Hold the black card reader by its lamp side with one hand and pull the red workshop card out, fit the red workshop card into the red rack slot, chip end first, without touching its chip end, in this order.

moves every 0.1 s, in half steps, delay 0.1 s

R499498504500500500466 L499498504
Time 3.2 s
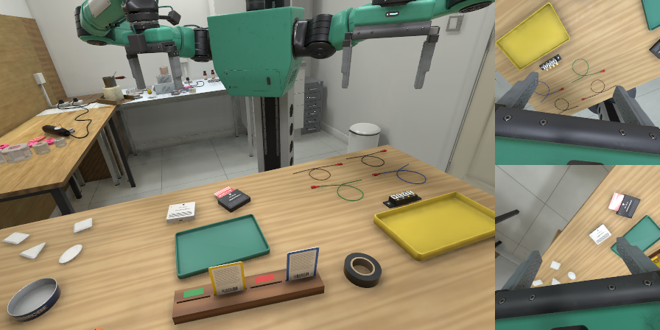C528 R443528412500600501592501460110e380486479 L560529371501600500409500541110e633486428

R504510499500502500500
R513528491500506500500
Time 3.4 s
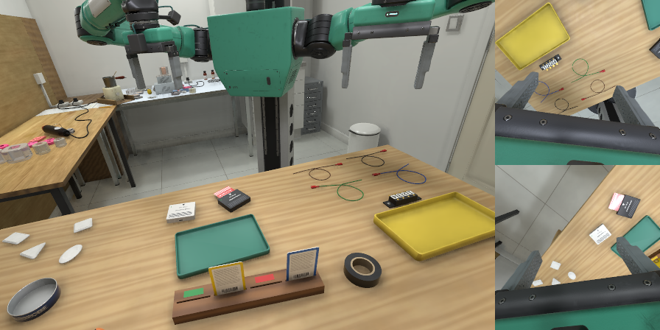C528 R443528412499600501592501460110e380486479 L560529371501600501409500541110e633486428

R526550480500510500500
R537568471498514499500
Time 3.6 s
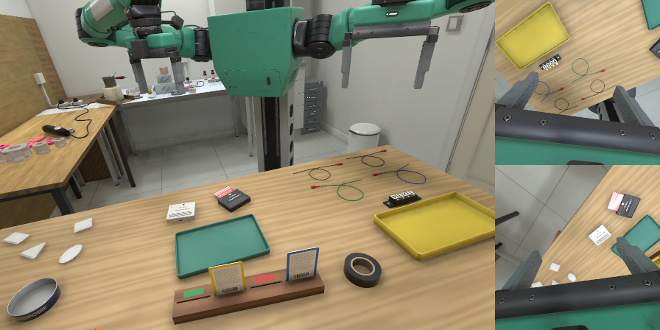C528 R446534410499600501590501456110e382489476 L560529371501600501409500541110e633486428

R543580466498516499500
R545584465498518499500
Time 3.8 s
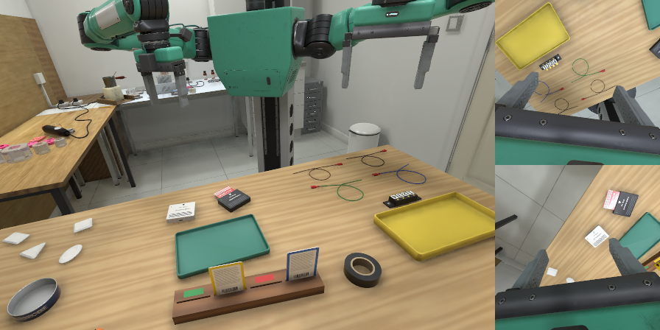C528 R449541407499600501588501452079e383491474 L560529371501600501409500541110e633486428

R545586465498518499500
R545584467498516499500
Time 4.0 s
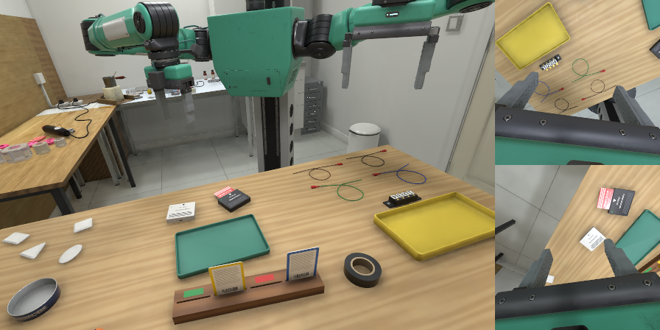C528 R454550403499600501585501447076e387495470 L560529371501600501409500541110e633486428

R545584467498516499500
R543584464498518499500
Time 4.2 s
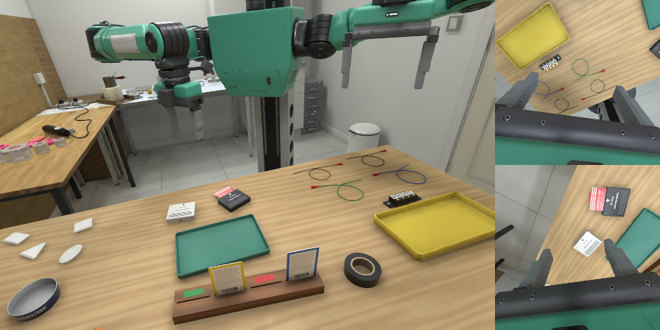C528 R459559399499600501581501442076e392500466 L560529371501600501409500541110e633486428

R545586465499518498500
R543584464499518498500
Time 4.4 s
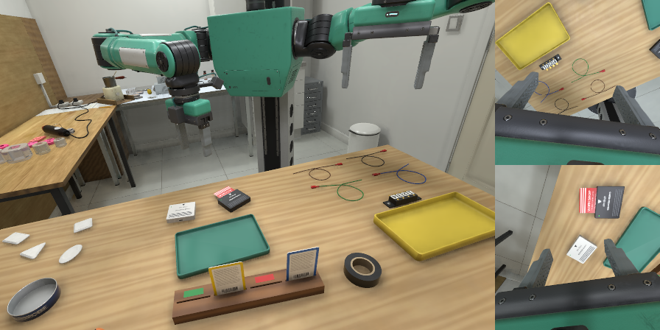C528 R464568395500600501577501436076e397505462 L560529371501600501409500541110e633486428

R543584464498518499500
R543582466498516499500
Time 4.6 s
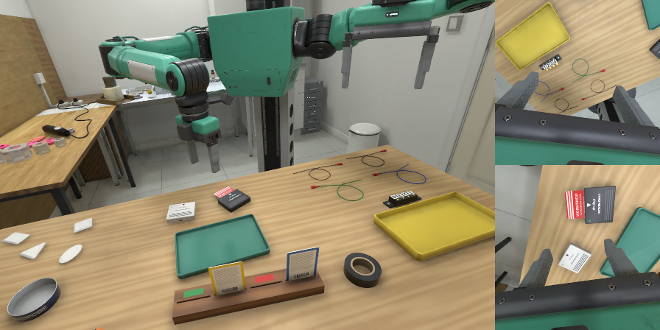C528 R468577391500600501573500431076e402510459 L560529371501600501409500541110e633486428

R537570471498514499500
R529552479498512499500
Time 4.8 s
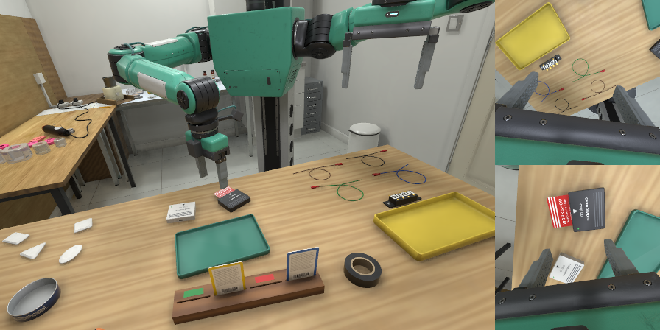C528 R473586387500600501569500428076e408515456 L560529371501600501409500541110e633486428

R516530488
R505510497
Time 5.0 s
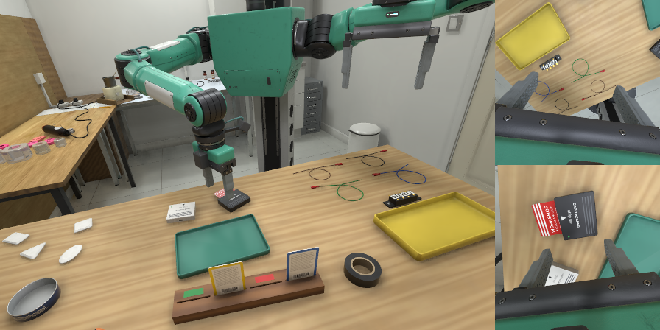C528 R476592385500600500566500425076e414520454 L560529371501600501409500541110e633486428

L497496503
hold
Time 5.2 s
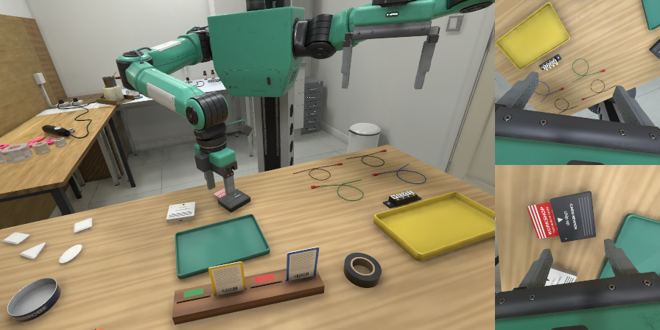C528 R476592385500600500566500425076e414520454 L560529371501600501409500541110e633486428

R499498502
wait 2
R499496504
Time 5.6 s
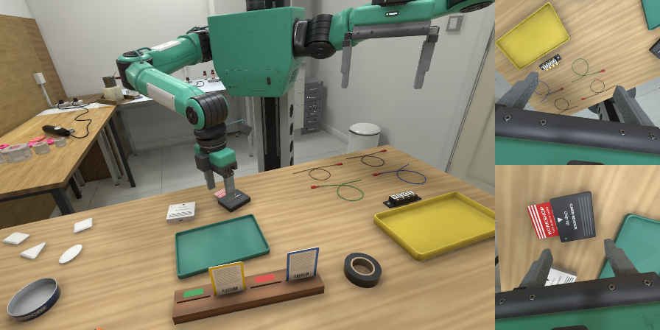C528 R476592385500600500566500425076e414520454 L560529371501600501409500541110e633486428

hold
hold
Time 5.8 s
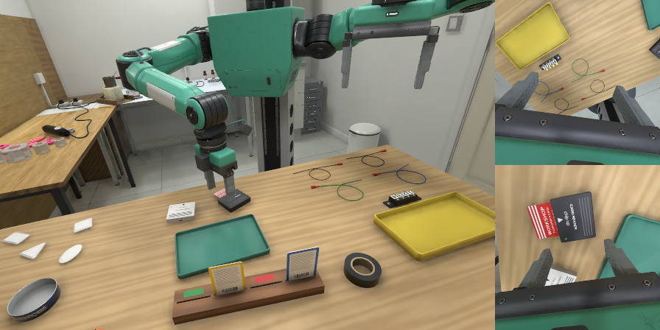C528 R476592385500600500566500425076e414520454 L560528371501600501409500541110e633486428

hold
R499516502
R501532502500502500500
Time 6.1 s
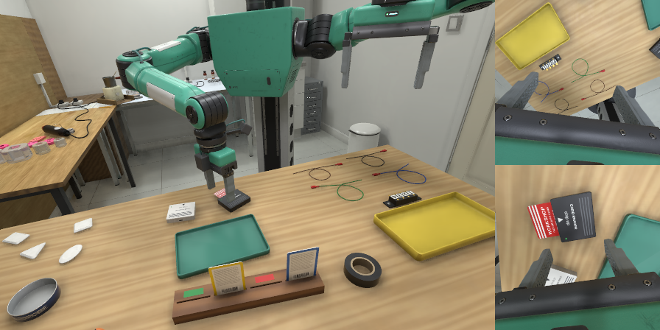C528 R476592385500600500566500425076e414520454 L560529371501600501409500541110e633486428

R501538502
R500532500
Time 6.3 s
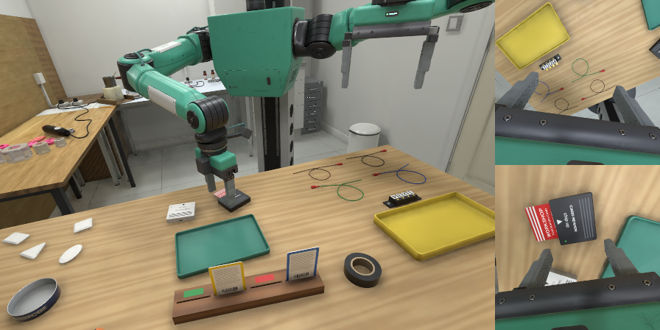C528 R476595385500600500566500424076e415522454 L560528371501600501409500541110e633486428

R499530502
R499526504
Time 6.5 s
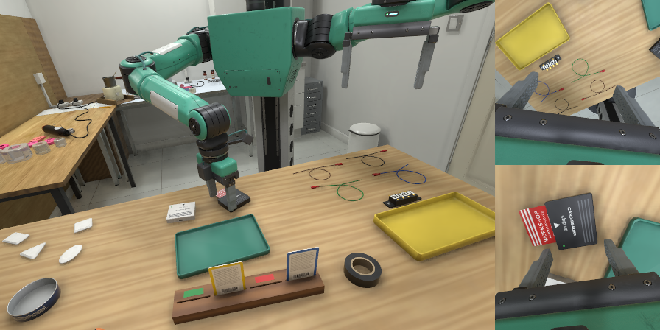C528 R477599385500600500565500424076e416524454 L560529371501600501409500541110e633486428

R498516501
hold
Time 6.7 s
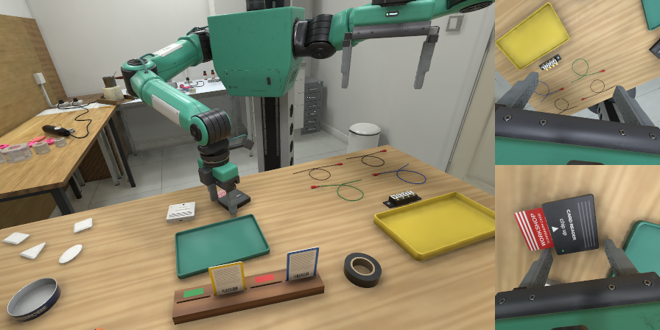C528 R477602385500600500565500424076e416526454 L560529371501600501409500541110e633486428

hold
R499496504500500500469
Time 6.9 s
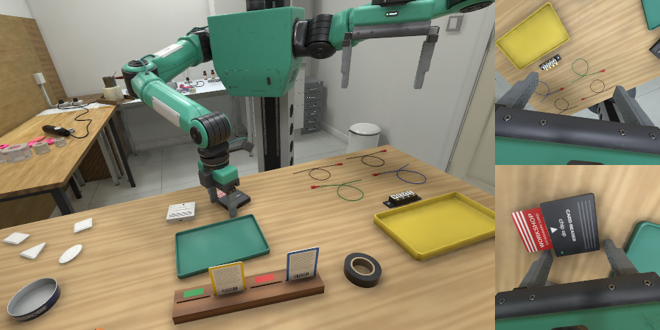C528 R476603384500600500565500424076e417526454 L560529371501600501409500541110e633486428

hold
hold
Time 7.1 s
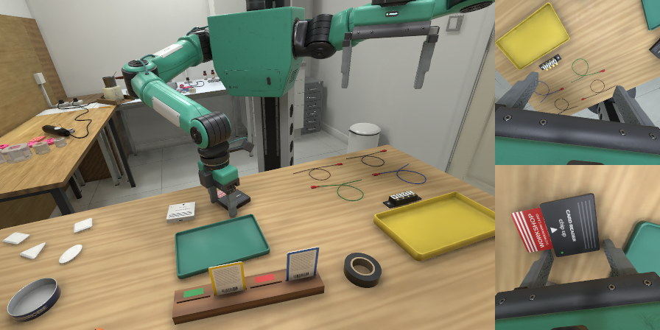C528 R477603385500600500565500424064e416526454 L560529371501600501409500541110e633486428

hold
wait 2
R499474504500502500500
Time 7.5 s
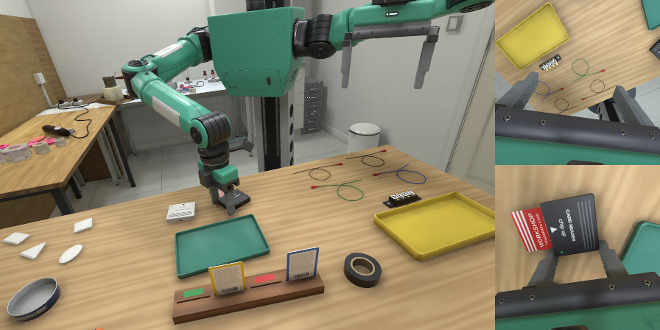C528 R476603385500600500565500424060e416526454 L560529371501600501409500541110e633486428

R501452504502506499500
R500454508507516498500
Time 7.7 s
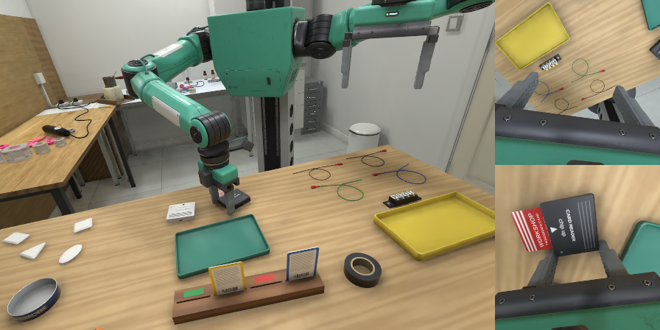C528 R476601385500600500565500424060e416525454 L560529371501600501409500541110e633486428

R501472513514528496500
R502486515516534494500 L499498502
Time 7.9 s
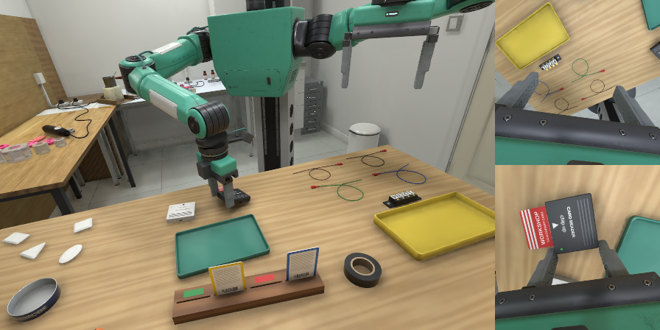C528 R477596386501600504559502419061e416523454 L560528371501600501409500541110e633486428

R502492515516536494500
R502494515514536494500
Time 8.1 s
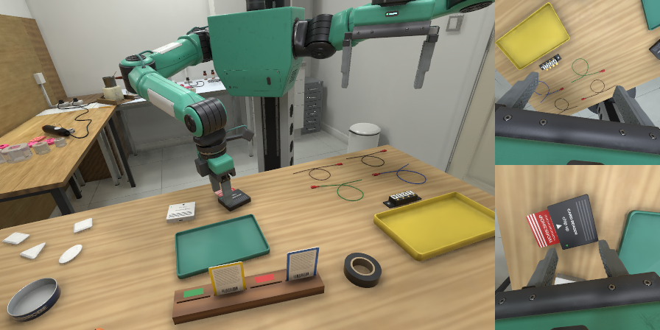C528 R477594386504600508551505414055e416523454 L560528371501600501409500541110e633486428

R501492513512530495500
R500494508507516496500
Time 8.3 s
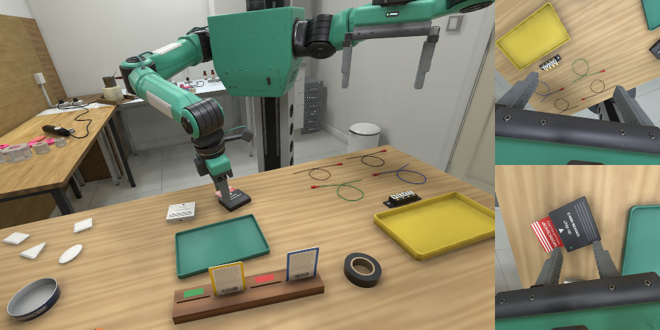C528 R477594388507599513539509408045e416524454 L560529371501600501409500541110e633486428

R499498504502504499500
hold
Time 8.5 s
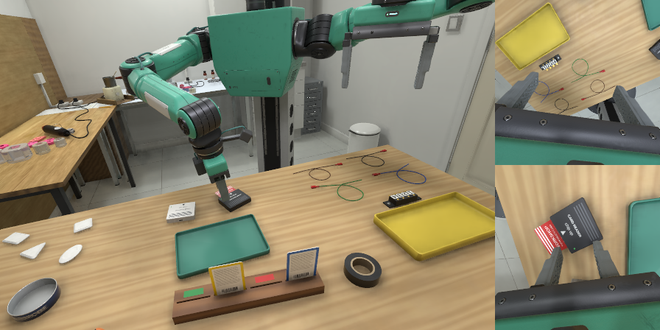C528 R477594388510598515532511406045e416524454 L560529371501600501409500541110e633486428

R499496502500498500531
R499494502496494501500
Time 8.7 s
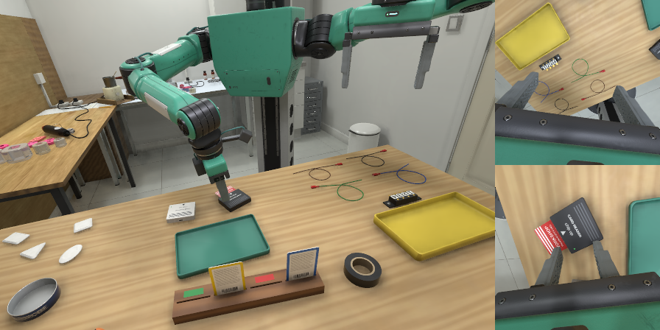C528 R477594388509598515532512406045e416524454 L560529371501600501409500541110e633486428

R498494499493486502500
R497494495488478505500
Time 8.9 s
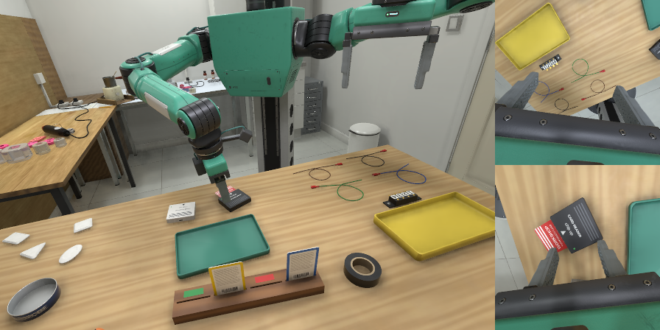C528 R477593388509598515534511407068e416524454 L560529371501600501409500541110e633486428

R498492493486472506500
R498490493484470506500
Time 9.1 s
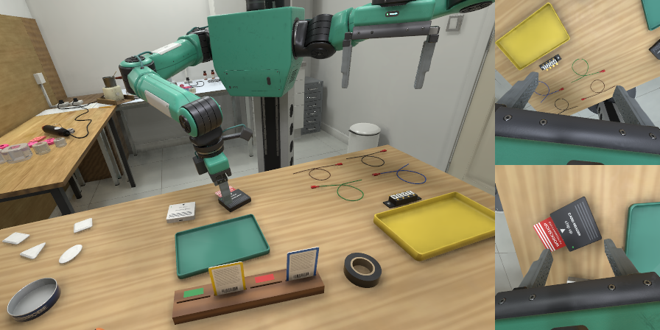C528 R477593388506599512541508409076e416523454 L560529371501600501409500541110e633486428

R498492493484470506500
R497492495488476505500
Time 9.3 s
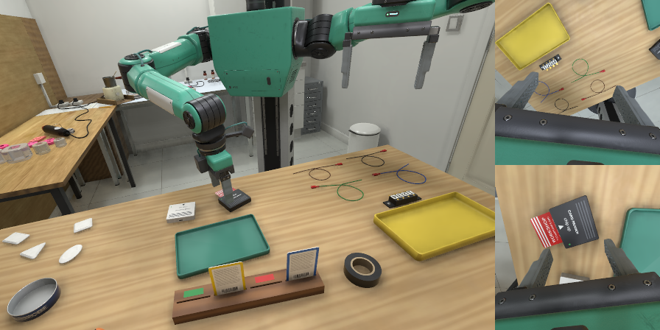C528 R477592387503600507551504414076e415522454 L560529371501600501409500541110e633486428

R499494498493484504500
R498496499496492501500
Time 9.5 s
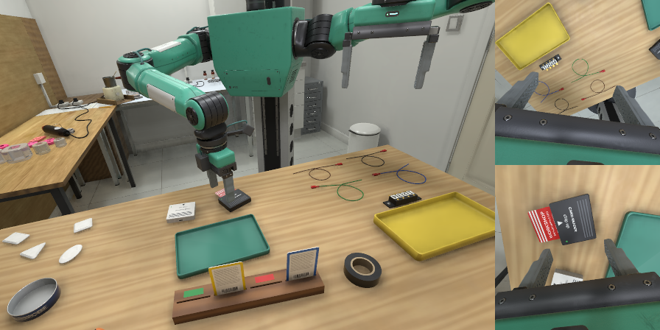C528 R477592386501600502559501419076e415520454 L560529371501600501409500541110e633486428

hold
hold
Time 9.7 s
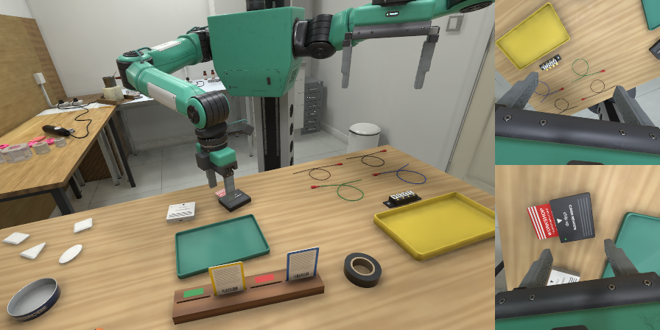C528 R477591385500600500561500421076e414520454 L560529371501600501409500541110e633486428

hold
hold
R499516502
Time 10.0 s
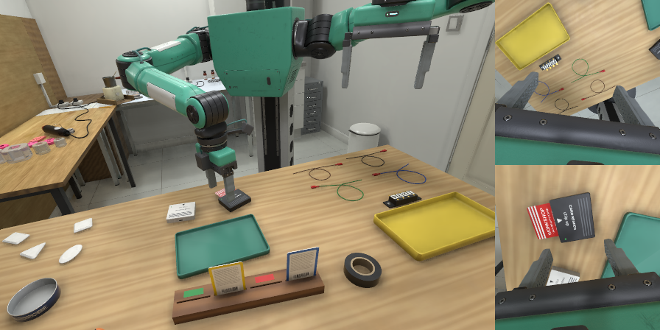C528 R477591385500600500561500421076e414520454 L560529371501600501409500541110e633486428

R499532502499500502500
R499538502
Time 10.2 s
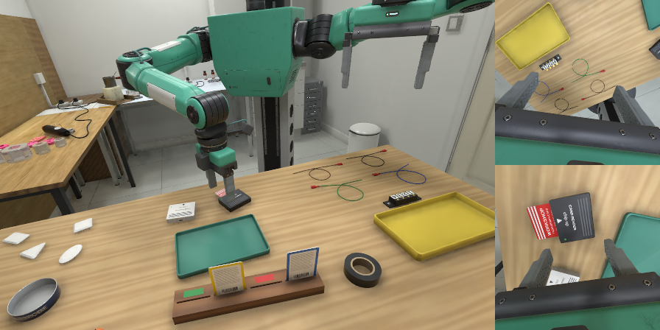C528 R477594385500600500561500421076e415522454 L560528371501600501409500541110e633486428

R499532502
R497532503
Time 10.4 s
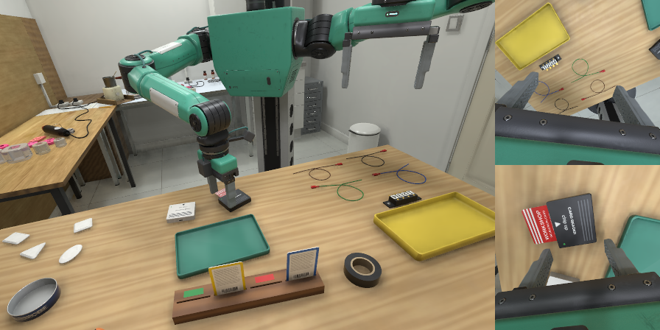C528 R477597385500600500561500421076e416523454 L560529371501600501409500541110e633486428

R497528503
R499516502
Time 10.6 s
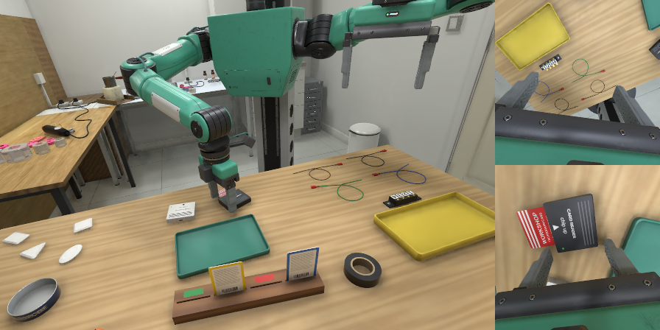C528 R477601385499600500561501421076e416526454 L560529371501600501409500541110e633486428

hold
hold
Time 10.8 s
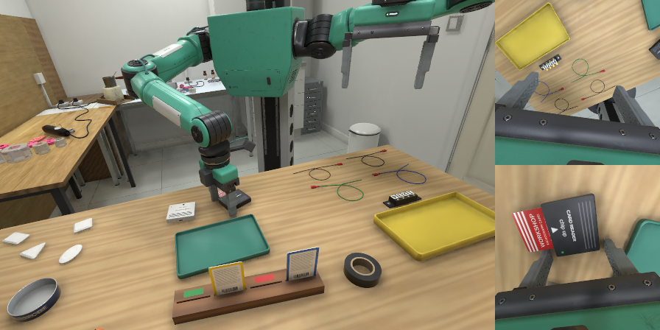C528 R477603385500600500562500421076e416526454 L560529371501600501409500541110e633486428

R497498503500500500469
hold
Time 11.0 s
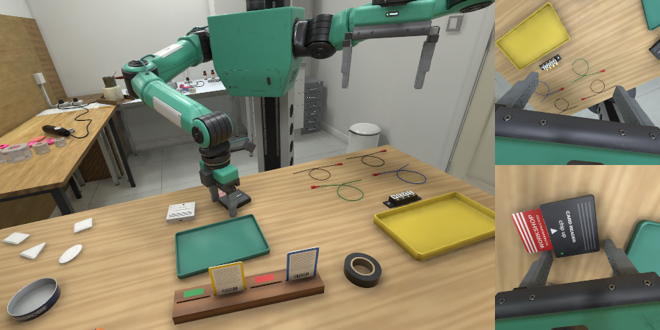C528 R477603385500600500561500421076e416526454 L560529371501600501409500541110e633486428

hold
R499498502
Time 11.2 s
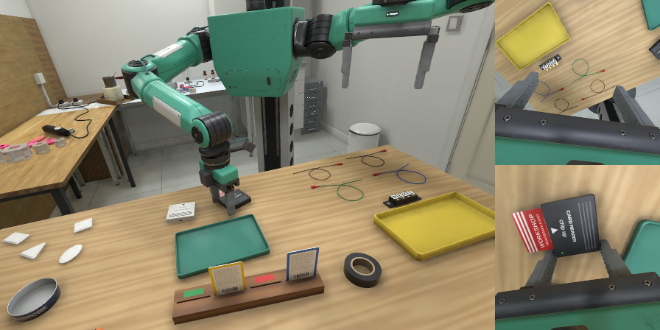C528 R477603385499600500562501421060e416526454 L560529371501600501409500541110e633486428

hold
hold
R499474504500502500500
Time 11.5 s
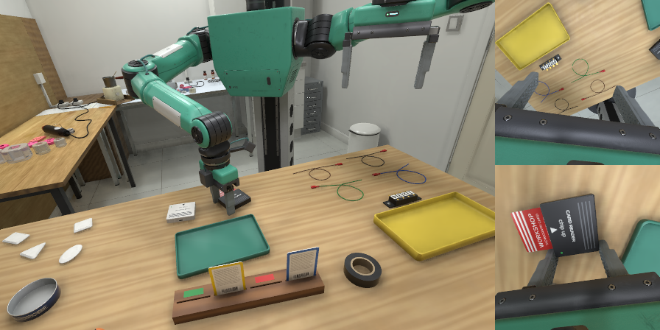C528 R477603385500600500562501421060e416526454 L560529371501600501409500541110e633486428

R501452504501506498500
R500452508507516496500
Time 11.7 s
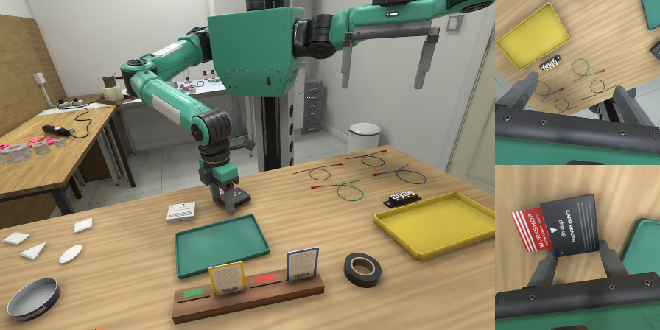C528 R477600385499600500561501420060e416525454 L560529370501600501409500541110e633486428

R501470513512526493500
R501484513514532494500
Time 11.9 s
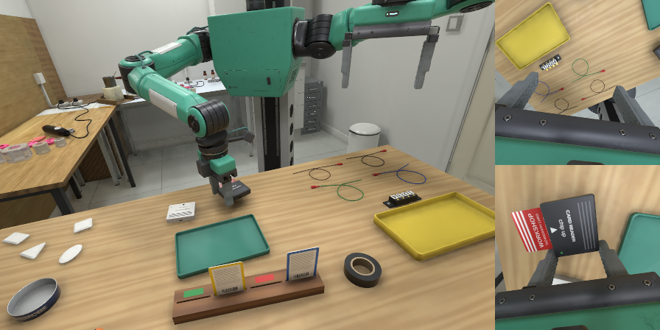C528 R477596386501600504555502416060e415523454 L560528371501600501409500541110e633486428

R502492515516534494500
R502494515516534494500
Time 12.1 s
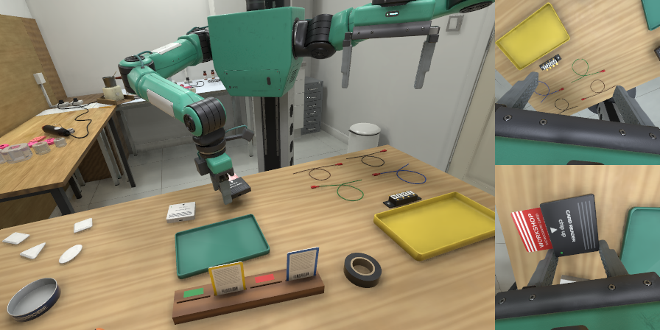C528 R477594387504600509544506410060e415523454 L560529371501600501409500541110e633486428

R503492513514536494500
R501492513514534494500
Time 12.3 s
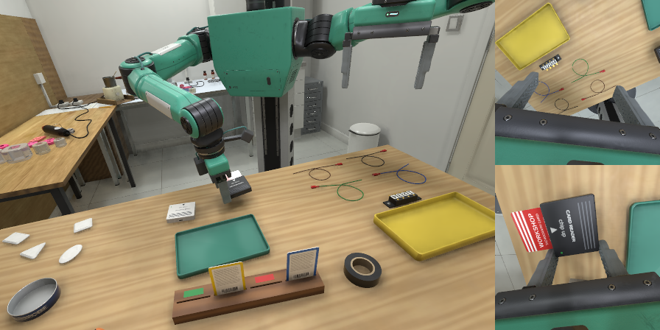C528 R477594389508599514533510406060e415524454 L560529371501600501409500541110e633486428

R503492513515534492500
R503492513515534492500
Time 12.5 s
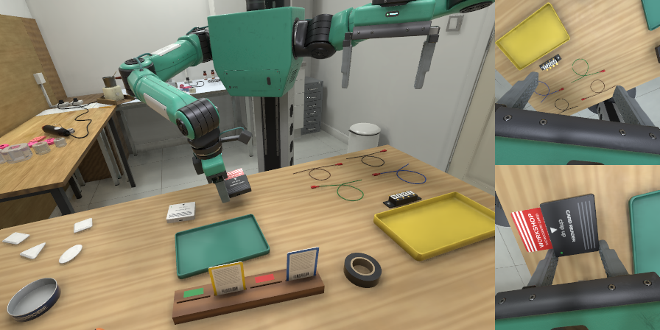C528 R478593390512598518521515403060e415525454 L560529371501600501409500541110e633486428

R503492513517534492500
R503492513516534494500
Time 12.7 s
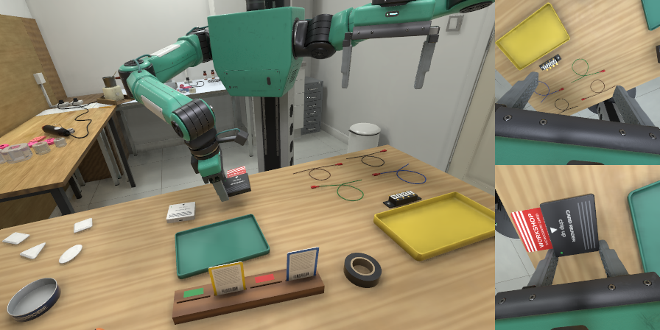C528 R478593391517596521509520402060e414526455 L560529371501600501409500541110e633486428

R503492513514534494500 L497498503500500500460
R503492513514534494500 L487506509501496504460
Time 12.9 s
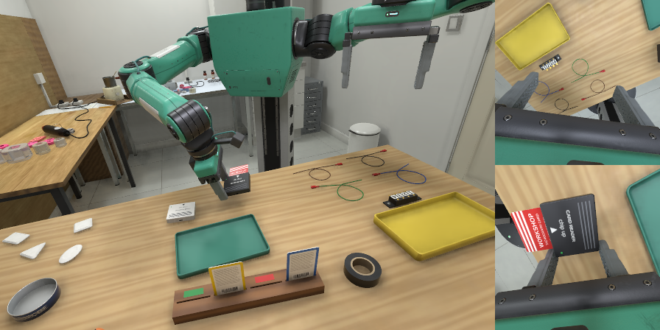C528 R479592392524594525494527404060e413527456 L560529371501600501409500541109e632486428

R501492511515536492500 L471514513501494511460
R503490511515534492500 L455524519501490517460
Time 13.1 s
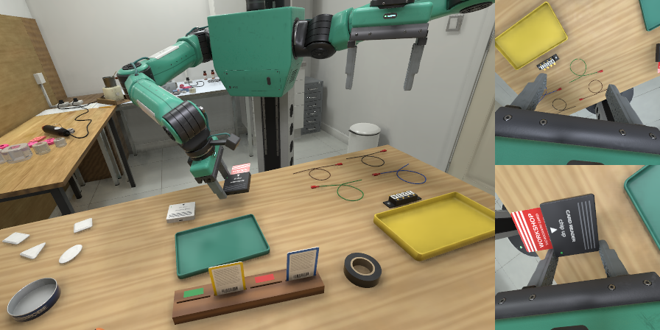C528 R479592393528592526485531406060e412528456 L558530371498600501408498539076e633486428

R503492511515534492500 L443532526502486523460
R503492511516534494500 L436536528503484526478
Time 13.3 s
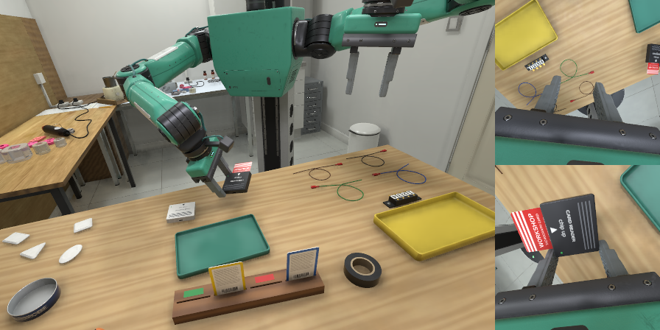C528 R479591394534590527474536410060e410529457 L553533373491600502407491535037e633487427

R503490511516534494500 L434538527505484526500
R504490509514534494500 L432538527505482528500e499514496
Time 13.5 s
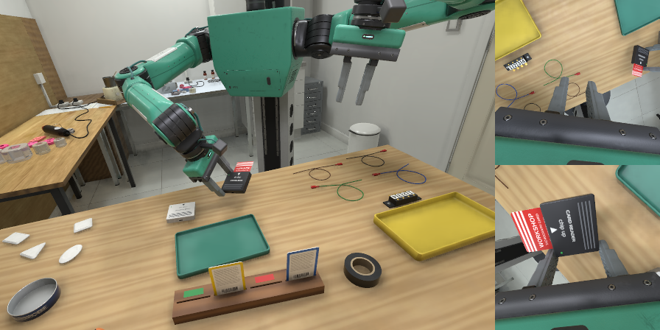C528 R480590395539588528464542417060e408531458 L546537376482598502406482530026e633490427

R501492511515534492500 L430538526503482528500e502512499
R503492511515534492500 L432536529503484528500
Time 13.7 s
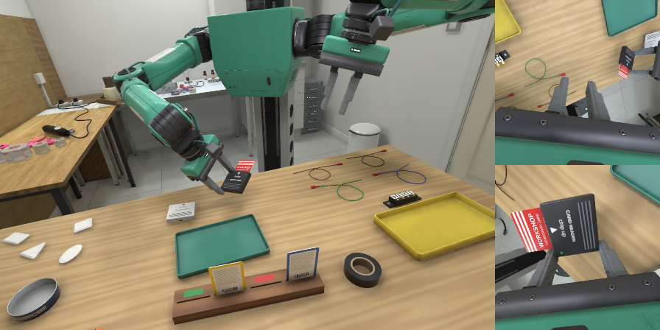C528 R480589395545585527455547424060e406532459 L539541378472596502407473523026e634491427

R504490509515534492500 L432536529505484528500
R504490507514534494500 L432536527505482528500
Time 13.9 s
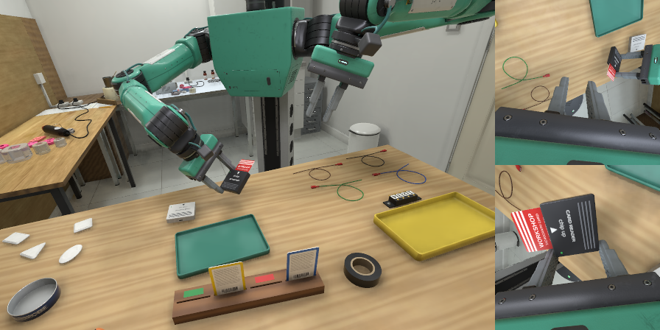C528 R480589396550583526447553433060e404533461 L532546381463593502408464517026e634493427

R502492509516534494500 L433536525503482528500
R502492509515534492500 L433536525503484528500
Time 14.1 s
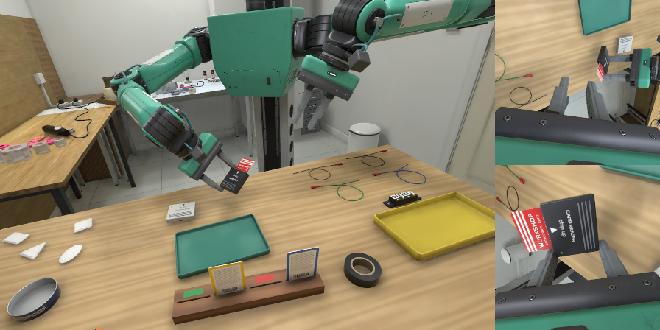C528 R481588397555580523441557444060e401534463 L525550384454589500412454510026e634495426

R502490509515534492500 L433536525503484528500e487512486
R502490509514534494500 L433536525503482528500
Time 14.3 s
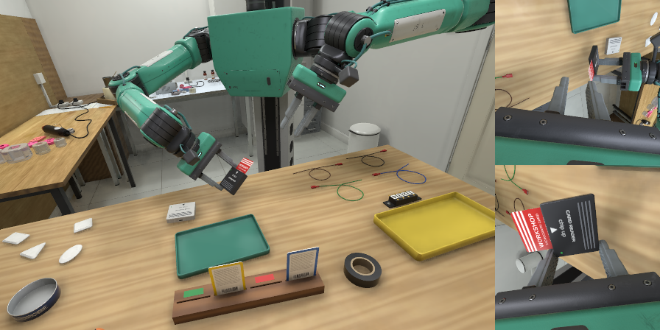C528 R481588397560577521436562455060e399536465 L518554386446584499416446505026e633497425

R502490509514534494500 L433536525503482528500
R502492509515534492500 L434540521504486524500
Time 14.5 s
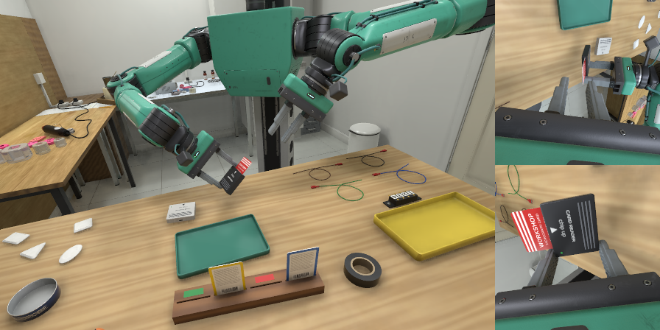C528 R482586398565574516431566470060e395537468 L509559389436577495423436497026e631499423

R500492506515534492500 L436542515501490519500
R500494506512528495500 L448538508501494511500
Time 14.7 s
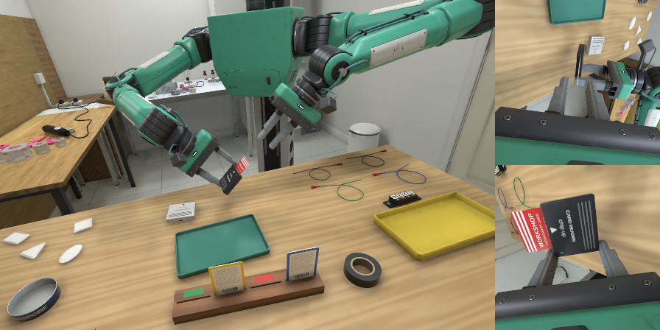C528 R482586399568572513431569479060e393537469 L504562391432573494427432494026e629500422

R498494506509520496500 L463530504500496506500e466500474
R501496504 L483512501e481496486
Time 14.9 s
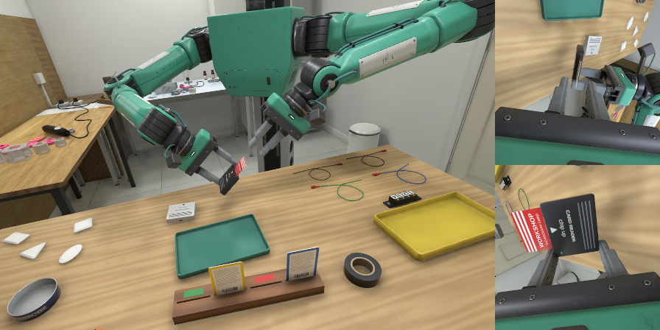C528 R482586399570571509430570489060e391538471 L499566391430571493429430492026e625501418

Re503496497 L495502503
hold
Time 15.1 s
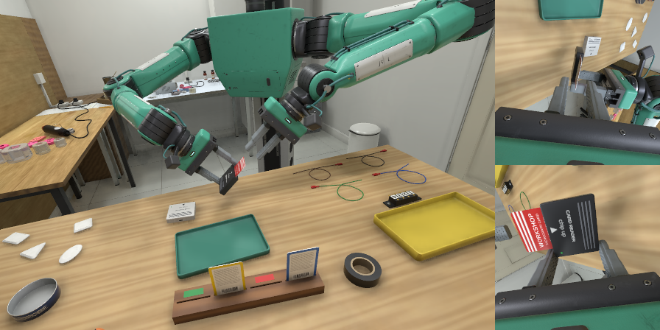C528 R482586399571570508430571492060e390539472 L498568391429570492430429492026e623500417

hold
hold
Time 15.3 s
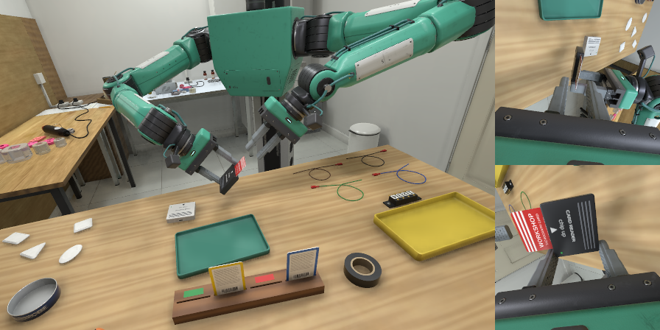C528 R482585399571570508430571491060e390537471 L498568391429570492430429492026e623500417

hold
R497496503 L497496503
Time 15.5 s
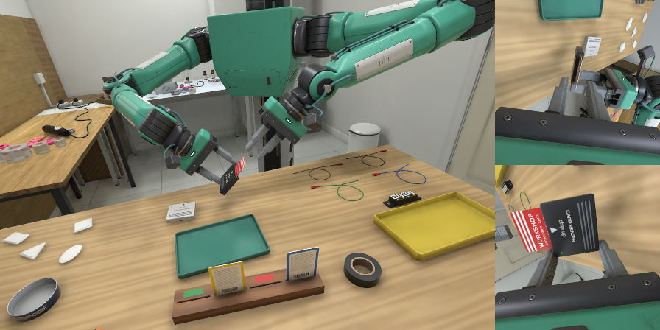C528 R482586399571570508430571491060e390538471 L498568391429570492430429492026e623500417

R497496503 L496496505
hold
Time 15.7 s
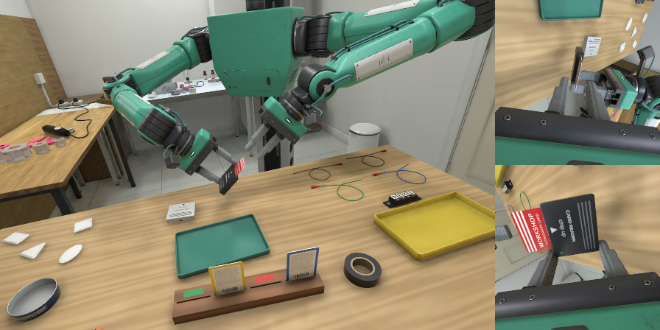C528 R482585399571570508430571491060e390538472 L498567391429570492430429492026e623500417

hold
hold
L487508501499502498490
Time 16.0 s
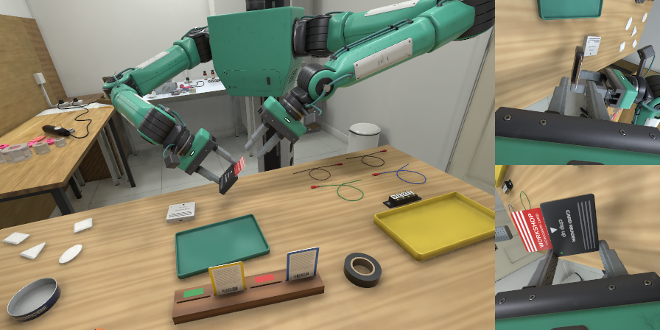C528 R482585399571570508430571491060e390538472 L498567391429570492430429492026e623500416

L473520501
L466526501499502498500
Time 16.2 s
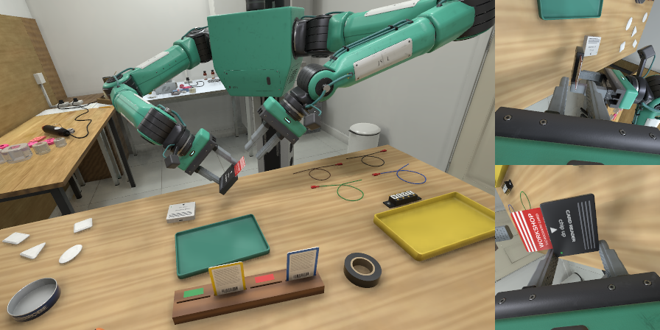C528 R482585399571570508430571491060e390538472 L497568391430571492430429493025e622500416

L467528499499500498500
L473526499
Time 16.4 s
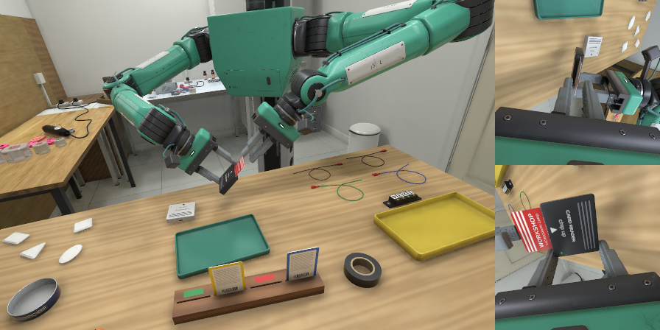C528 R482585399571570508430571491060e390538472 L493571391430571493429430493016e618500413

L477522500
L485512502
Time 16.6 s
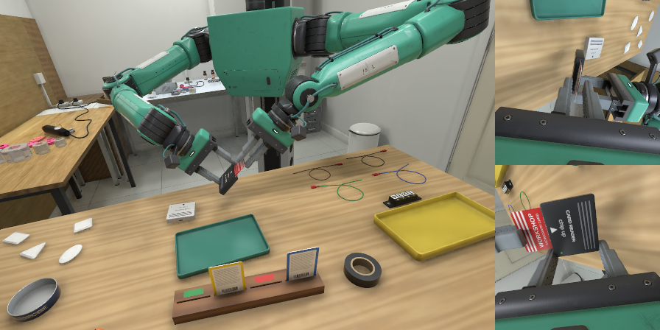C528 R482585399571570508430571491060e390538472 L490574390431572493428430493016e614501411

hold
hold
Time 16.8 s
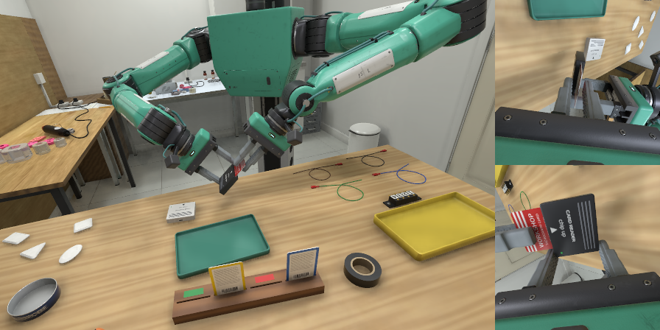C528 R482585399571570508430571491060e390538472 L489576390431572493429430493016e612501409

L499496502500500500484
L499498502
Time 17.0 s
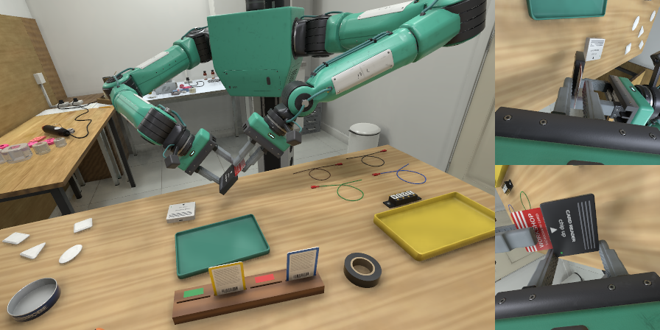C528 R482585399571570508430571491060e390538472 L489576390431572492429430493016e612501409

hold
hold
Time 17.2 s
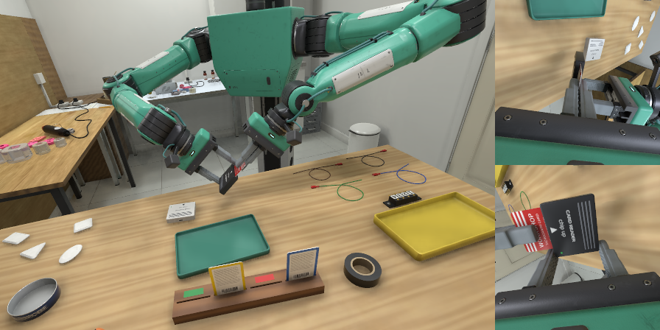C528 R482585399571570508430571491060e390537472 L489576390431572493429430493000e612501409

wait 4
L501498504
hold
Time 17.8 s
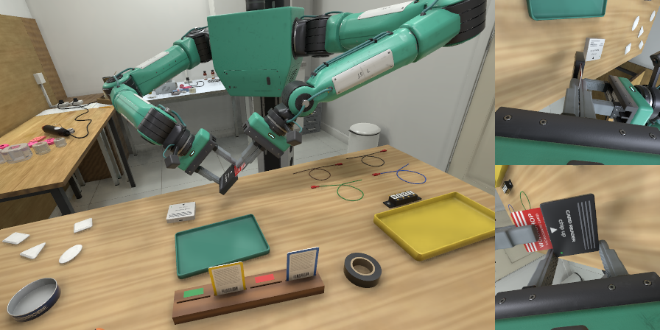C528 R482585399571570508430571491060e390538472 L489576390431572493429430493000e612501409

hold
R498498501500502500500
hold
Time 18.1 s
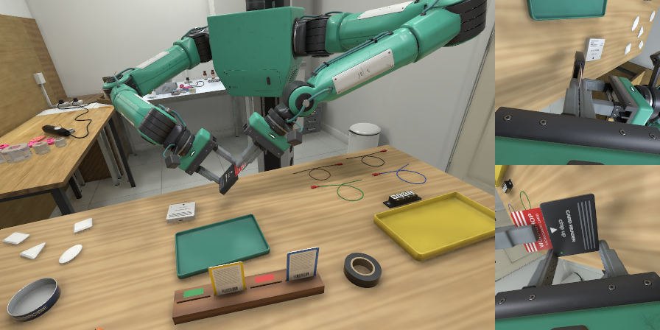C528 R482585399571570508430571491060e390538472 L489576390431572492429430493000e613501409

L501496504
L509488505
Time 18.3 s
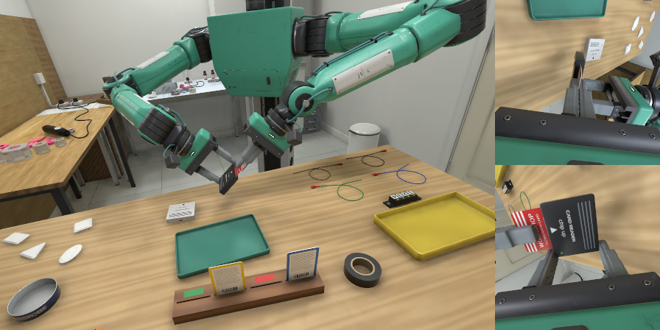C528 R482585399571570508430571492060e390538472 L489576390431572492429430493000e612501409

L519478507
L527468508
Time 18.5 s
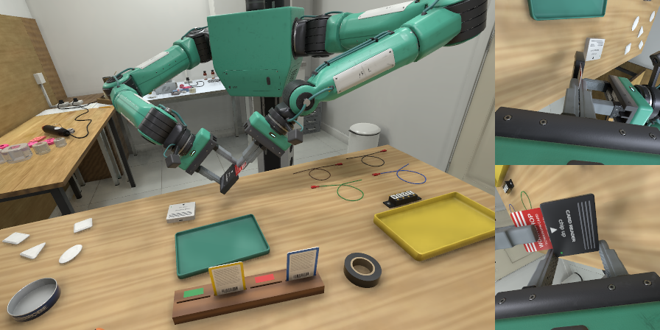C528 R482585399571570508430571491060e390538471 L490575390431572492429430493000e613501410

L531464509
L533462507
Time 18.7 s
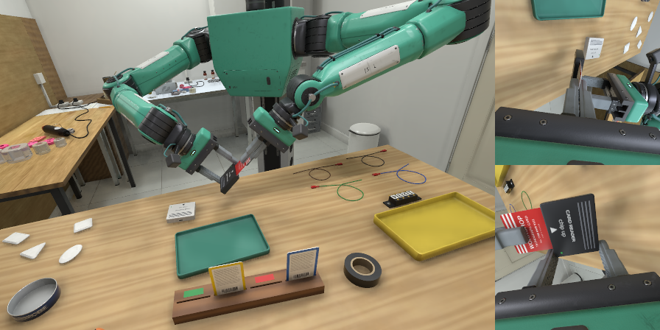C528 R483585399571570508431571491060e390537471 L493572391431572492429430493000e616501412

L533462507
L529466508
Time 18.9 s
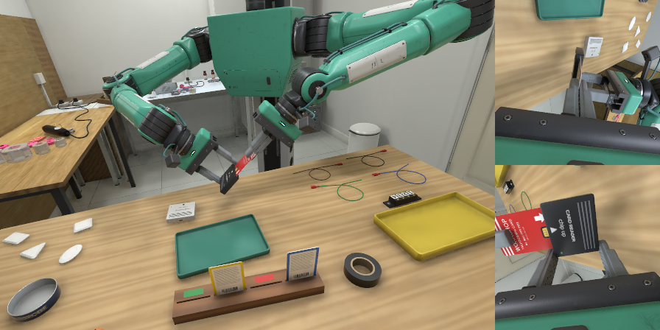C528 R482585399571570508431571491060e390538472 L496569391431572492428431493000e620500414

L521474508
L511486505
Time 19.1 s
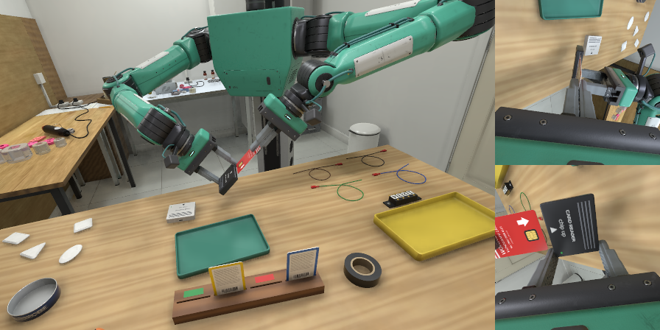C528 R482586399571570508430571492060e390538472 L499565392431572492428430493000e624500417

hold
hold
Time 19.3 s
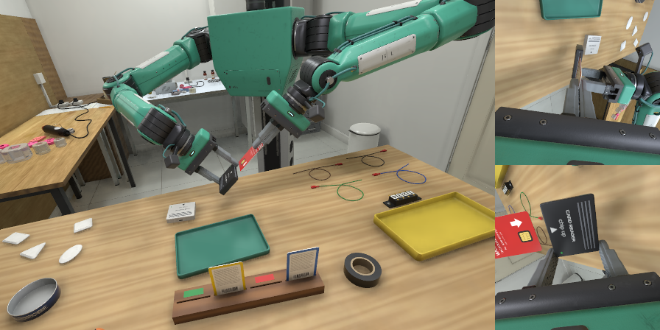C528 R482586399571570508430571492060e390538472 L500565392431572492429430493000e625500418

L498498501
R499498502498498499500 L501494502
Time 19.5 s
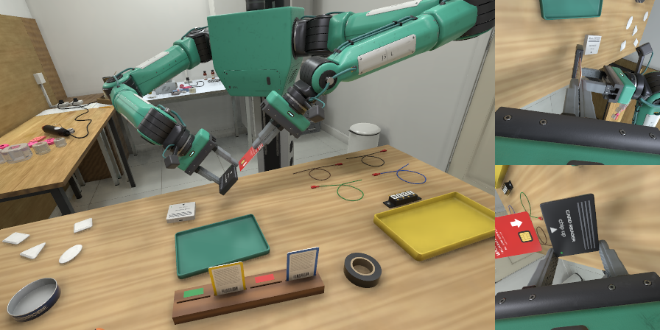C528 R482586399571570508430571492060e390538472 L500565392431572493429430493000e625500418

R499498502496492501500 L514482502498504499500
R499500502493486502500 L527470499497508497500
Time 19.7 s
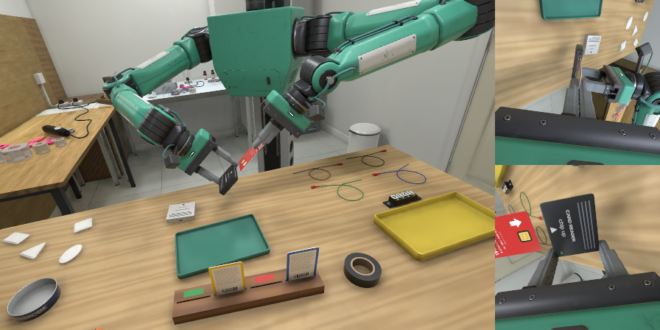C528 R482586399571570508430571490060e390538472 L500564392431572493428430493000e626500418

R500500500488478505500 L523478486494516492500
R498502499486470506500 L508492473491526487500e478488483
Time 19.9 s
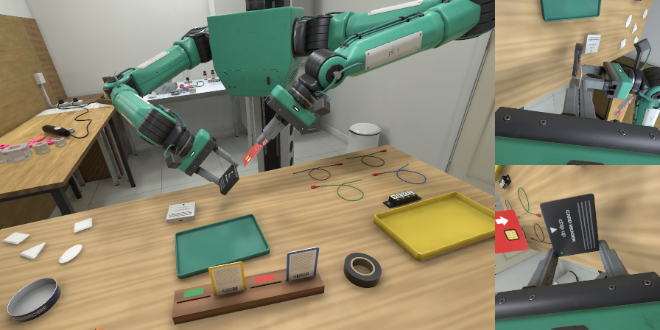C528 R482586399568572511430569481060e392537470 L504561390432573495427432499000e628500421

R495504496486466506500 L495504465488530484500
R495506496486466504500 L492508462488532484500
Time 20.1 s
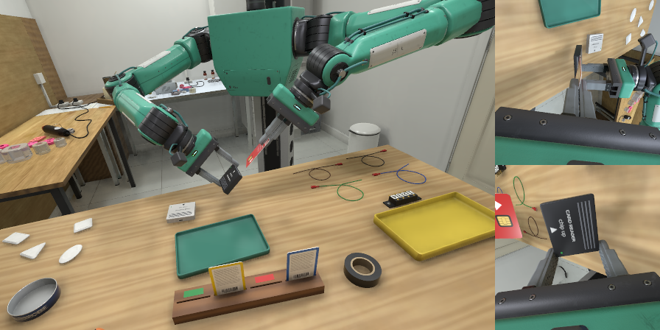C528 R481586398566574515431567472060e393537469 L504561387435576499424435508000e627499419

R499506498486466506500 L493510465488532482500
R499504498484468506500 L493508465488532484500
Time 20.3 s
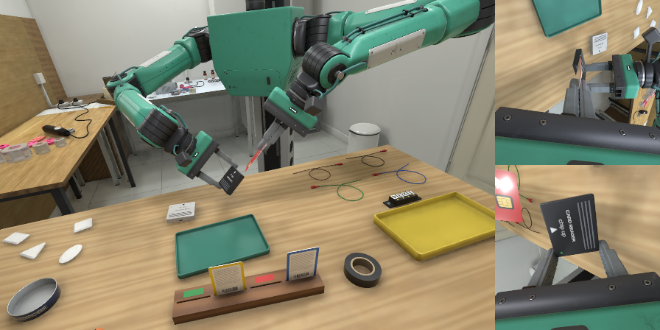C528 R481587398563576519434564461060e396536467 L503562383439580503422440519000e623498416

R497502497484468506500 L493508465488532484500
R495504496484466506500 L494508463488532484500
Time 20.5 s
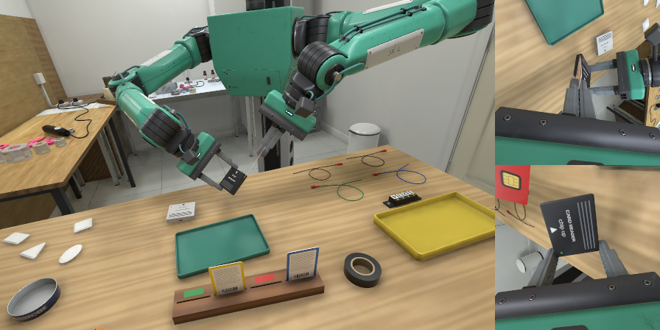C528 R481588397558578522438560449060e398535465 L503563379445583506422446531000e618498413

R495504496486466506500 L494508463488532484500
R495504496486466506500 L494508463488532484500
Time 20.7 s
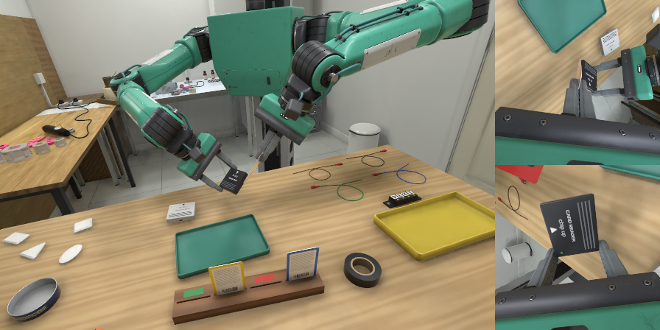C528 R480588397554581525444556439060e401534463 L502564375450586509424452543000e613498410

R497504497485466508500 L494508461488532484500e443490474
R497504495484468506500 L494508461488532484500e442490476
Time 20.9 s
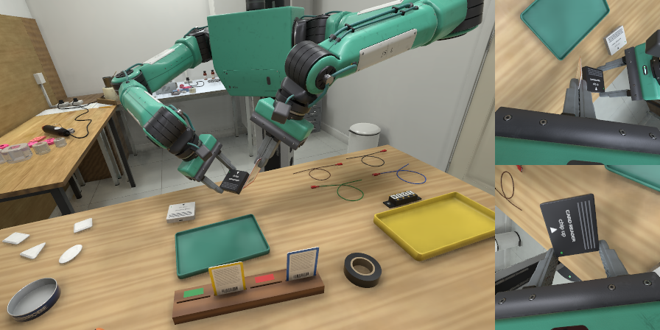C528 R480589396549583527451551429060e404533461 L502566371457589511427458554000e608498408

R495504495484466506500 L494506461488532484500
R495504495484466506500 L494508461488530482500
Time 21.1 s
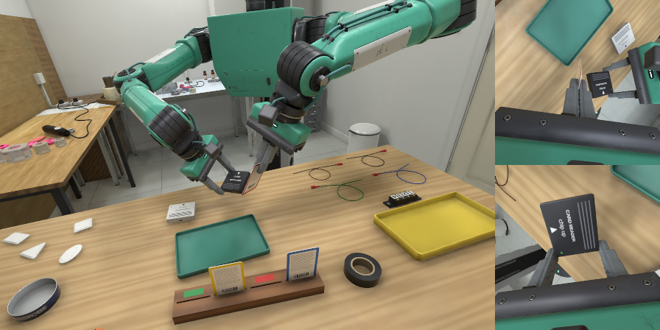C528 R480590395543586528459546421060e406532460 L501567366463592512432464564000e603497405

R497504495486466506500 L494508461488530482500
R495504495486468506500 L494508461488532484500
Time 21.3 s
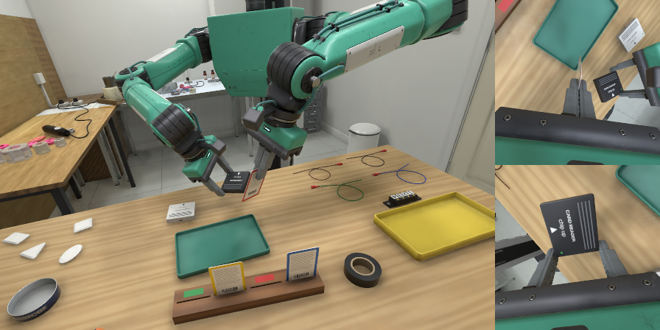C528 R479590394538588528469541414060e408531458 L501568362470595512437471572000e597496403

R495502495484468506500 L494508461488532484500
R495502495484466506500 L495508459488532484500
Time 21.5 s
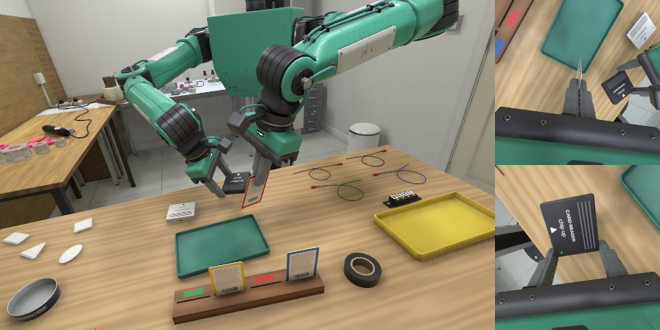C528 R479591393532590528479536409060e410530457 L500569357477597511445477581000e591497401

R495504495486466506500 L495506459488532484500
R496504493486466506500 L495506459488532484500e441500490
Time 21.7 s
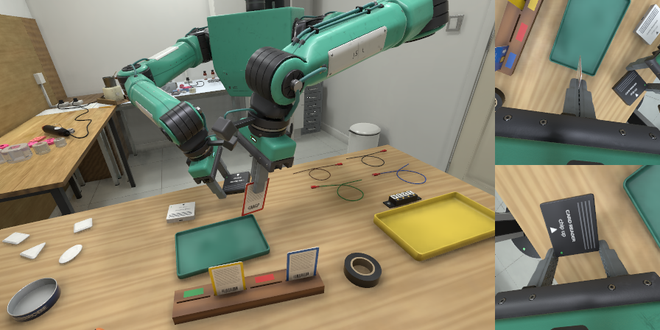C528 R478592392527593526490530405060e412529456 L499570352484598510454484588000e586497400

R496504493484466506500 L495506459486532484500e442498492
R496502493484466506500 L496508455486532484500e438506491
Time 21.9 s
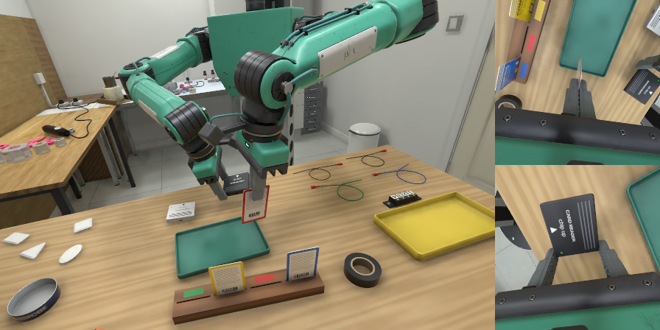C528 R478592391522594525501525403060e414528455 L499571348490599507465490593000e580497399

R495502495484468506500 L500516442489528487500e436518492
R498502493486468506500 L503522428491524489500e427526492
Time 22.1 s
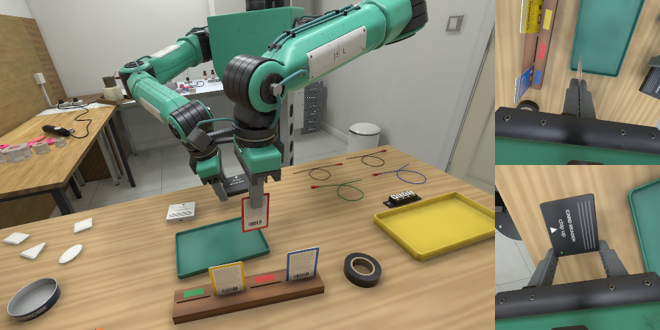C528 R478593390517596522513520403060e414527455 L499572343496600504475496597000e574497398

R498502493488474505500 L506524433494514492500
R499502498493482502500 L505518452
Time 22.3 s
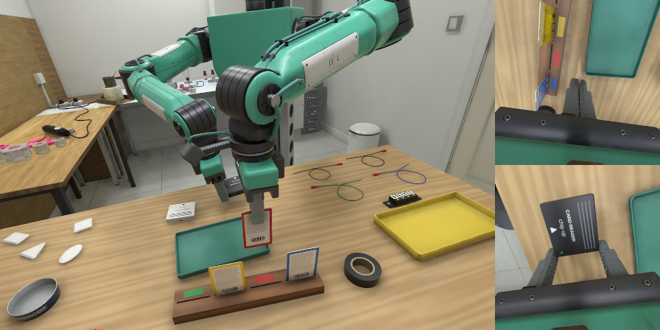C528 R477593389512598518524515404060e415526454 L499575334500600501483499599000e568499397

R498498501496492501500 L505508476498500499500
L502500494
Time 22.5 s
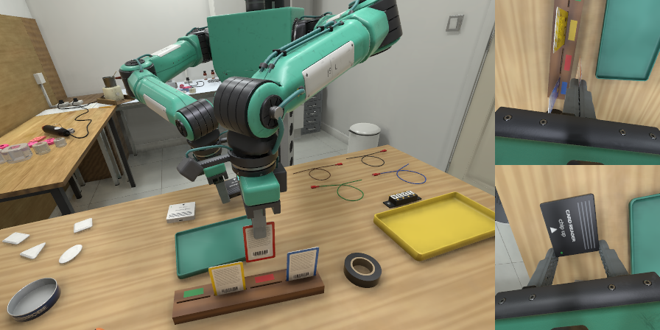C528 R477594389511598517529513405060e416525454 L500577330501600501484499599000e563502397

hold
R499498502 L499498504498500499500
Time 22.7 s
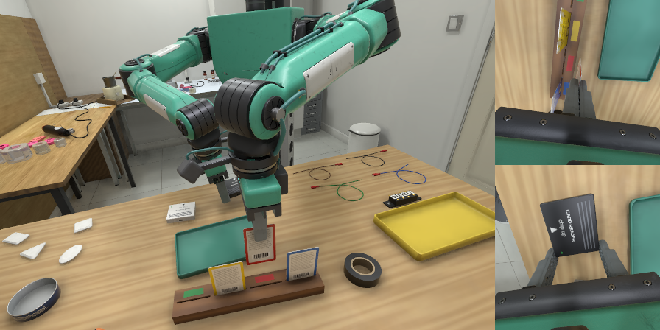C528 R477594389511598516529513405060e415525454 L500577329501600501484499599000e562503397

R498498501500498500500 L499498502
R498500499498492501500 L500500494
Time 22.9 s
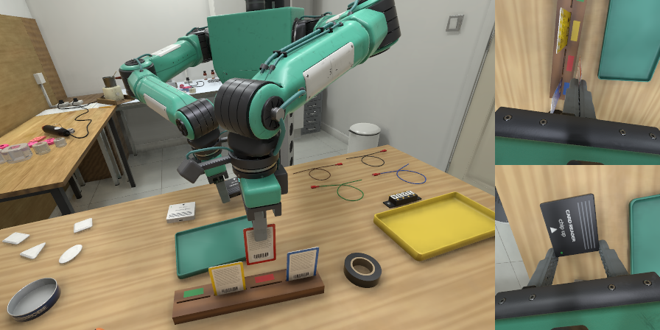C528 R477594389511598516529513405060e415525454 L500577329501600500484500599000e562503397

R499500498493486502500 L501502488
R499500496489478503500 L502504484
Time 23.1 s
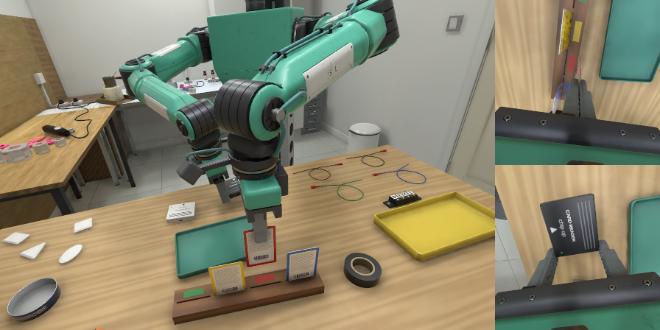C528 R477594388509598516533512406060e416525454 L500577328501600500484500599000e561503397

R497500495486472504500 L503504482499500498500
R496502493486470504500 L503504482
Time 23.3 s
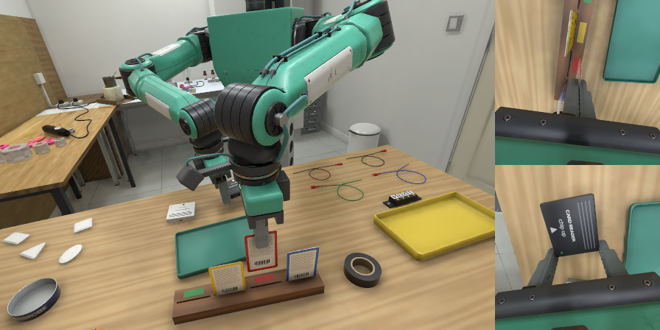C528 R477594388507599512541508409060e416525454 L500578326501600500484500599000e560504397

R496502493486470504500 L502506484
R498502493486470504500 L503506490
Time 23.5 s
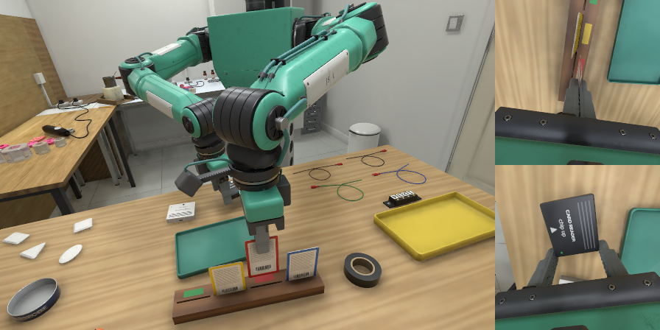C528 R477595386504600508550505414060e416524454 L501579324502600500484500599000e557506397

R498506493488472505500 L501506496
R497516495491480504500 L502504501
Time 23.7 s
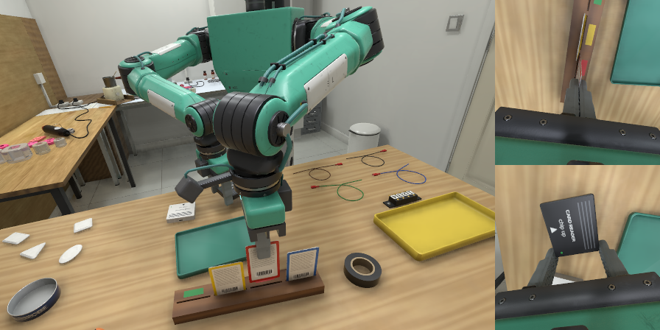C528 R476596385501600503561501421060e415523454 L501580322502600500484500599000e555507397

R500528500495488503500 L499506502
R499532502498496501500 L499506504500502500500
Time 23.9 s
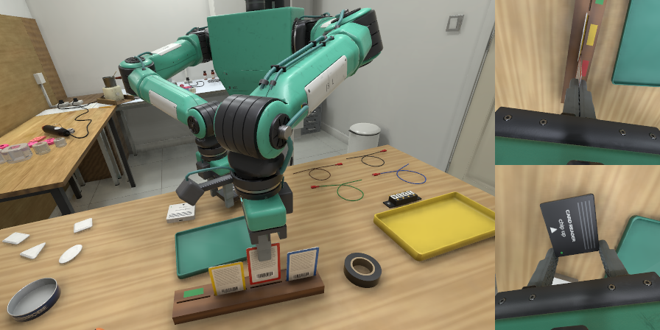C528 R476598385500600501565500424060e415524454 L501581322502600500484501599000e554508397

R499528502 L499506504
R498516501
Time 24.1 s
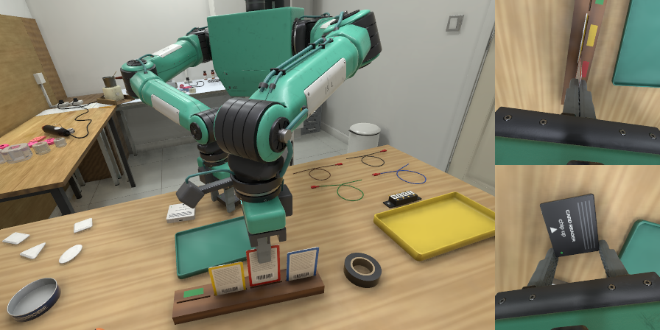C528 R476601385500600500565501424060e416525454 L501582322502600500485500599000e554508397

hold
hold
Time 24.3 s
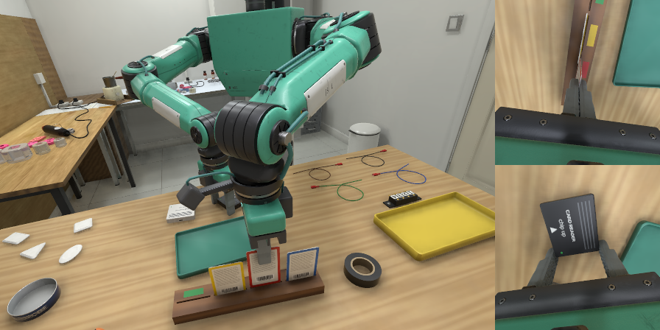C528 R476603385500600500565501424060e417527454 L501582322502600500485500599000e554509397

L501498504
hold
L501500504
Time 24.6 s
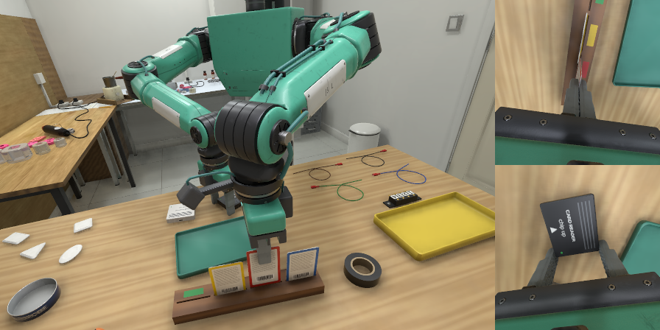C528 R476603385500600500565500424060e416527454 L501582322502600500485500599000e554509397

L500500506501500498500
L500502506
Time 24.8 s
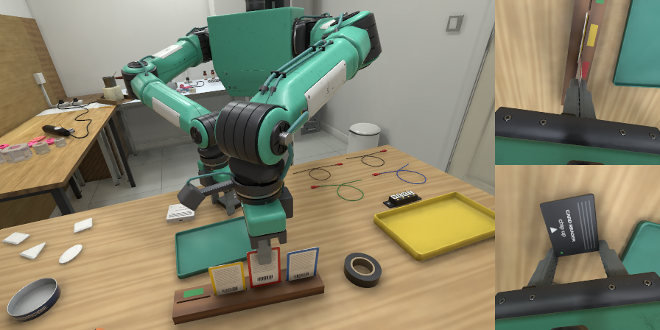C528 R476603385500600500565500424060e416527454 L501583322502600500485500599000e554509397

L501504504
L501508504
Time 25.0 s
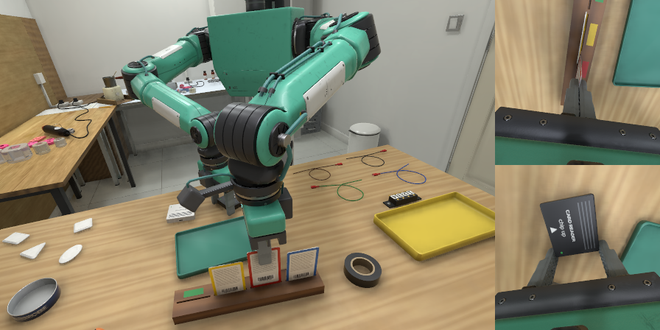C528 R476603385500600500565500424060e416527454 L501583322503600500485500599000e554509397

L499508504
L499508504
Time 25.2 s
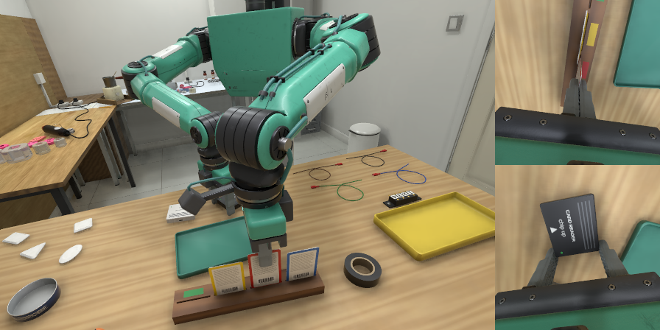C528 R476603385500600500565500424060e416527454 L501584322503600500485500599000e554510397

L499506504
hold
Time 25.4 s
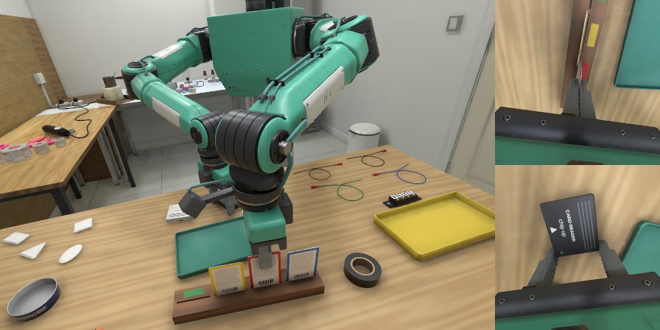C528 R476603385500600500565500424060e416527454 L501585322503600500485500599000e553511397

hold
R499500502500500500517 L499502504500500500530
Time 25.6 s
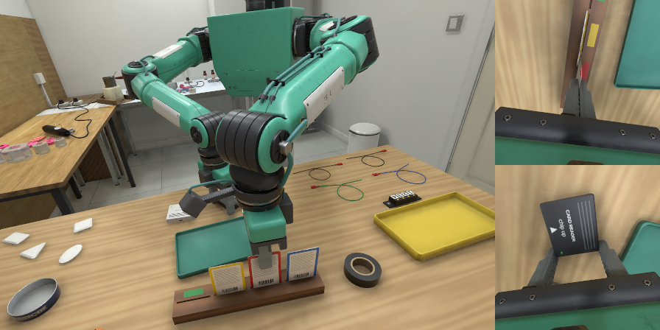C528 R476603385500600500565500424060e416527454 L501585322503600500485500599000e553511397

hold
hold
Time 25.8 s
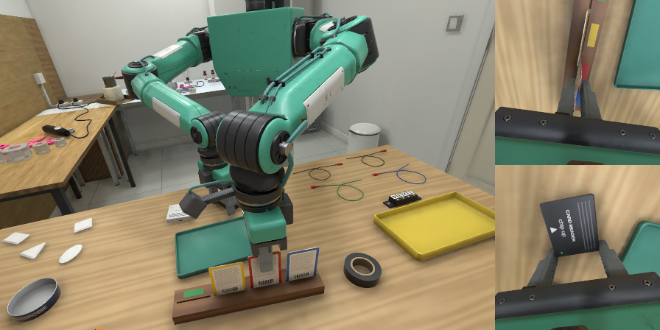C528 R476603385500600500565501424070e417527454 L501586322502600500485500599020e553511397

hold
hold
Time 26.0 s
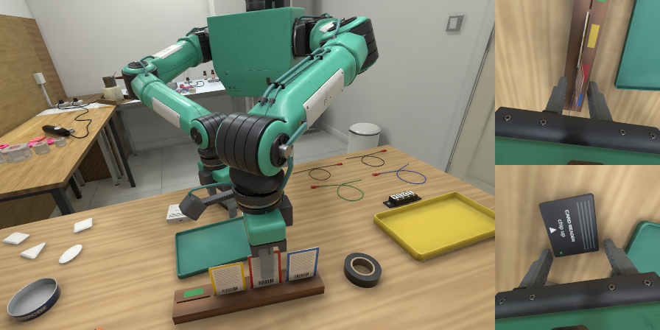C528 R476603385500600500565501424077e417527454 L501586322502600500485500599030e553511397

hold
R499494502 L501494504
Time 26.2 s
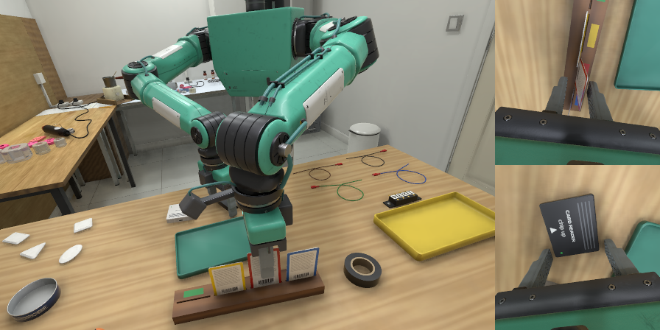C528 R476603385500600500565500424077e417527454 L501586322503600500485500599030e553511397

R499478502 L501478504
R499458504 L500458506
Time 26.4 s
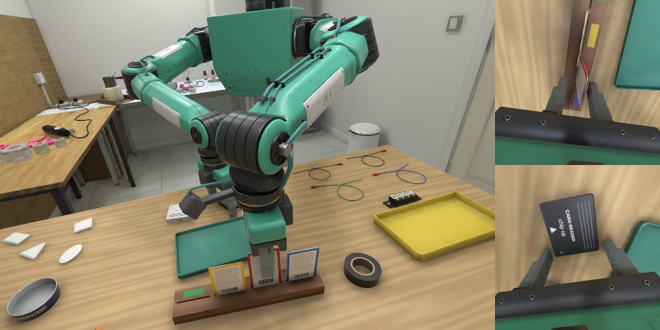C528 R476601385500600500565501424077e416526454 L501585322503600500485500599030e554510397

R497434510 L501432511e504462501
R493418519 L505416520
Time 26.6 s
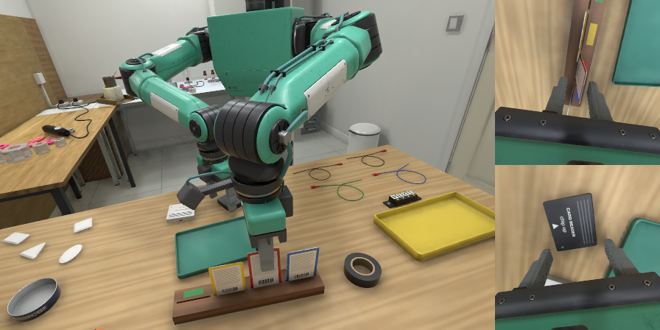C528 R476597385500600500565500424077e416525454 L501581322502600500485500599030e554509397

R485418539 L514416539
R481432555 L520432555
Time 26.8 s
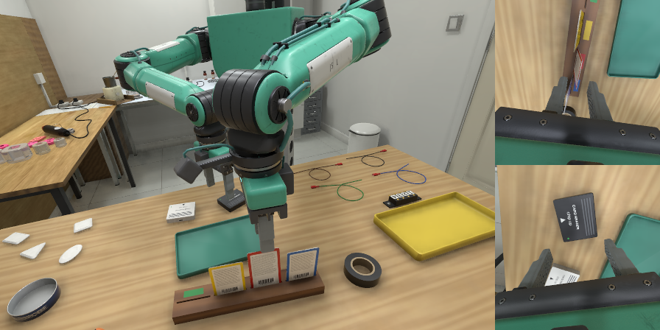C528 R475588387500600500565500424077e413520454 L502571325503600500485500599030e557502397

R481450553 L521450552
R487468540 L516466540
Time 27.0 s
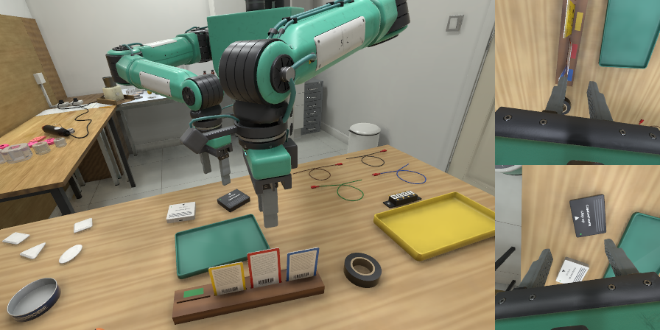C528 R473582393500600500565500424077e407516456 L504565330502600500485501599030e566497398

R492484523 L509482521
hold
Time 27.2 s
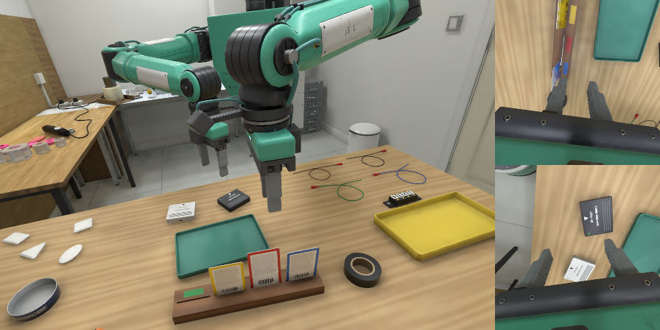C528 R472579396500600500565500424077e403513459 L506562334502600500485501599030e572494398

hold
hold
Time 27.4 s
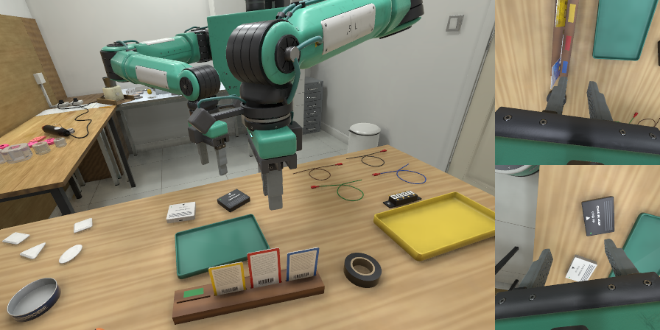C528 R472579396500600500565500424077e403513459 L506562334503600500485500599030e572494398

hold
hold
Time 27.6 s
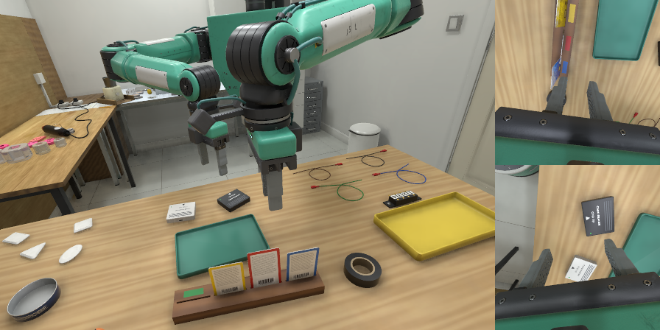C528 R472579396500600500565500424077e403513459 L506562334503600500485500599030e572494398

L499496504
hold
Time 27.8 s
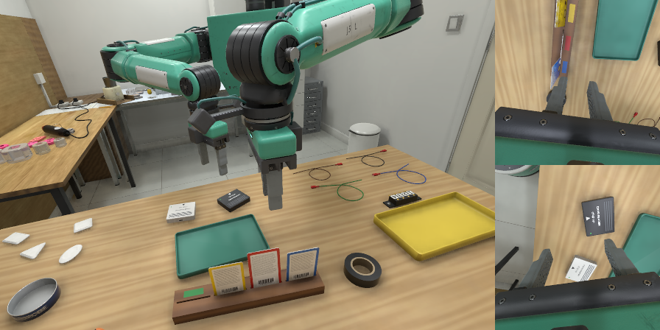C528 R472579396500600500565500424077e403513459 L506562334503600500485500599030e572494398

hold
hold
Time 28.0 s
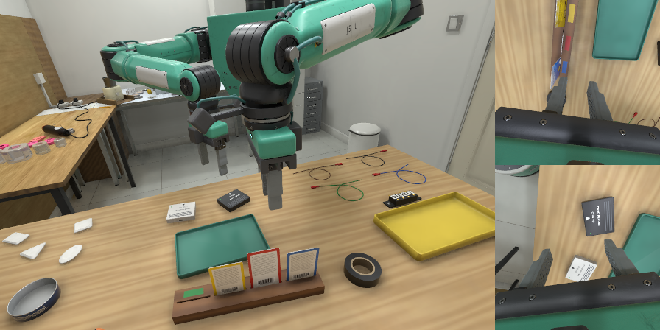C528 R472579396500600500565501424077e403513459 L506562334503600500485500599030e572494398

hold
hold
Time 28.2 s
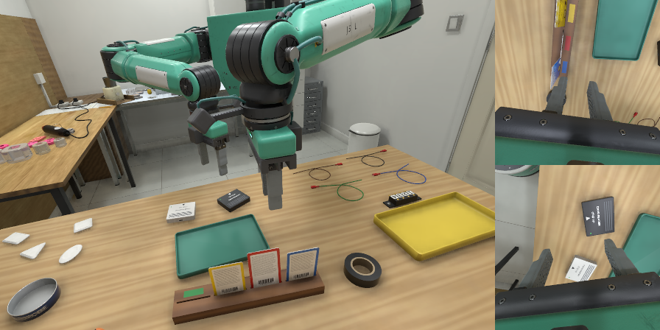C528 R472579396500600500565501424077e403513459 L506562334503600500485500599030e572494398

done
